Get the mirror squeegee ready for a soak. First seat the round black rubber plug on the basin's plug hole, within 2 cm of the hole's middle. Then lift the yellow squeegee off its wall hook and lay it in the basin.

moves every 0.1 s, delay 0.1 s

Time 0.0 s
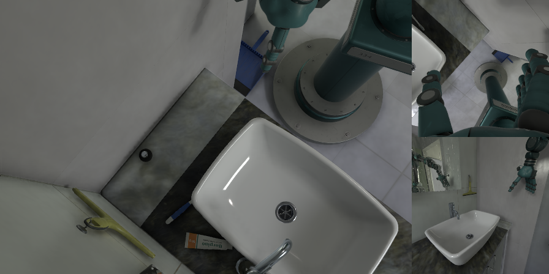C580 R518689340471596498490499600126t500424645i535574647m512574647r488574647l465574647

hold
R498501498t500503500i500496500m500496500r500496500l500496500
R496503495501499501500t500507500i500493500m500493500r500493500l500493500
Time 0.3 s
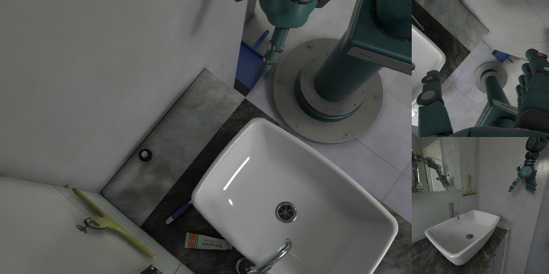C580 R518689340471596498490499600126t500425645i535573647m512573647r488573647l465573647

R491507489502497503500t500510500i500491500m500491500r500491500l500491500
R486510483503496505500t500510499i500490499m500490499r500490499l500490499
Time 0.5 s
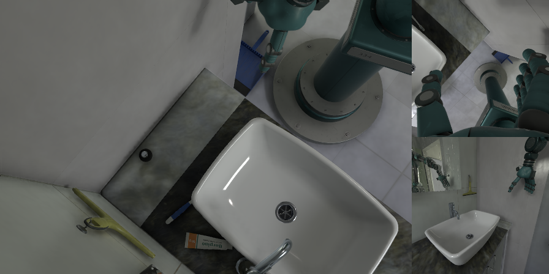C580 R517690339470595499489498599121t500429645i535568647m512568647r488568647l465568647

R481512477504495507500t500509499i500490499m500490499r500490499l500490499
R478512472504494508500t500508500i500489500m500489500r500489500l500489500
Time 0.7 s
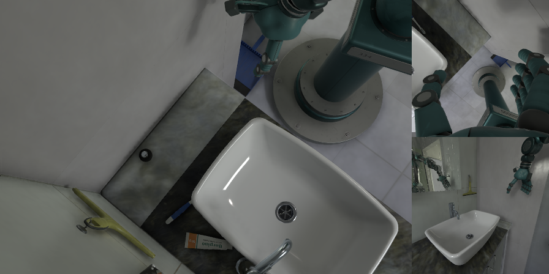C580 R513693334465594500485494599105t500436645i535560646m512560646r488560646l465560646

R476512468505493508500t500507499i500490500m500490500r500490500l500490500
R476510466505493508500t500507499i500489500m500489500r500489500l500489500
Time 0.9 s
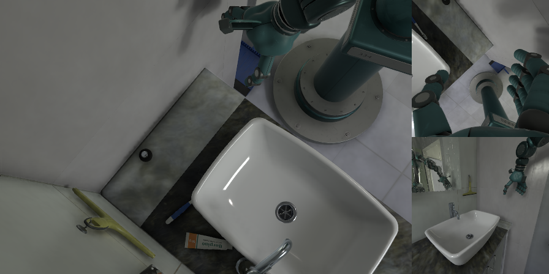C580 R508695328460592502481490598096t500440645i535553647m512553647r488553647l465553647

R476509465505493509500t500507499i500489500m500489500r500489500l500489500
R477509466505493509500t500508500i500488500m500488500r500488500l500488500
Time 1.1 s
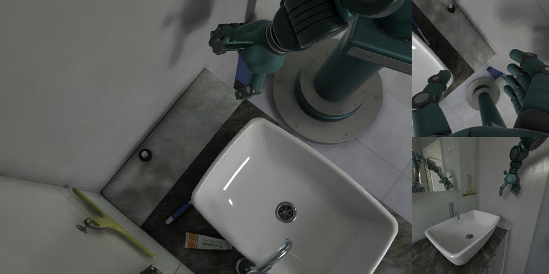C580 R504696322456590503478486597088t500442645i535548646m512548646r488548646l465548646

R476510466505493509500t500509500i500488500m500488500r500488500l500488500
R476511467504493508500t500510500i500488500m500488500r500488500l500488500
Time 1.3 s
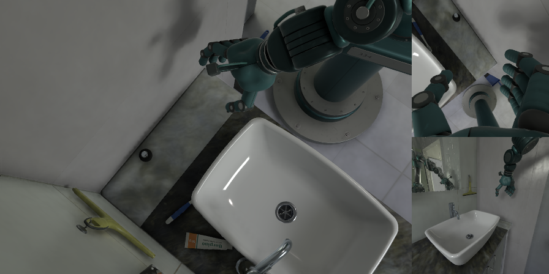C580 R498699314449586504473480594075t500447645i535540646m512540646r488540647l465540647

R476515469505492508500t500511500i500488500m500488500r500488500l500488500
R475517471505492509500t500511500i500488500m500488500r500488500l500488500
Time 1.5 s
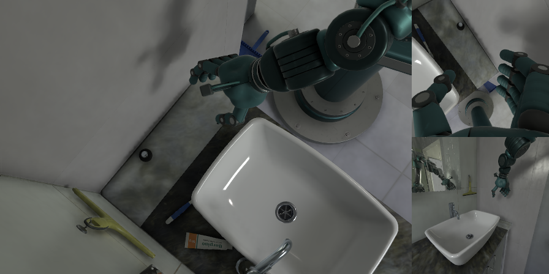C580 R494700309446584504471477593066t500450645i535534647m512534647r488534647l465534647

R475520473505493509500t500511500i500488500m500488500r500488500l500488500
R475524475504493509500t500511500i500494500m500494500r500494500l500494500
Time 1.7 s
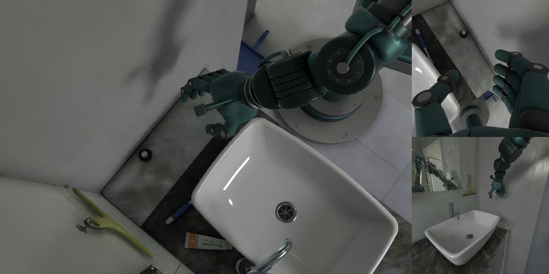C580 R489704303441580504467471590053t500456645i535527647m512527647r488527647l465527647

R475527478504493509500t500511500i500495500m500495500r500495500l500495500
R476529481505493509500t500512500i500496500m500496500r500496500l500496500
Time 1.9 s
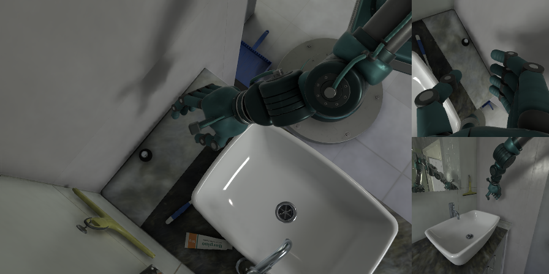C580 R483709298436577503465467587043t500461645i535523647m512523647r488523647l465523647

R477530482505493508500t500512500
R477532484504493508500t500513500
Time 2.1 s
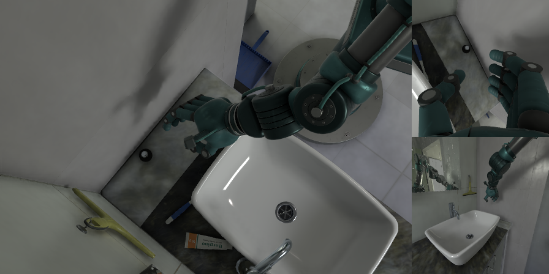C580 R479715294431573503463461584035t500467645i535521647m512521647r488521647l465521647

R478532487504494508500t500505499i500498500m500498500r500498500l500498500
R478533489503495507500t500512496i500495499m500495499r500495499l500495499
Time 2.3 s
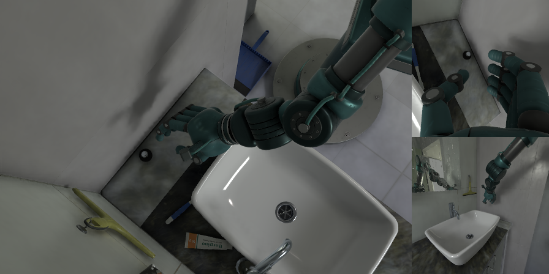C580 R474722291427569502461457581028t500473645i535519647m512519647r488519647l465519647

R481530491502496504500t500503500i500501500m500501500r500501500l500501500
R483527493501498503500t500503500i500500499m500500499r500500499l500500499
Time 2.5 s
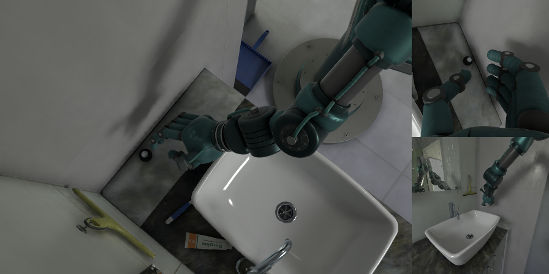C580 R469728289425566501460453579022t500477643i535517646m512517646r488517646l465517646

R488519494501499502500i500502500m500502500r500502500l500502500
R492513496
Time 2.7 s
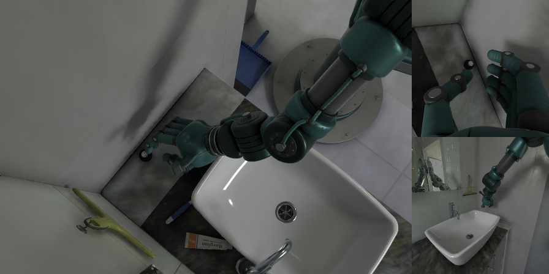C580 R466733287423564500460452578022t500478644i535518646m512518646r488518646l465518646

R496506499i500501501m500501501r500501501l500501501
hold
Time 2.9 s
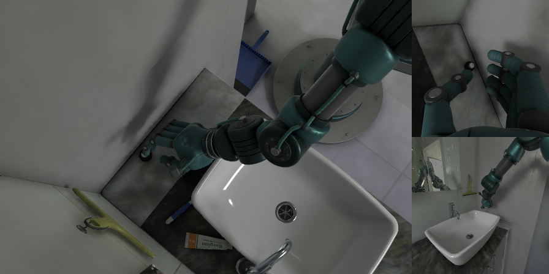C580 R465735287423564501460451578022t500478644i535519646m512519646r488519646l465519646

R500500500
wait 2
R499502500
R497506500
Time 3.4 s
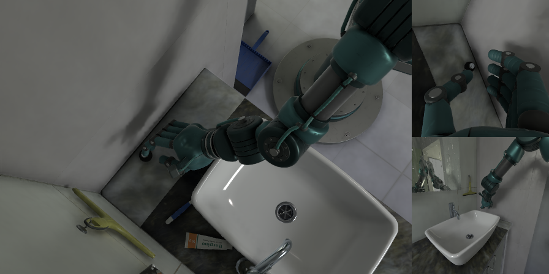C580 R465736287423564500460452578023t500478644i535519647m512519647r488519647l465519647

R493513500
R490519501
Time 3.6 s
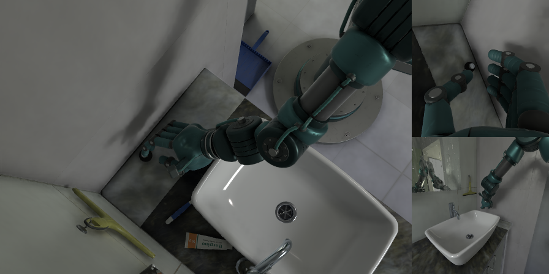C580 R464737286423564500460452578023t500478644i535519647m512519647r488519647l465519647

R487527501
R484531501
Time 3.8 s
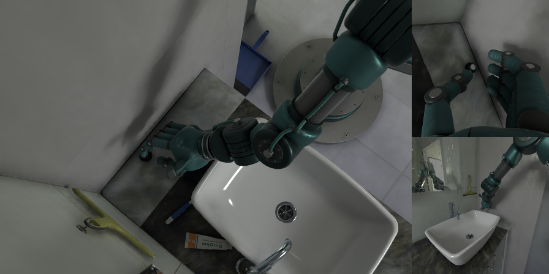C580 R462740287423564501460452578023t500478644i535519647m512519647r488519647l465519647

R484532500
R486529501500499500500
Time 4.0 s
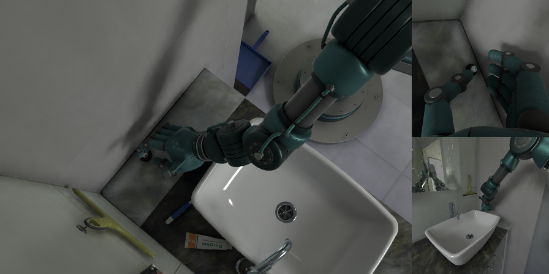C580 R459746287423564501460451578023t500478644i535519647m512519647r488519647l465519647

R489524501
R491520502
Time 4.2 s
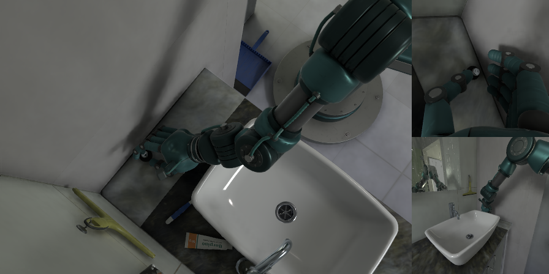C580 R456753287423564500460451578023t500478644i535519647m512519647r488519647l465519647

R494515501
R496511501
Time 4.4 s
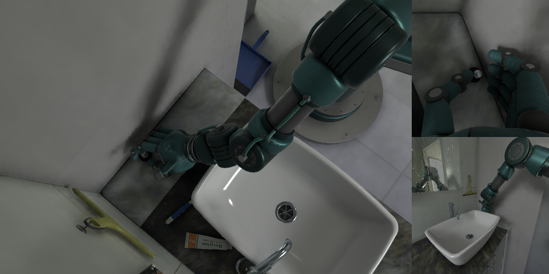C580 R454757287423564500460451577023t500478644i535519647m512519647r488519647l465519647

R497506501
R498504501
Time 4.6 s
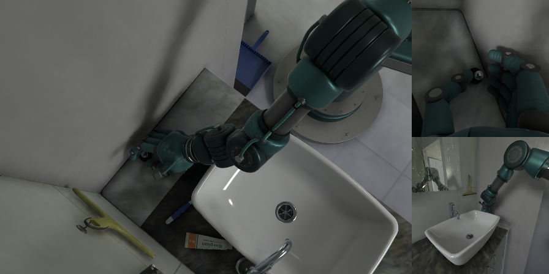C580 R453759287423564500459451577023t500478644i535519647m512519647r488519647l465519647

hold
R500501500
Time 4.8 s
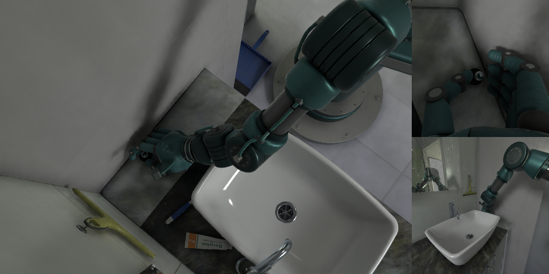C580 R453760288423564500459451577023t500478644i535519647m512519647r488519647l465519647

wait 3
R499501500
R499503500
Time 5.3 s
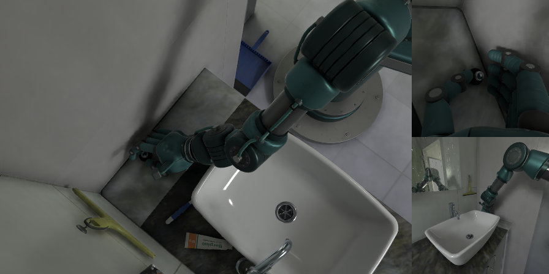C580 R453760288423564500459451577023t500478644i535519647m512519647r488519647l465519647

R498506501
R497508501
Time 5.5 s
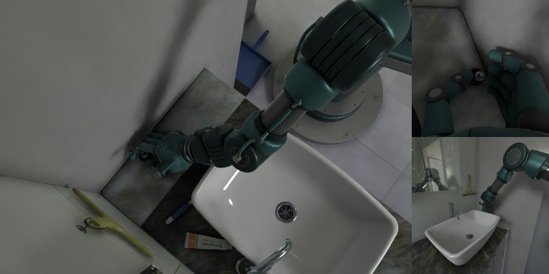C580 R452761288423564500459451577023t500478644i535519647m512519647r488519647l465519647

R497507501
R498505500
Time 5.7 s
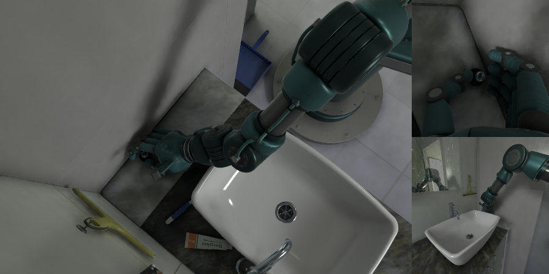C580 R452762288423564500459451577023t500478644i535519647m512519647r488519647l465519647

hold
hold
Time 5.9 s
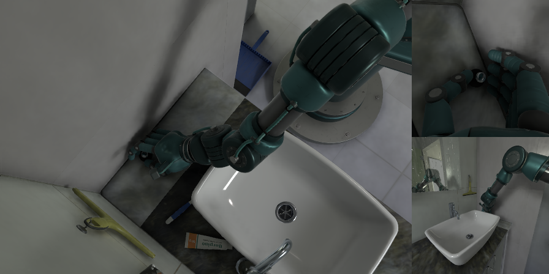C580 R451763288423564500460451577023t500478644i535519647m512519647r488519647l465519647

hold
Rt500502501i500496500m500496500r500496500l500496500
Rt500504501i500495500m500495500r500495500l500495500
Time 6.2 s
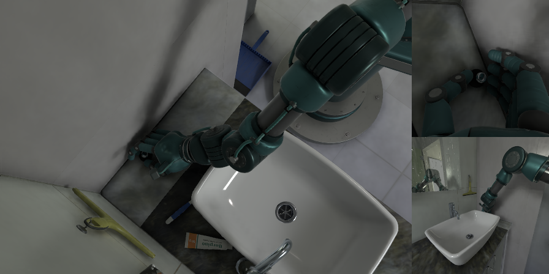C580 R451764288423564500459451577023t500478644i535519647m512519647r488519647l465519647

Ri500494500m500494500r500494500l500494500
Rt500505500i500494500m500494500r500494500l500494500
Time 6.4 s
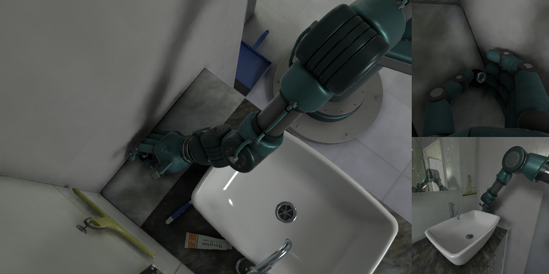C580 R451764288423564500459451577018t500480645i535516647m512516647r488516647l465516647

Rt500506500i500495500m500495500r500494500l500495500
Rt500504498i500499499m500499499r500498499l500499499
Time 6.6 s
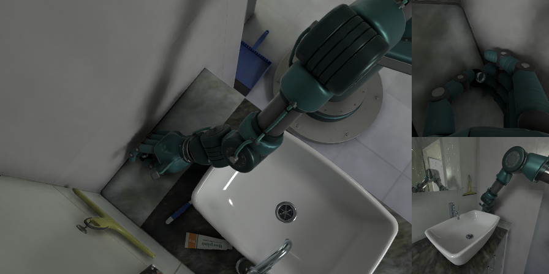C580 R451764288423564500459451577014t500481645i535513647m512513647r488515648l465513647

Rt500507497i500499499m500499499r500497498l500499499
Rt500511495i500499498m500499498r500495497l500499498
Ri500498499m500498499r500493497l500498499
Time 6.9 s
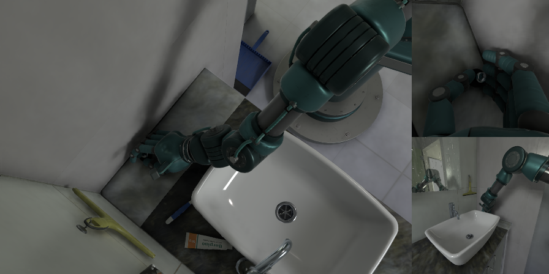C580 R451764288423564500459451577013t500482645i535511646m512511646r488515647l465511646

Rt500510496i500498499m500498499r500491497l500498499
hold
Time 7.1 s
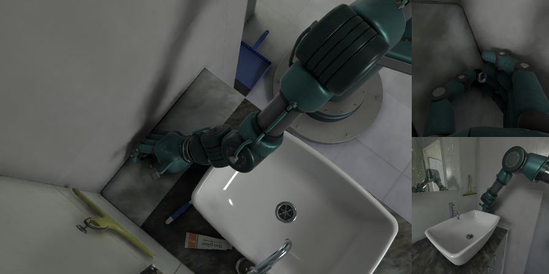C580 R451764288423564500459451577012t500484644i535510645m512510645r488517647l465510645

Ri500499500m500499500l500499500
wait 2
R502497500
R503493499
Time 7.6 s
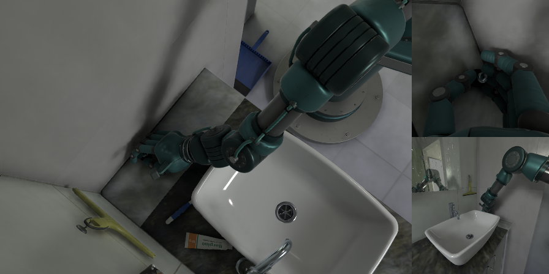C580 R451764288423564500459451577011t500484644i535509645m512509645r488517647l465509645

R506486498
R509478497
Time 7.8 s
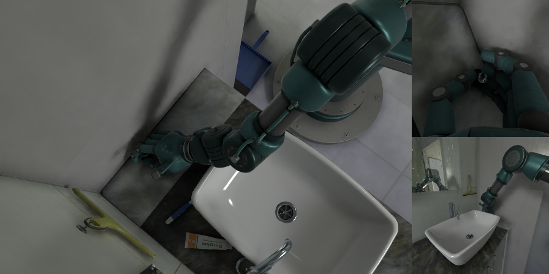C580 R452762288423564500459451577011t500484644i535509645m512509645r488517647l465509645

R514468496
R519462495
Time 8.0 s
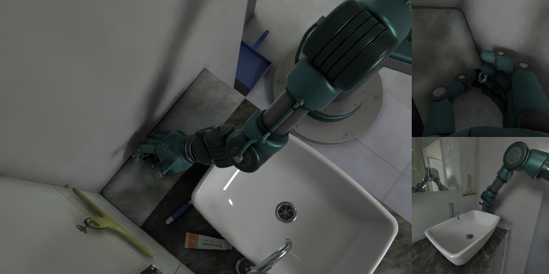C580 R454758287423564500459452577011t500484644i535509645m512509645r488517647l465509645

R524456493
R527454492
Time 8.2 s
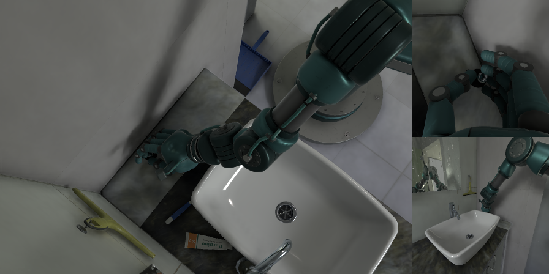C580 R457751286423564500459452577011t500484644i535509645m512509645r488517647l465509645

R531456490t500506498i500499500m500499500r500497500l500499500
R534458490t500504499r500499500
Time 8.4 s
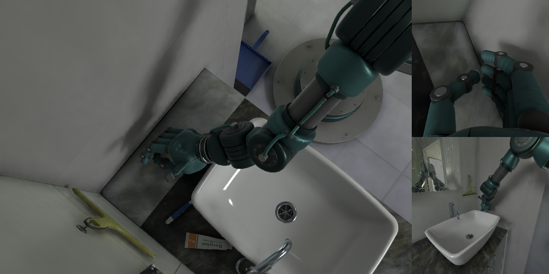C580 R463742285423564500459452578000t500490642i535509645m512509645r488509645l465509645

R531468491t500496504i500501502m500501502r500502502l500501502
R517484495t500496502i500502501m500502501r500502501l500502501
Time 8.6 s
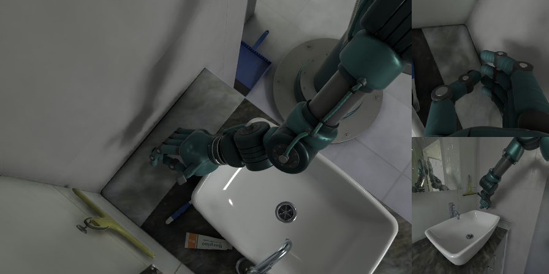C580 R470733283423564500459452577000t500492641i535508645m512508645r488508645l465508645

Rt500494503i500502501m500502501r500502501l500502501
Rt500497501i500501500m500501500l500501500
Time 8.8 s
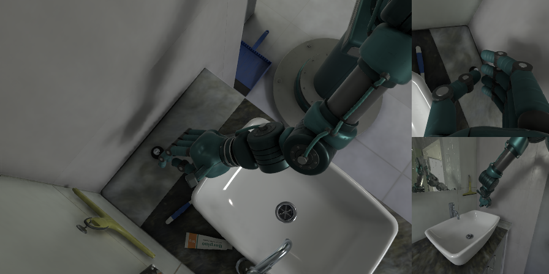C580 R474729281423564500459451577001t500490643i535509646m512509646r488509646l465509646

Rt500495501i500503500m500503500r500503500l500503500
R497503502500499499500t500493501i500507500m500507500r500507500l500507500
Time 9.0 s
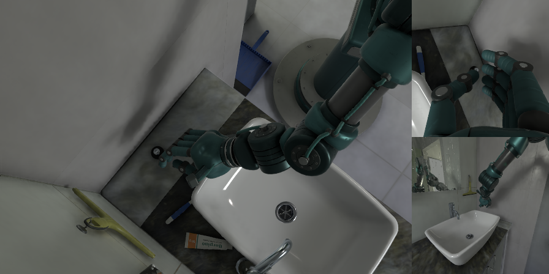C580 R474729281423564500459451577004t500488644i535510646m512510646r488510646l465510646

R493509504499498498500t500490500i500509500m500509500r500510500l500509500
R487518508499497496500t500490500i500509500m500509500r500510500l500509500
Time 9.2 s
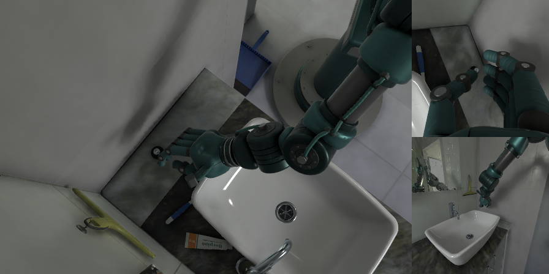C580 R473730282424565499458452577011t500485644i535514646m512514646r488514646l465514646

R483526510499497494500
R478535512499496492500
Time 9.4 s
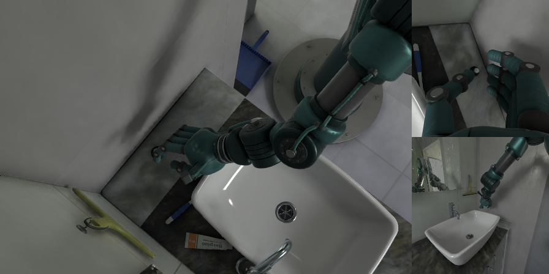C580 R470735284427568497455454577024t500478644i535520646m512520646r488521646l465520646

R478541512499495491500
R480542512498494491500
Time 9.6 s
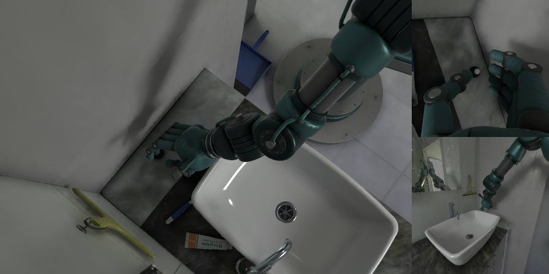C580 R466741286430571495451457576026t500477644i535521646m512521646r488522646l465521646

R484539509498494491500
R488532507498495492500
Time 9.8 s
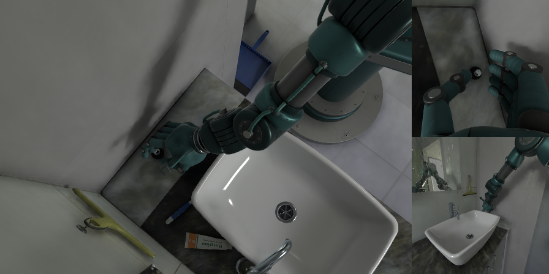C580 R462750288435575491445461574027t500476644i535521646m512521646r488522646l465521646

R492526504499496493500
R494519503499497495500
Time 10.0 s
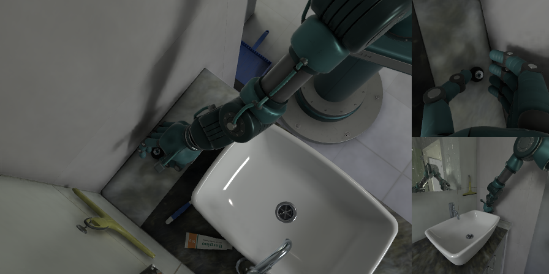C580 R460756289439579489441465573028t500476644i535521646m512521646r488522646l465521646

R496514502
R497508502
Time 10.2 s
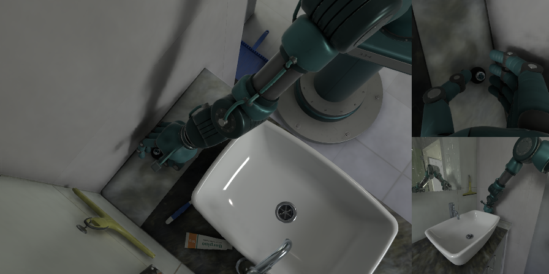C580 R459760290442581487438467572028t500476644i535521646m512521646r488522646l465521646

R499505501
hold
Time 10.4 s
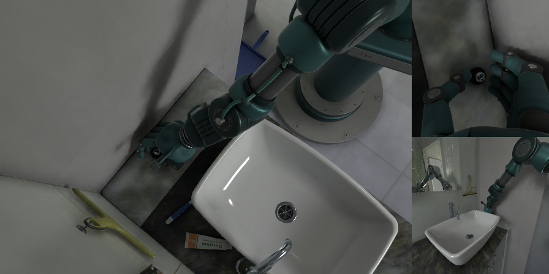C580 R459761290442581487438467571028t500476644i535521646m512521646r488522646l465521646

R500500500500500499500
hold
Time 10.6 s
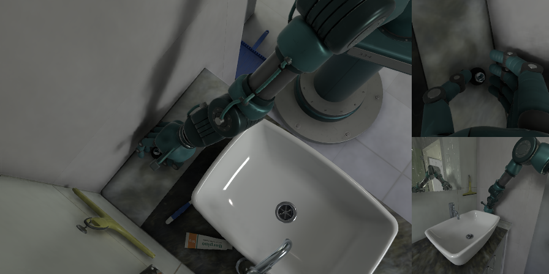C580 R459762290443581487438468571028t500476644i535521646m512521646r488522646l465521646

hold
R501502500
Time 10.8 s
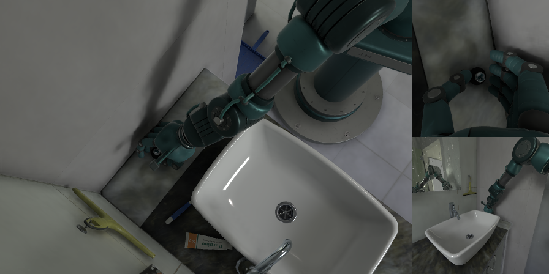C580 R459762290443581487438468571028t500476644i535521646m512521646r488522646l465521646

R501503500
R500504500
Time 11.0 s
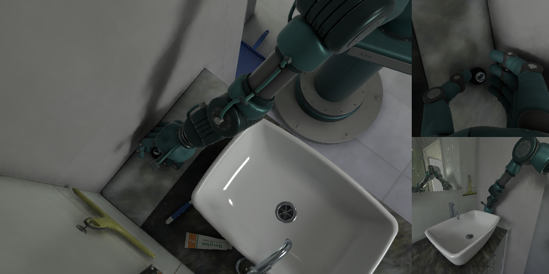C580 R459762290443581487438468571028t500476644i535521646m512521646r488522646l465521646

R500504500
hold
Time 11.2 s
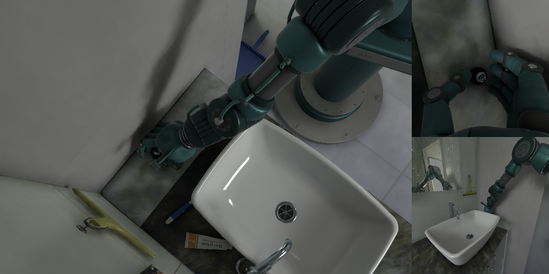C580 R459763290443581487438468571028t500476644i535521646m512521646r488522646l465521646

hold
hold
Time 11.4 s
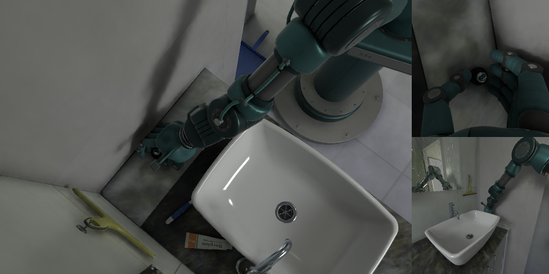C580 R459763290443581487438468571028t500476644i535521646m512521646r488522646l465521646

Rt500503500i500497500m500497500r500497500l500497500
Rt500504500i500496500m500496500r500496500l500496500
Rt500504500i500496500m500496500r500496500l500496500
Rt500504500i500496500m500496500r500496500l500496500
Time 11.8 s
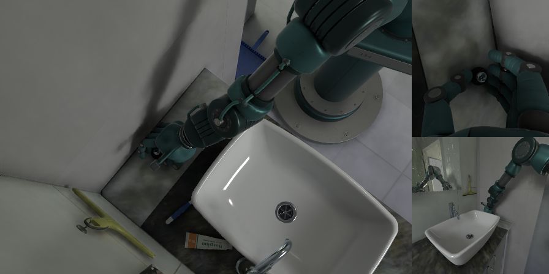C580 R459763290443581487438468571022t500479644i535518646m512518646r488519646l465518646

Rt500504500i500496500m500496500r500496500l500496500
Rt500504500i500496500m500496500r500496500l500496500
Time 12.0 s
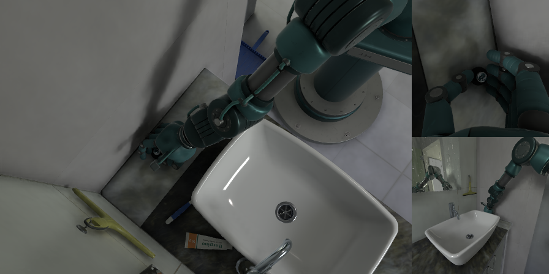C580 R459763290443581487438468571019t500480644i535517646m512517646r488517646l465517646

Rt500504500i500496500m500496500r500496500l500496500
Rt500504500i500496500m500496500r500496500l500496500
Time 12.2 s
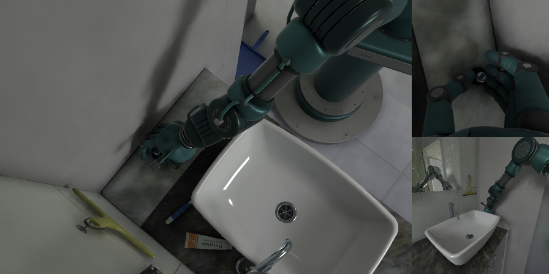C580 R459763290443581487438468571015t500482644i535514646m512514646r488516646l465514646

Rt500504500i500496500m500496500r500501500l500496500
Rt500499500i500501500m500501500r500499500l500501500
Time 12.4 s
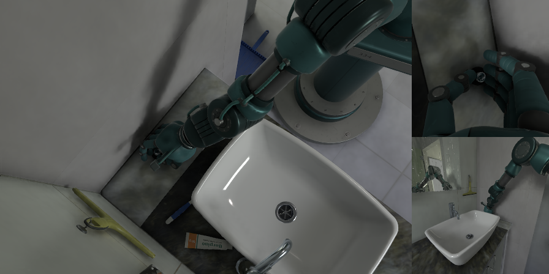C580 R459763290443581487438468571012t500483644i535512646m512512646r488515647l465512646

Rt500503499i500500499m500500499r500498499l500500499
Rt500506497i500499499m500499499r500495498l500499499
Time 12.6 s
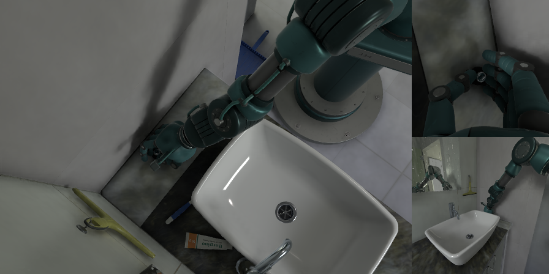C580 R459763290443581487438468571012t500484644i535512646m512512646r488515647l465512646

Rt500509496i500497499m500497499r500495498l500497499
hold
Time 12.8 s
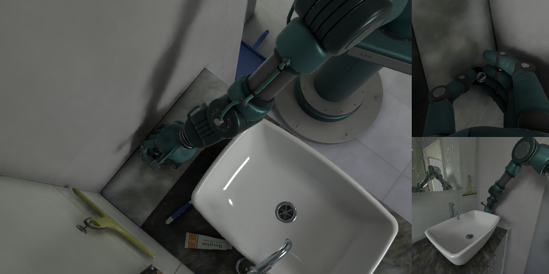C580 R459763290443581487438468571009t500486643i535511646m512511646r488515646l465511646

Rr500494499
Rt500506498r500493498
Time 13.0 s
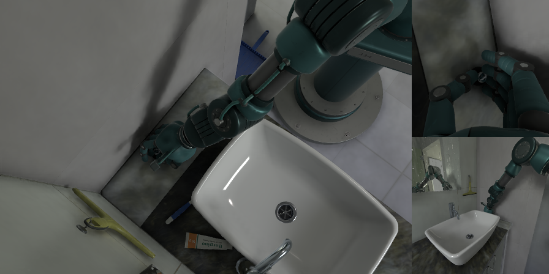C580 R459763290443581487438468571008t500487643i535510645m512510645r488516647l465510645

Ri500499500m500499500r500492498l500499500
hold
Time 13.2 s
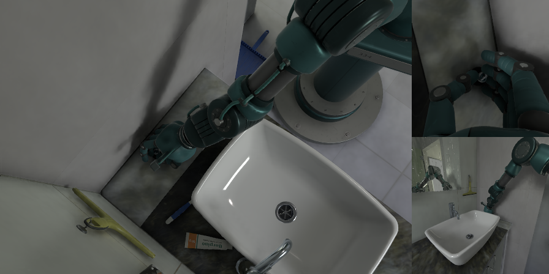C580 R459763290443581487438468571007t500487643i535509645m512509645r488516647l465509645

Rr500491497
R500500500i500499500m500499500l500499500
R501497500500499500500
R502493499
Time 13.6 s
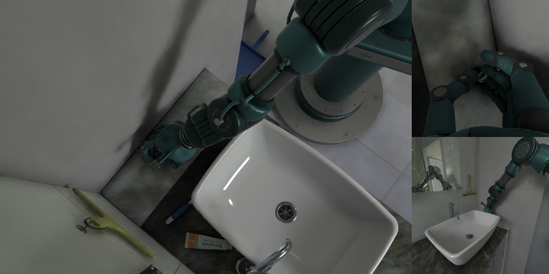C580 R459763290443581487438468571007t500487643i535509645m512509645r488516647l465509645

R504485498500498500500
R507477497500498500500r500491497
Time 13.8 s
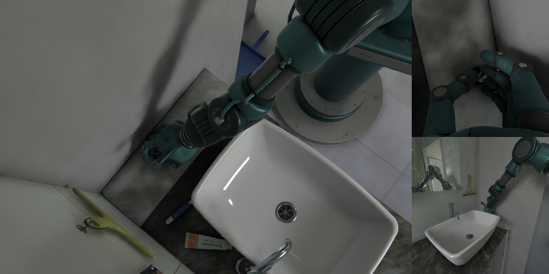C580 R459762290443581487437468571007t500487643i535508645m512508645r488516647l465508645

R512467495500497500500
R516459493500497500500
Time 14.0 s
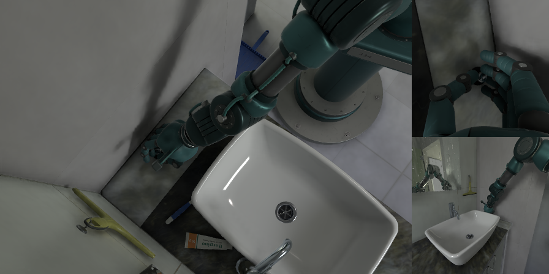C580 R461758289443581486436468570006t500487643i535508645m512508645r488516647l465508645

R521454491500496500500
R525454491500496500500
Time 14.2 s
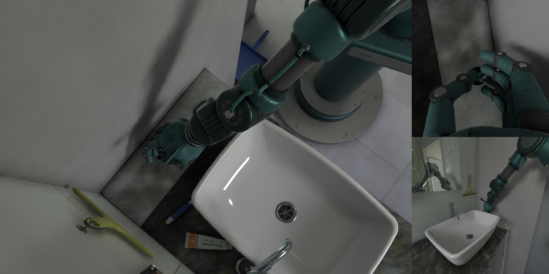C580 R465747287443581484434468568006t500487643i535508645m512508645r488516647l465508645

R531455490500497500500
R536458488500497500500
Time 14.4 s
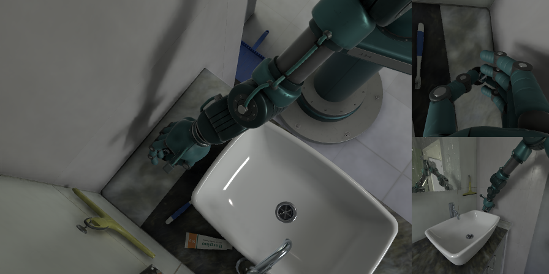C580 R470738285444581482432468566006t500487643i535508645m512508645r488516647l465508645

R541463487500497500500
R544469486500496500500
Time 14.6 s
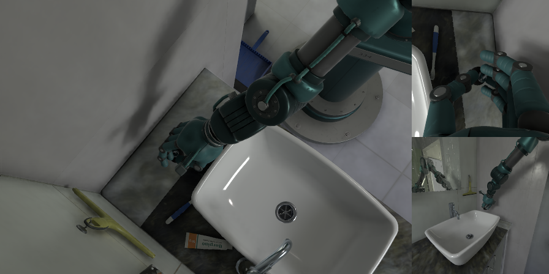C580 R476732284444581481432467565006t500487643i535508645m512508645r488516647l465508645

R548477485500496499500
R551484485500496499500
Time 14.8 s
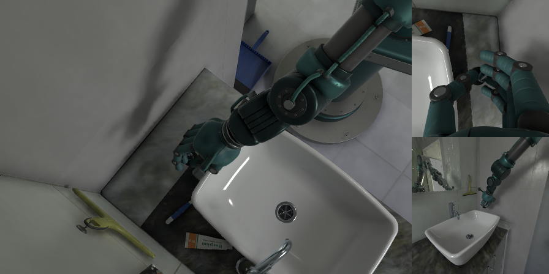C580 R485725281444581480430467564006t500487643i535508645m512508645r488516647l465508645

R554492484500496500500
R554499484500497500500
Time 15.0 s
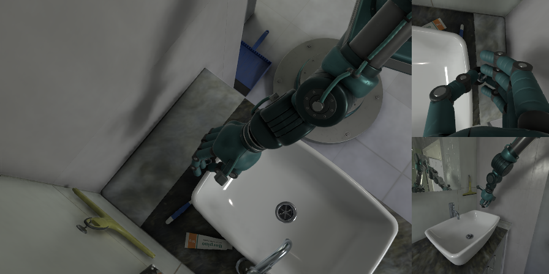C580 R495721278445581478428468562006t500487643i535508645m512508645r488516647l465508645

R553507485501497500500
R554513485501496499500
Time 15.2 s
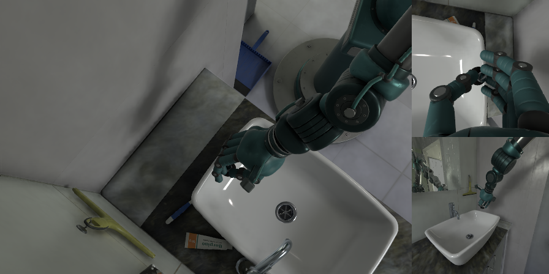C580 R506721275445581477427468560006t500487643i535508645m512508645r488516647l465508645

R552518485500496500500t500505499r500490497
R550523486500496500500
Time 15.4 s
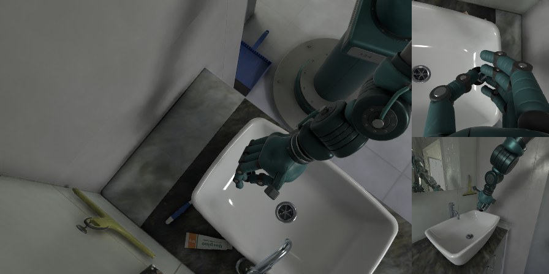C580 R517723272446581476425467558006t500487643i535508645m512508645r488516647l465508645

R547527487500496500500
R543529488500497499500
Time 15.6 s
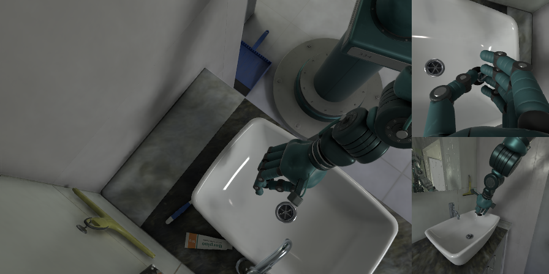C580 R527728269447581475424467556007t500487643i535508645m512508645r488515647l465508645

R536527490500497499500
R529524491500497499500
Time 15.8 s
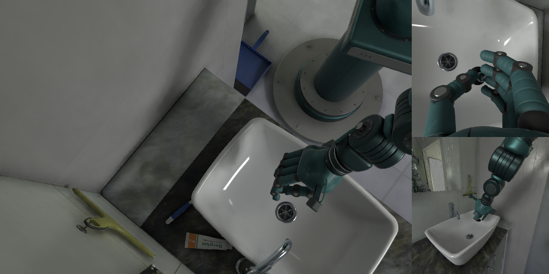C580 R536733266447581473422467554007t500487644i535508645m512508645r488515647l465508645

R519517494
R511510497500499500500
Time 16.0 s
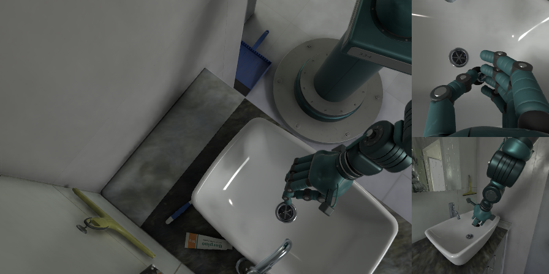C580 R544740264449581472421468552007t500486644i535508645m512508645r488515647l465508645

R505504499
hold
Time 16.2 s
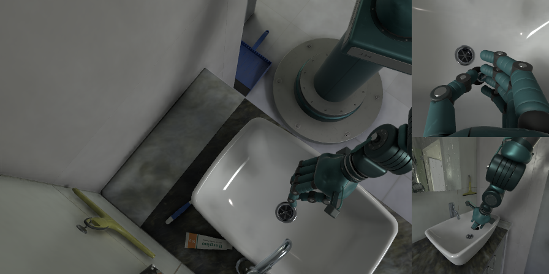C580 R545741264448581472421468552007t500486644i535508645m512508645r488515647l465508645

hold
hold
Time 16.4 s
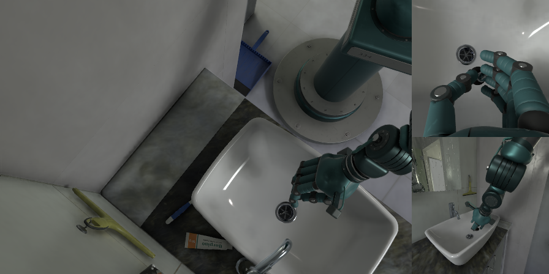C580 R546741263449581472421468552007t500486644i535508645m512508645r488515647l465508645

R499502498
R497504495t500506498i500499500m500499500r500490496l500499500
R495509489502500499500
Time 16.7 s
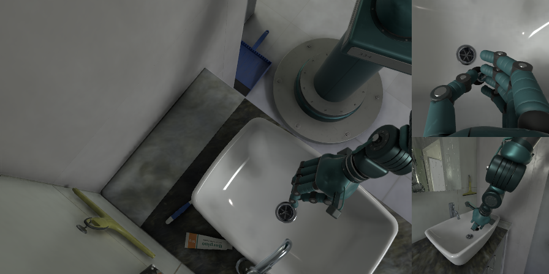C580 R546742263449581472421468552007t500487644i535508645m512508645r488515647l465508645

R494513485
R493518482503499499500
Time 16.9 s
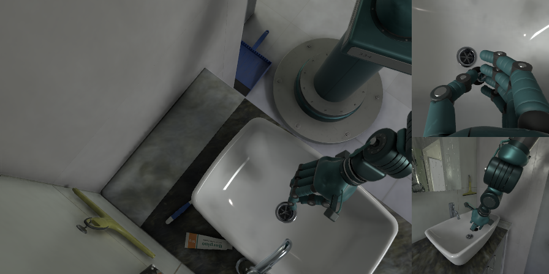C580 R545743261449581472421468551006t500486644i535507645m512507645r488515647l465507645

R493520482503499499500
R493519484503500499500
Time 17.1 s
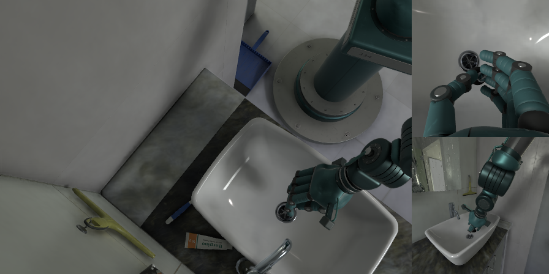C580 R543748257450583474420467550006t500486644i535507645m512507645r488515647l465507645

R495517488503500499500
R496514491503500499500
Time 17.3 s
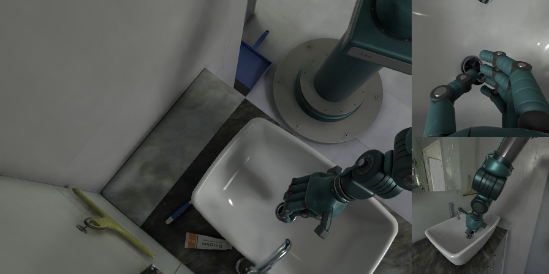C580 R542751254450583476420467550006t500486644i535507645m512507645r488515647l465507645

R498511494503500499500
R499507497
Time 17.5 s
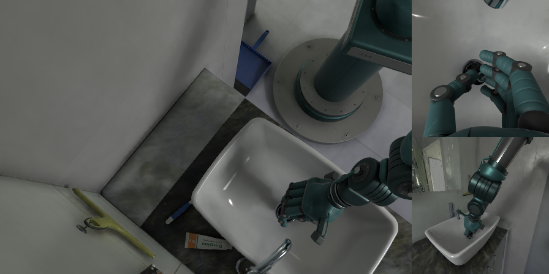C580 R541754252451584478420466549006t500486644i535507645m512507645r488515647l465507645

R499503499
hold
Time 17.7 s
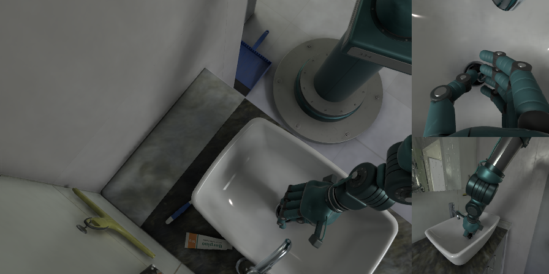C580 R541755252451585479419466548006t500486644i535507645m512507645r488515647l465507645

R500501500
hold
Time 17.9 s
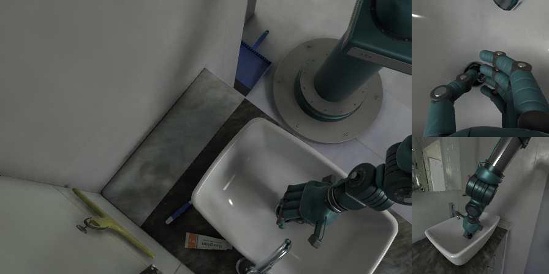C580 R541756252451585479419466548006t500486644i535507645m512507645r488515647l465507645

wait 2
R500501500
R500502501
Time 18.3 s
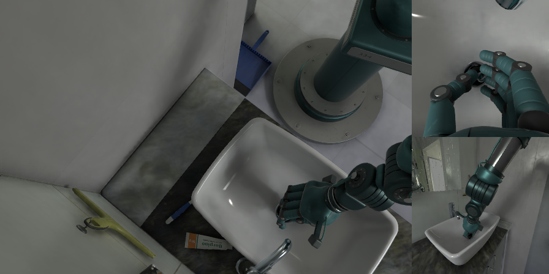C580 R541756252451585479419466548006t500486644i535507645m512507645r488515647l465507645

R499504501
R499505500
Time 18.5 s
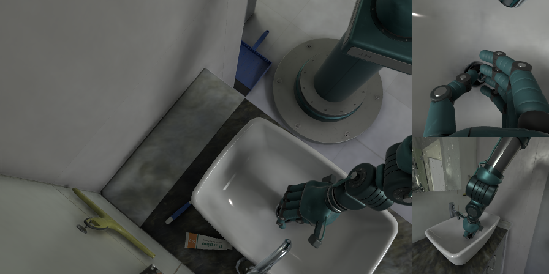C580 R541756252451585479419466548006t500486644i535507645m512507645r488515647l465507645

R500505500
R500505500
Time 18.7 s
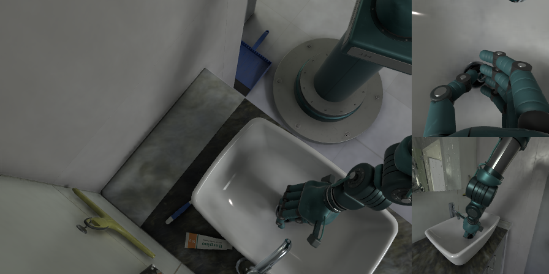C580 R541758252451585479419466548006t500486644i535507645m512507645r488515647l465507645

R500505500
R500505500
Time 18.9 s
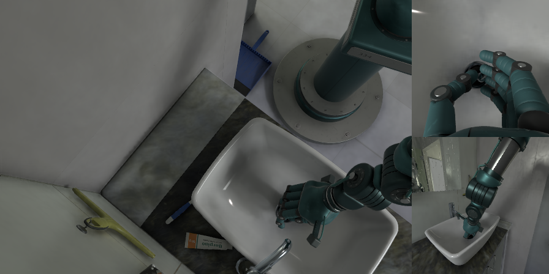C580 R541758252451585479419466548006t500486644i535507645m512507645r488515647l465507645

R500500500
hold
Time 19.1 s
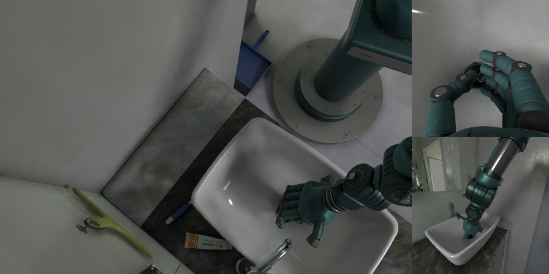C580 R541758252451585479419466548006t500486644i535507645m512507645r488515647l465508645

hold
hold
Rt500507498r500489496l500499500
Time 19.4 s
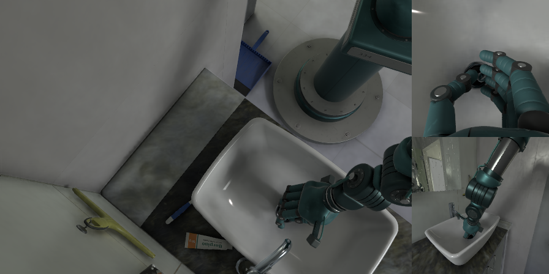C580 R541758252451585479419466548006t500486644i535507645m512507645r488515647l465507645

hold
Rt500504499r500493498
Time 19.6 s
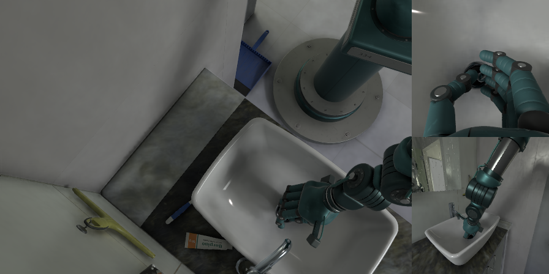C580 R541758252451585479419466548006t500486644i535507645m512507645r488515647l465507645

Rt500501500r500499500l500500499
Rt500499500i500501500m500501500r500501500l500501500
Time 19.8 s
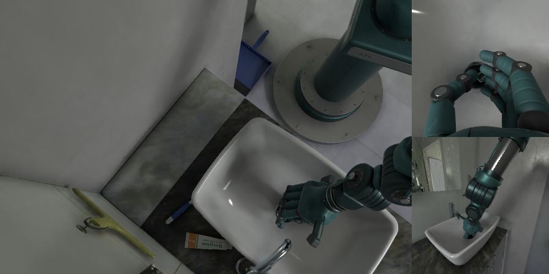C580 R541758252451585479419466548006t500486644i535507645m512507645r488515647l465507645

hold
Rt500499499i500502500m500502500r500501499l500502500
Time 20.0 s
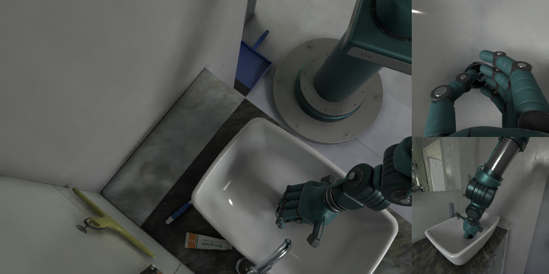C580 R541758252451585479419466548008t500485644i535507645m512507645r488516647l465507645

Rt500499499i500502500m500502500l500502500
Rt500495499i500505500m500505500r500504500l500505500
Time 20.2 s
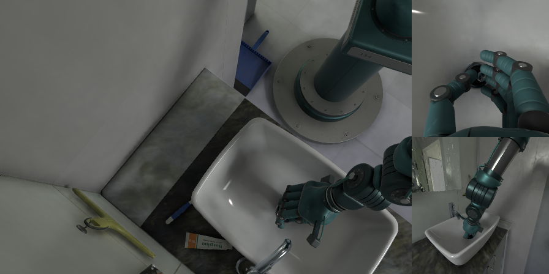C580 R541758252451585479419466548009t500485644i535508645m512508645r488516647l465508645

Rt500491500i500510501m500510501r500507500l500510501
Ri500510501m500510501r500505500l500510501
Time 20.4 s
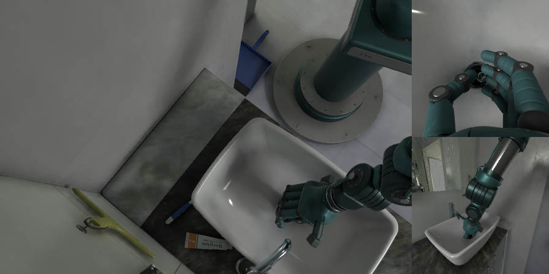C580 R541758252451585479419466548011t500484644i535510645m512510645r488517647l465510645

Rt500495500r500502500l500508501
Ri500504501m500504501r500499500l500504501
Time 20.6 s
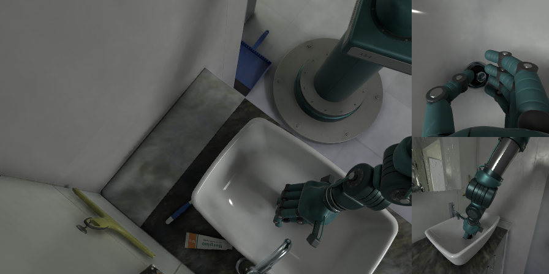C580 R541758252451585479419466548022t500479644i535516646m512516646r488522647l465516646

hold
R500499500
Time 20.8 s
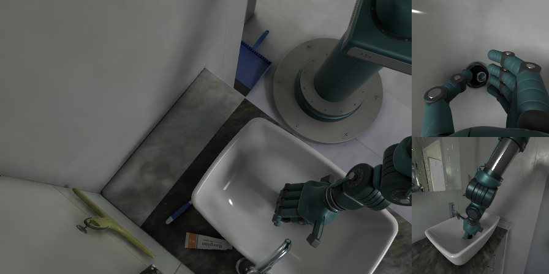C580 R541758252451585479419466548025t500477644i535520647m512520647r488521647l465520646

R499497500499500500500i500501500m500501500l500501500
R496493501496500501500t500497501i500504500m500504500r500503500l500504500
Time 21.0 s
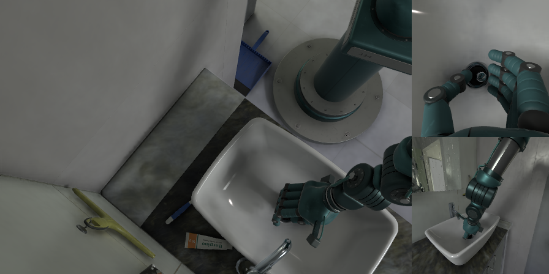C580 R541758252451585479419466548025t500477644i535520647m512520647r488521647l465520647

R490487502492499502500t500493501i500507500m500507500r500507500l500507500
R484480503489499504500t500491500i500510500m500510500r500509500l500509500
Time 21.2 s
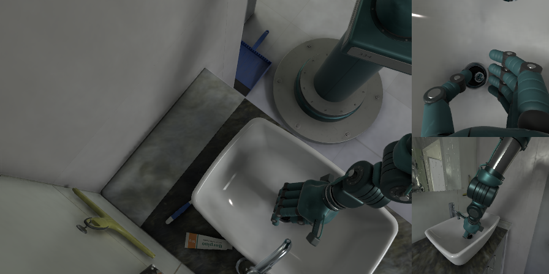C580 R540756252451584476420467549028t500476644i535522647m512522647r488522647l465522646

R477473505487499505500t500492500r500507500l500507500
R470467506485499505500
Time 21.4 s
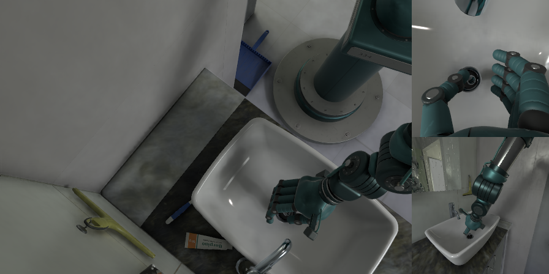C580 R536752252448580469420469551038t500471644i535528647m512528647r488528647l465527647

R464463507485499505500
R462463507485499505500
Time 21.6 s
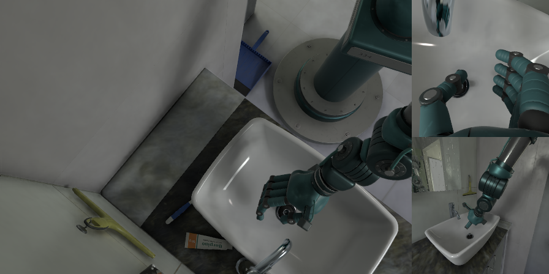C580 R529745254446574460421472554043t500468644i535530647m512530647r488530647l465530647

R460463507485499505500
R459464507484499505500
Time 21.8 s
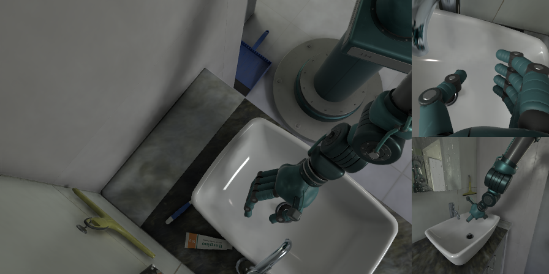C580 R521737255444568453421474556045t500468644i535531647m512531647r488530647l465530647

R458464506484499506500
R458464506484499506500
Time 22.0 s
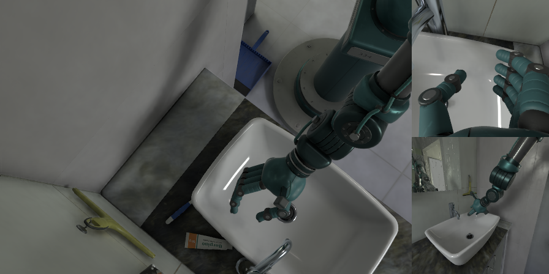C580 R513729256442560445422478559045t500468644i535531647m512531647r488530647l465530647

R458465505485498506500
R457465505485498505500
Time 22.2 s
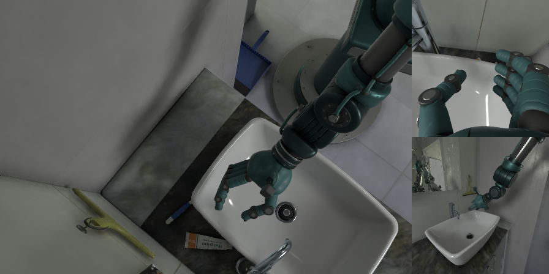C580 R504722257440551439422481560045t500467644i535531647m512531647r488530647l465530647

R457466504485499505500
R456466503484499505500
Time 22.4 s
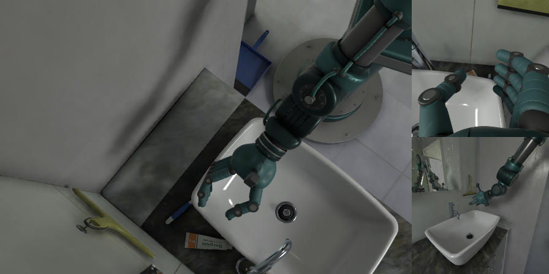C580 R496715258439543433422485561045t500467644i535531647m512531647r488530647l465530647

R456467502484499506500
R455467501484499506500
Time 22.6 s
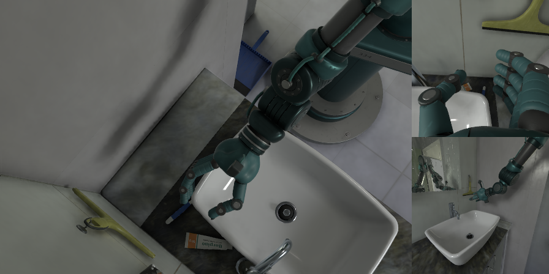C580 R484706258438530428423489562045t500467644i535531647m512531647r488530647l465530647

R456468499484499506500
R455469498485498505500
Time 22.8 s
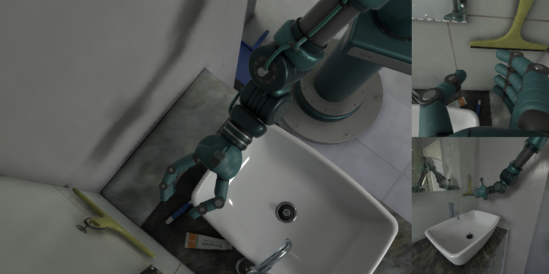C580 R478701258437523426423492563045t500467644i535531647m512531647r488530647l465530647

R456471496486498505500
R458473494488499504500
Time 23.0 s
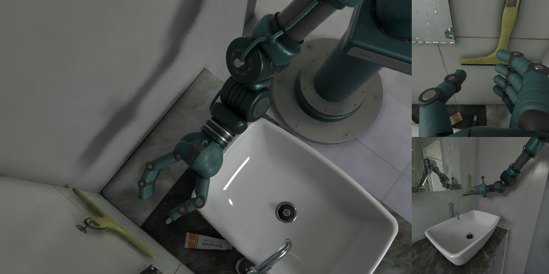C580 R466693257438511422422497562045t500467644i535531647m512531647r488530647l465530647

R463477492490500503500
R470480491493500502500
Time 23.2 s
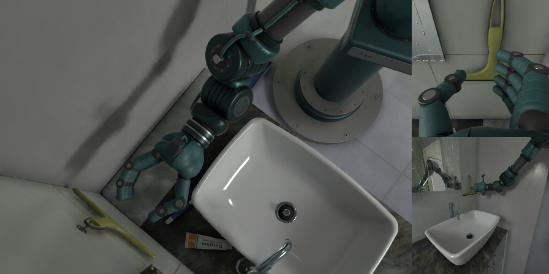C580 R460689256438505422422499562045t500467644i535531647m512531647r488530647l465530647

R476486492
R483490494499500501500
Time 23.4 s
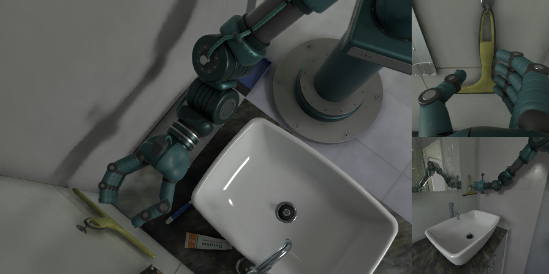C580 R453684254438501422422501562045t500467644i535531647m512531647r488530647l465530647

R490495496
R495498497
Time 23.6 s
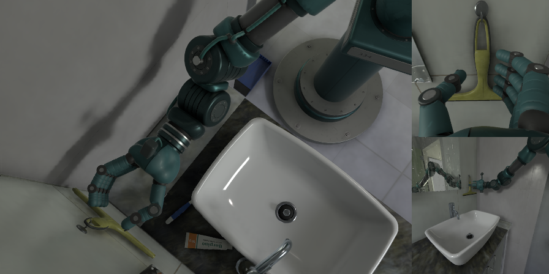C580 R451683253438501422422500562045t500467644i535531647m512531647r488530647l465530647

R498499498
hold
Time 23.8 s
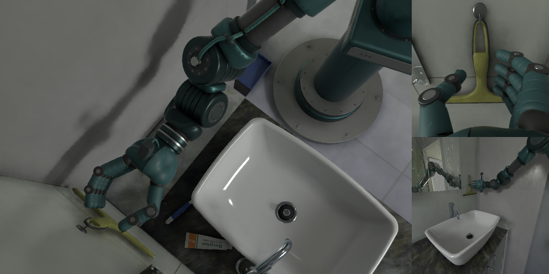C580 R450683253438501422422500562045t500467644i535531647m512531647r488530647l465530647

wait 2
R500501499
R498502498
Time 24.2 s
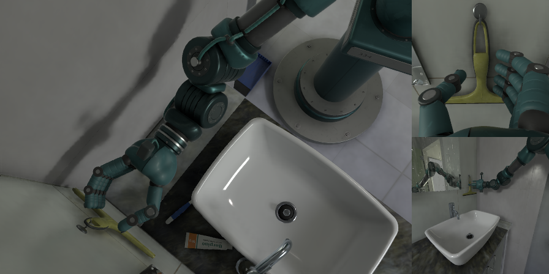C580 R450683253438501422422500562045t500467644i535531647m512531647r488530647l465530647

R497503497
R497503497
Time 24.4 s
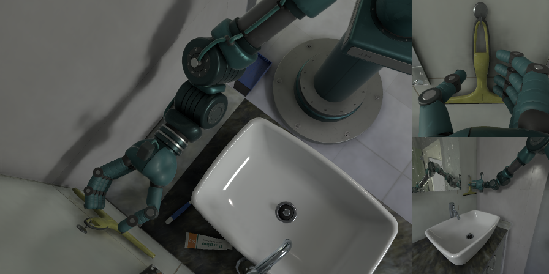C580 R450683252438501422422500562045t500467644i535531647m512531647r488530647l465530647

R497503496t500503500i500497500m500497500r500497500l500497500
R496502496t500505500i500495500m500495500r500495500l500495500
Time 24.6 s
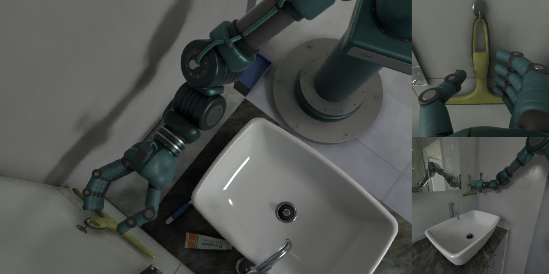C580 R449684251438501422422500562045t500467644i535531647m512531647r488530647l465530647

R496501496i500495500m500495500
R496500496i500498500m500498500r500498500l500499500
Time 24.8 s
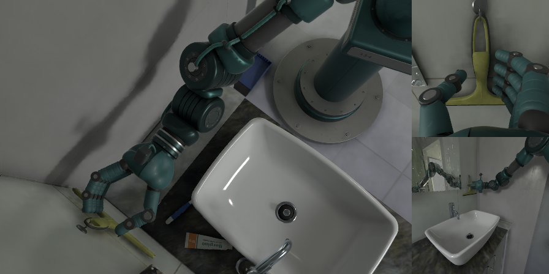C580 R449684250438501422422500562040t500470644i535528647m512528647r488527647l465527647

R496500495t500501500i500499500m500499500r500499500l500499500
R497500495t500502500i500499500m500499500r500499500
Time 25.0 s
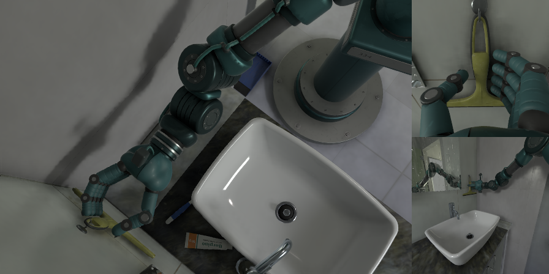C580 R448684250438501422422500562037t500471644i535526647m512526647r488526647l465526647

R497500495t500507498i500497499m500497499r500497499l500497499
R500500500t500501500i500499500m500499500r500499500l500499500
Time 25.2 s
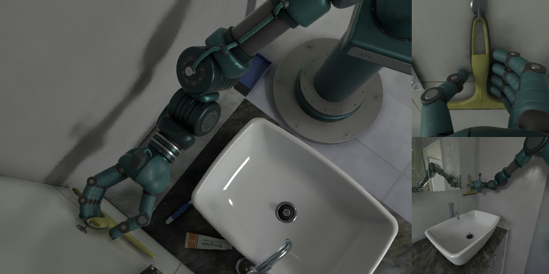C580 R447684249438500422422500562036t500472644i535526647m512526647r488525647l465526647

hold
hold
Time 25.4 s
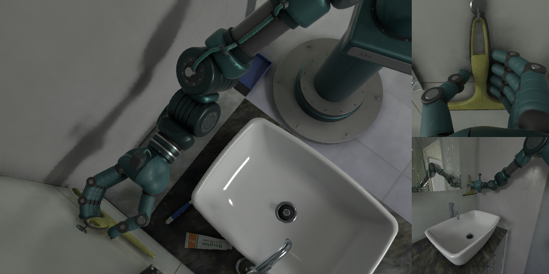C580 R447684249438500422422500562032t500474644i535525646m512525646r488524646l465525646

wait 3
Rt500501500m500499500r500499500
Rt500504500i500496500m500496500r500496500l500496500
R501500500t500505500i500493500m500495500r500495500l500493500
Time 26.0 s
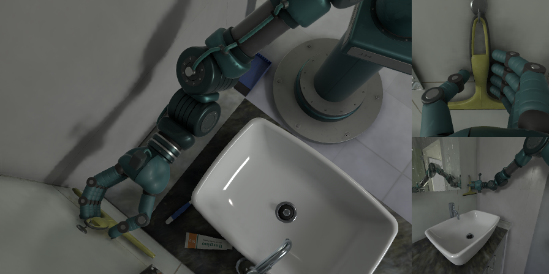C580 R447684249438501422422500562034t500473644i535525646m512525647r488525647l465525646

Ri500495500m500495500r500495500l500495500
Rt500505500i500495500m500495500r500495500l500495500
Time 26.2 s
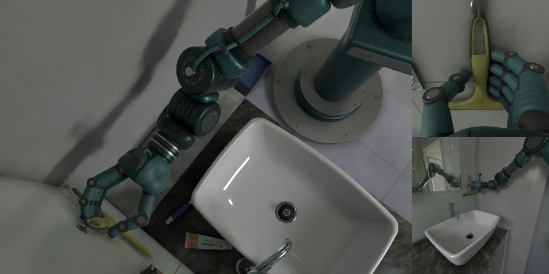C580 R447684249438501422422500562027t500476644i535521647m512522647r488521647l465521647

Rt500499500i500499500m500495500r500495500l500495500
Rt500501500m500500499r500499500l500500499
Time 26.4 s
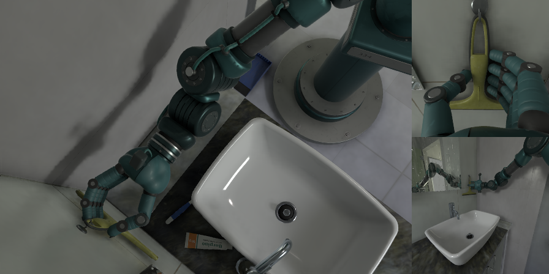C580 R447684249438501422422500562024t500477644i535521647m512520647r488519647l465519646

Rt500507498i500496499m500499499r500499499l500499499
Rt500514495i500494498m500497499r500497498l500497499
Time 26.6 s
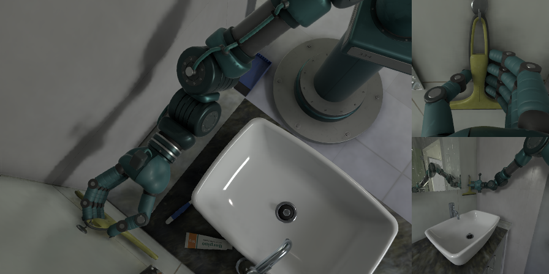C580 R447684249438501422422500562022t500477644i535520647m512518646r488517647l465517646

Rt500516494i500493498m500494499r500496498l500495499
Ri500492497m500494498
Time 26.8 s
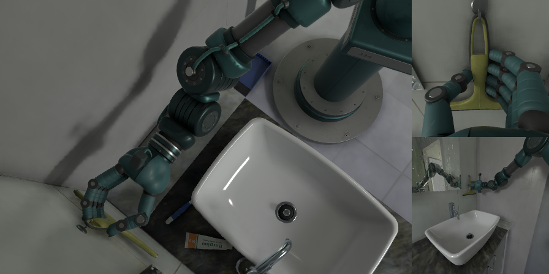C580 R447684249438501422422500562020t500480644i535520647m512519646r488516646l465517646

Rt500514495i500491497m500492498r500495499l500493498
hold
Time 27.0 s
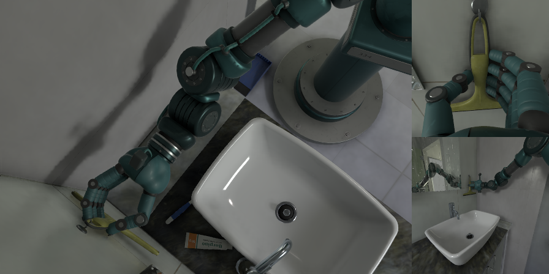C580 R447684249438501422422500562018t500481643i535520647m512518646r488516646l465517646

hold
R500499500
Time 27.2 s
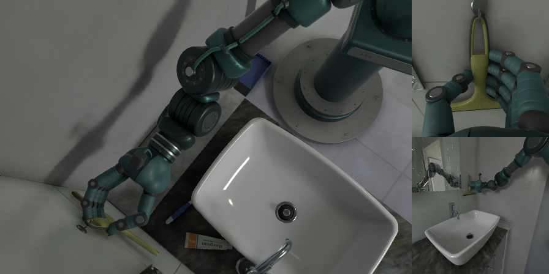C580 R447684249438501422422500562018t500480643i535520647m512518646r488516646l465517646

R500497500
R501493501
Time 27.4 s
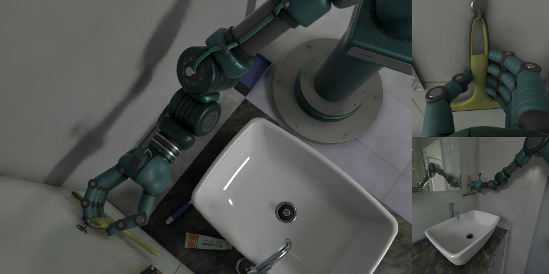C580 R447684249438501422422500562018t500480643i535520647m512518646r488516646l465517646

R501490502
R503489504
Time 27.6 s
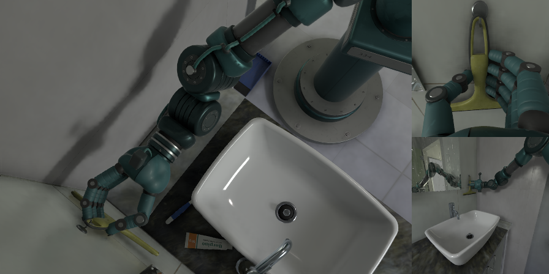C580 R448683249438501422422500562018t500480643i535520647m512518646r488516646l465517646

R505489506
R509491511
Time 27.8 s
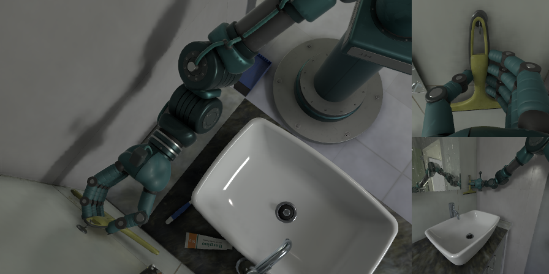C580 R448680250438501422422500562018t500480643i535520646m512517646r488516646l465517646

R513495515502500499500
R521498519504500497500
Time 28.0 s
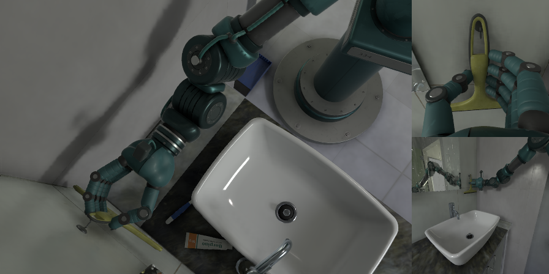C580 R450679253438501422422500562018t500480643i535519646m512517646r488516646l465517646

R529500520507500494500
R537501521510500492500
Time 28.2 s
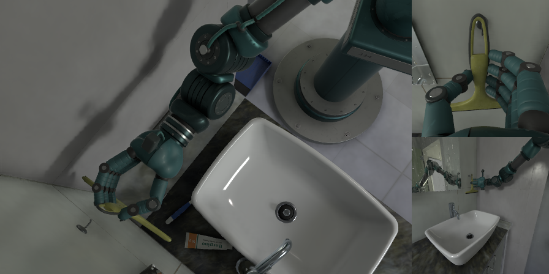C580 R455679256438505422422500562018t500480643i535519646m512517646r488516646l465517646

R545503521513500490500
R550507518515500489500
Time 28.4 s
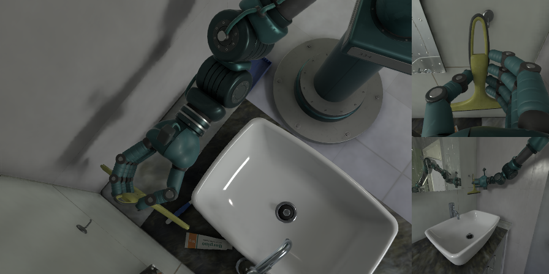C580 R465680262439518423422500562018t500480643i535519646m512517646r488516646l465517646

R553510515516500488500
R553515509515500488500
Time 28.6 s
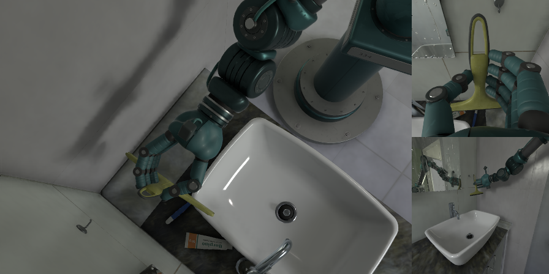C580 R474681264440527425422500562018t500480643i535519646m512517646r488516646l465517646

R553518506515500488500
R551523501516500488500
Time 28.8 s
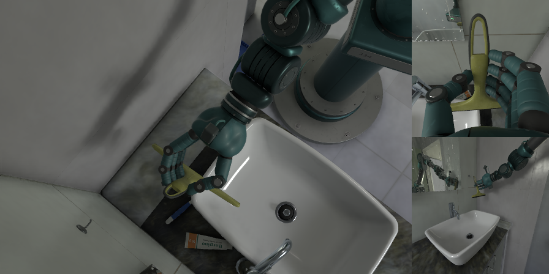C580 R484685266443539428422500562018t500480643i535519646m512517646r488516646l465517646

R549526498516500488500
R546531495515500488500
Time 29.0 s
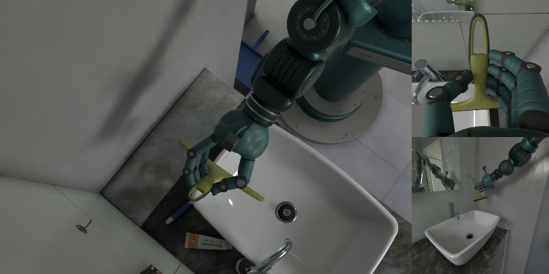C580 R495690267446552433422499562018t500480643i535519646m512517646r488516646l465517646

R543535494515500489500
R540539492515500489500
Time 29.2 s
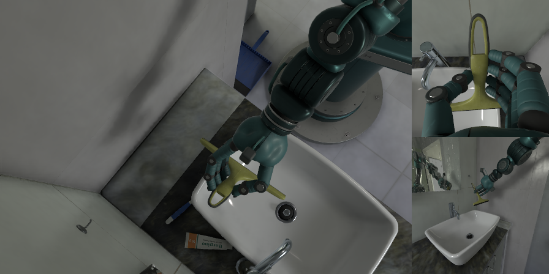C580 R506698266452565441422499562018t500480643i535519646m512517646r488516646l465517646

R536543491516500488500
R531547490516500488500
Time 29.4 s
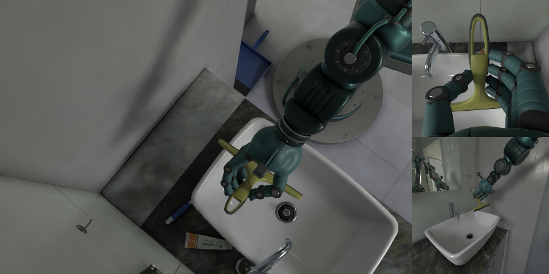C580 R512705264456572446422499562018t500480643i535519646m512517646r488516646l465517646

R526549490515500488500
R522551491515500488500
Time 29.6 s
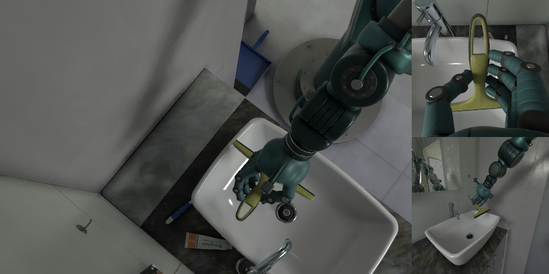C580 R518715263462581455422498562018t500480643i535519646m512517646r488516646l465517646

R518553493515500488500
R514551493515500489500
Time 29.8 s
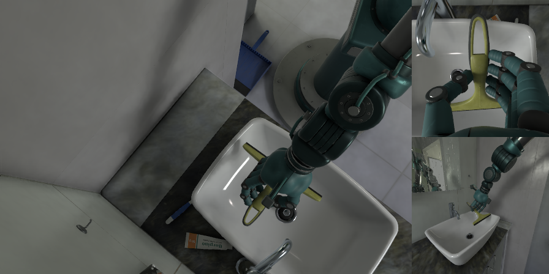C580 R523725261469588464422498562018t500480643i535519646m512517646r488516646l465517646

R511550494515500489500
R506545495515500489500
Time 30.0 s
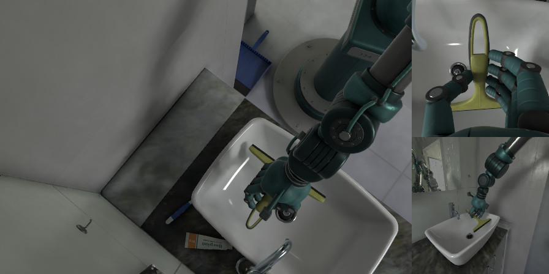C580 R526736260476593473421498562018t500480643i535519646m512517646r488516646l465517646

R503540497514501489500
R502531497513501490500t500513496i500492498
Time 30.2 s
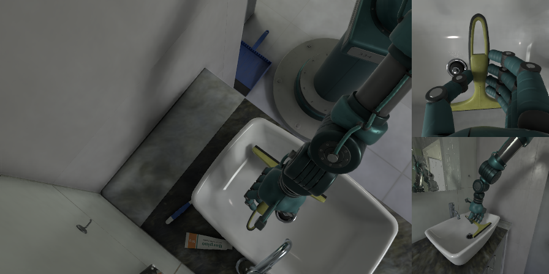C580 R527745259484597483421497562018t500480643i535519646m512517646r488516646l465517646

R501524498511500491500
R500515499508500493500
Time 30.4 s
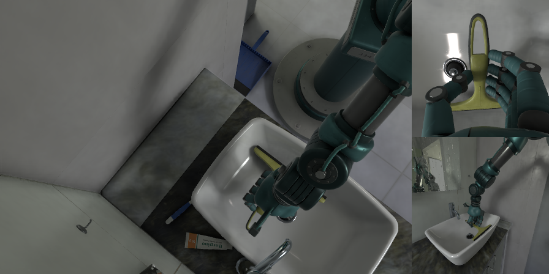C580 R527751259490599492422497562018t500480644i535519647m512517646r488516646l465516646

R499509500505500496500
R500504500503500498500
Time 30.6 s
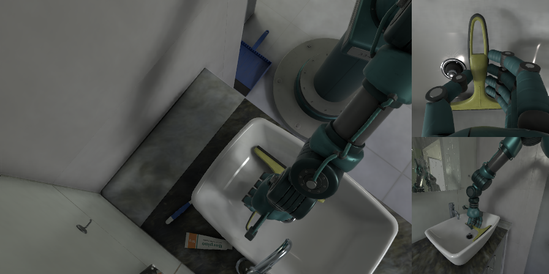C580 R527754259495600498421498562018t500479644i535518646m512517646r488515646l465516646

hold
R500500500
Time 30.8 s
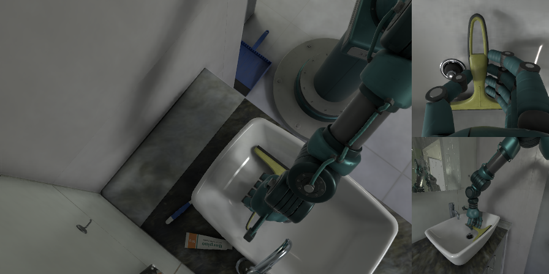C580 R527755259496600499421497562018t500479644i535518646m512517646r488515646l465516646

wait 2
R500501500
R500504500
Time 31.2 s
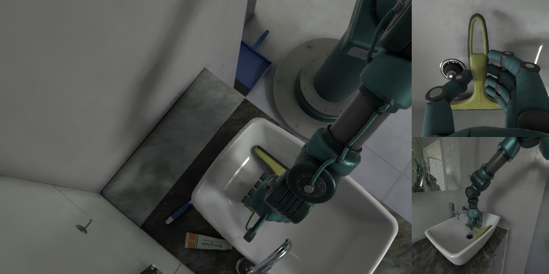C580 R527755259496600499421497562018t500479644i535518646m512516646r488515646l465516646

R500506500
R500506500
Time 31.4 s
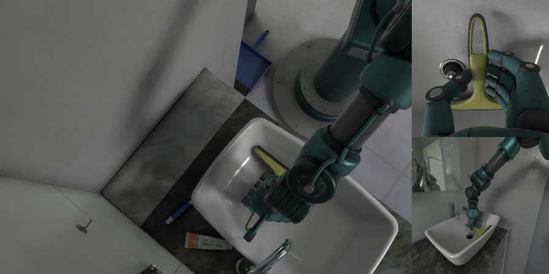C580 R527755259496600499421497562018t500479644i535518646m512516646r488515646l465516646

R500506500
R500507500
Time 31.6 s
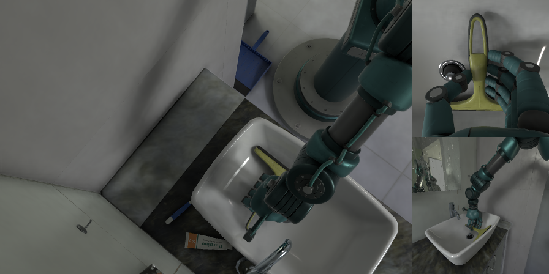C580 R527757259496600499421497562018t500479644i535518646m512516646r488515646l465516646

R500507500
R500506500t500515494i500494498r500498499
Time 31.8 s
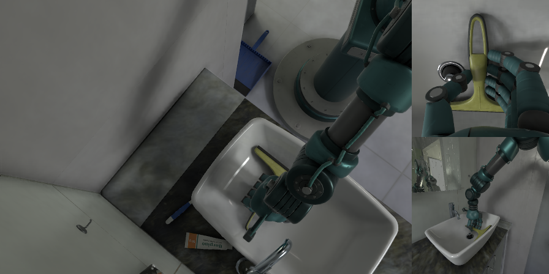C580 R527758259496600499421497562018t500479644i535518646m512516646r488515646l465516646

R500499500
hold
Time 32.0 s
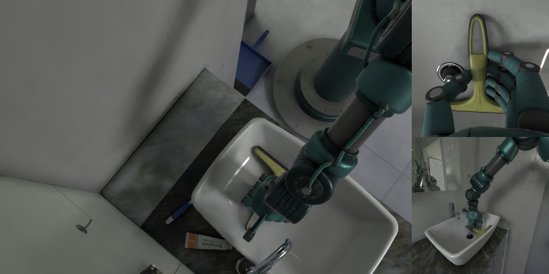C580 R527758259496600499421497562018t500479644i535518646m512516646r488515646l465516646

hold
hold
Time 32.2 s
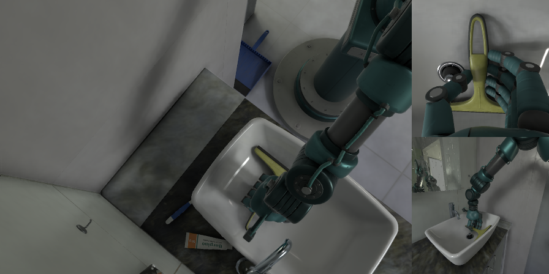C580 R527758259496600499421497562018t500479644i535518646m512517646r488515646l465516646

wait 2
Rt500510497i500496499m500496499l500496499
R500500501t500502500i500499500m500499500r500499500l500499500
Rt500499500i500501500m500501500r500501500l500501500
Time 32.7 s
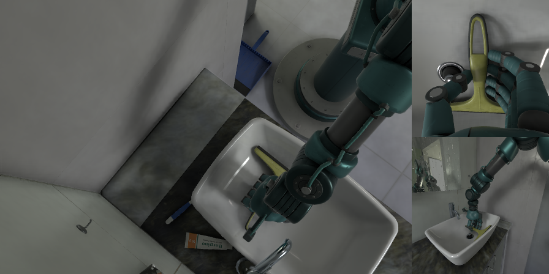C580 R527758259496600499421497562019t500479644i535519647m512517646r488515646l465516646

hold
Rt500500499i500501500m500501500r500502500l500501500
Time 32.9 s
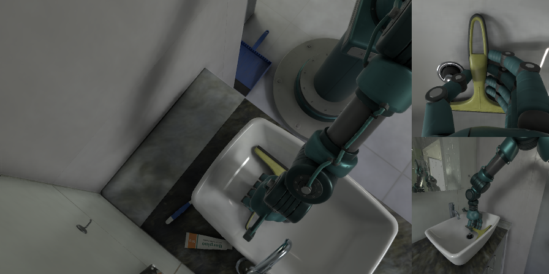C580 R527758259496600499421497562022t500477645i535520647m512518647r488516646l465517646

Rt500499500i500501500m500501500l500501500
Rt500497500i500504500m500504500r500504500l500504500
Rt500494500i500505500m500506500r500507500l500506500
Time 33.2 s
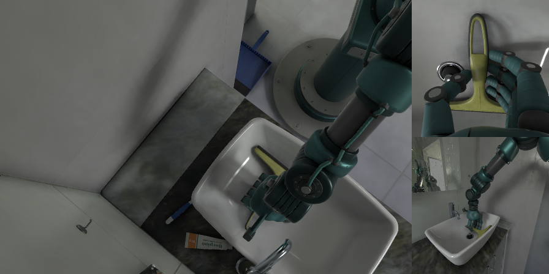C580 R527758259496600499421497562023t500477645i535520647m512519647r488517646l465518646

Rt500495500m500506500l500506500
Rt500497500r500505501
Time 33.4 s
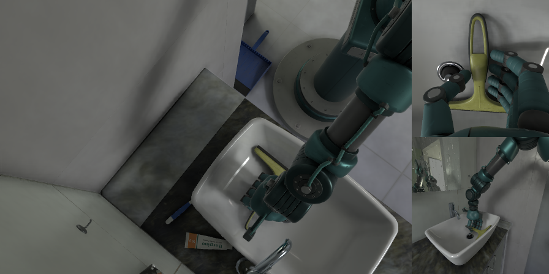C580 R527758259496600499421497562029t500474645i535524647m512522647r488521646l465522646

Rt500499500
hold
Rl500501500
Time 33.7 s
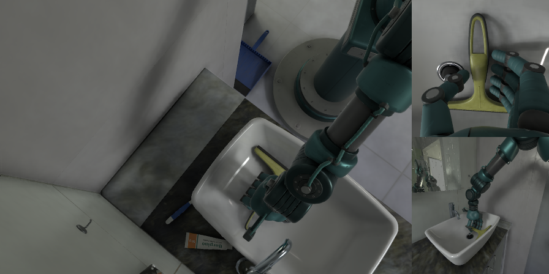C580 R527758259496600499421497562034t500472645i535525647m512525647r488525647l465524646

R500497500499500501500
R501493500497500502500
R502486502494500504500
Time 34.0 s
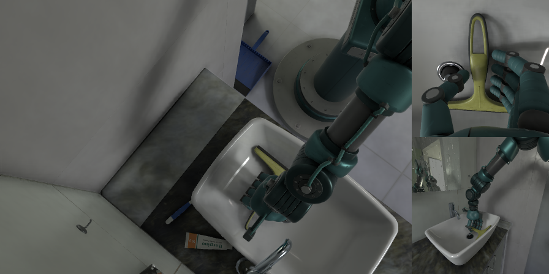C580 R527758259496600499421497562034t500472645i535525647m512525647r488525647l465525646

R503480504491500506500t500498500i500502500m500502500r500503500l500502500
R504473506488500509500t500495500i500506500m500506500r500506500l500506500
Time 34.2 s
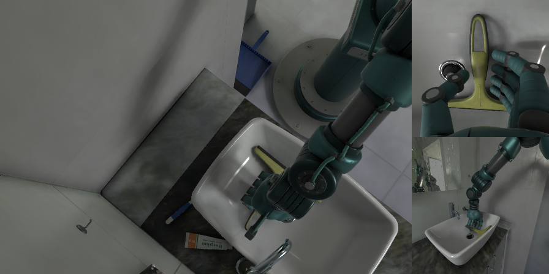C580 R528755259493600495421498562034t500472645i535525647m512525647r488525647l465525646

R507469509487500510500t500491500i500509500m500509500r500509500l500509500
R511466514486499511500t500489500i500511500m500511500r500511500l500511500
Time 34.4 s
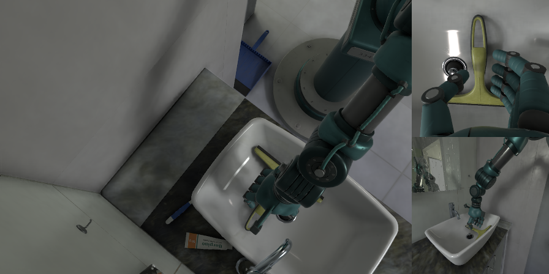C580 R528750260487598487422498562038t500471645i535527647m512527647r488527647l465527646

R514466518485499511500t500487500i500511500m500511500r500511500l500511500
R516467521485500511500t500488500i500510500m500510500r500510500l500510500
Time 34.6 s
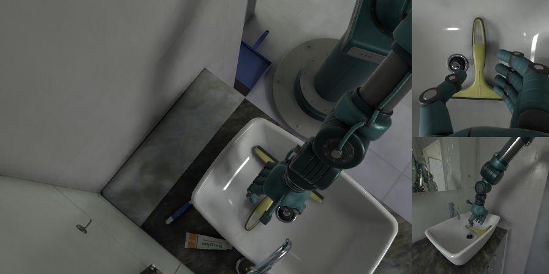C580 R531741263478594475421498562052t500465645i535535647m512535647r488535647l465535646

R518469523485500510500
R519471524485500511500
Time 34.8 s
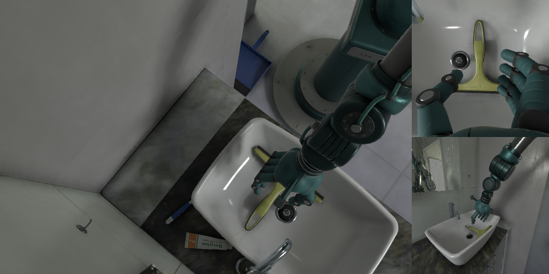C580 R533736266473590467421499562061t500460645i535540647m512540647r488539647l465540646

R518472523485500511500
R515475519487500510500
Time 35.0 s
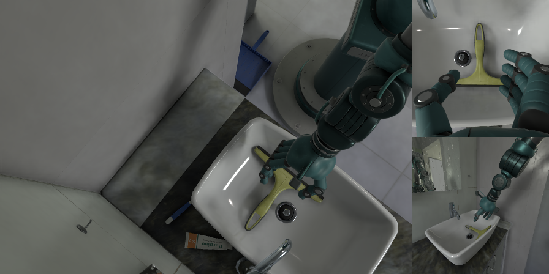C580 R538729272465582456421499562068t500456645i535543647m512543647r488542647l465543646

R511479514489500508500
R506486508492500505500
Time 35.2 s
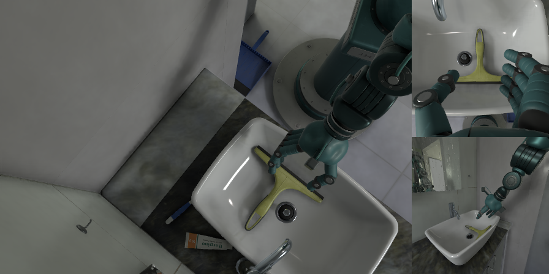C580 R540724275460577450421500562069t500455645i535543647m512543647r488543647l465543646

R503491504495500503500
hold
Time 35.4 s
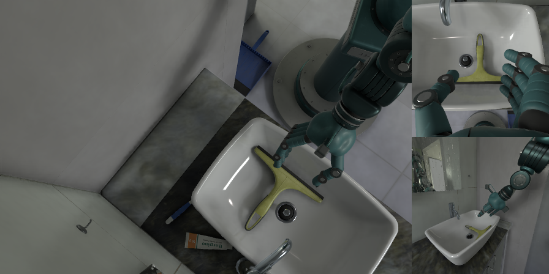C580 R542721277457572445421500562069t500455645i535543647m512543647r488543647l465543646

hold
hold
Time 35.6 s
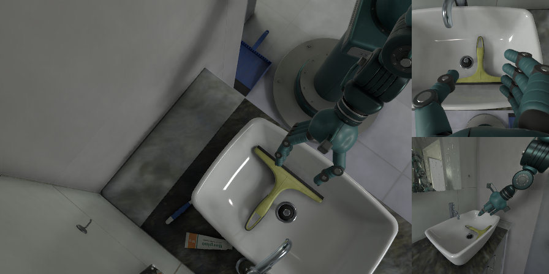C580 R542720277456570444421500562069t500455645i535543647m512543647r488543647l465543646

hold
hold
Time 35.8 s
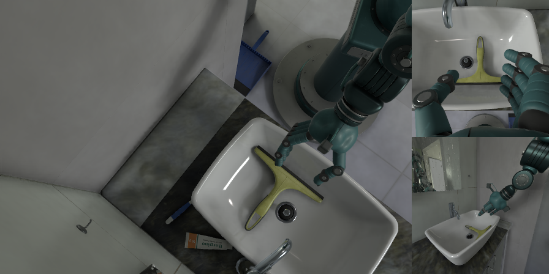C580 R542720277456570444421500562069t500455645i535543647m512543647r488543647l465543646

hold
hold
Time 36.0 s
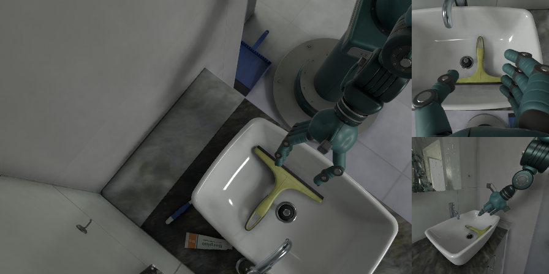C580 R542720277456571444421500562069t500455645i535543647m512543647r488543647l465543646

hold
hold
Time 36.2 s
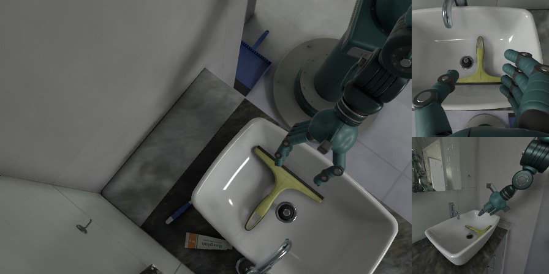C580 R542720277456571444421500562069t500455645i535543647m512543647r488543647l465543646

hold
hold
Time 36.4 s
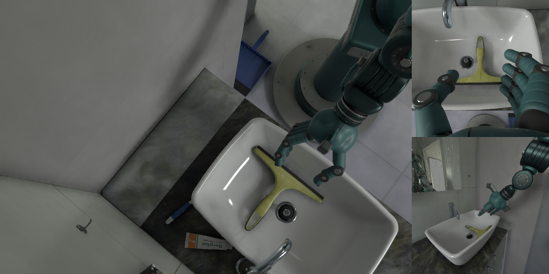C580 R542720277456571444421500562069t500455645i535543647m512543647r488543647l465543646

done
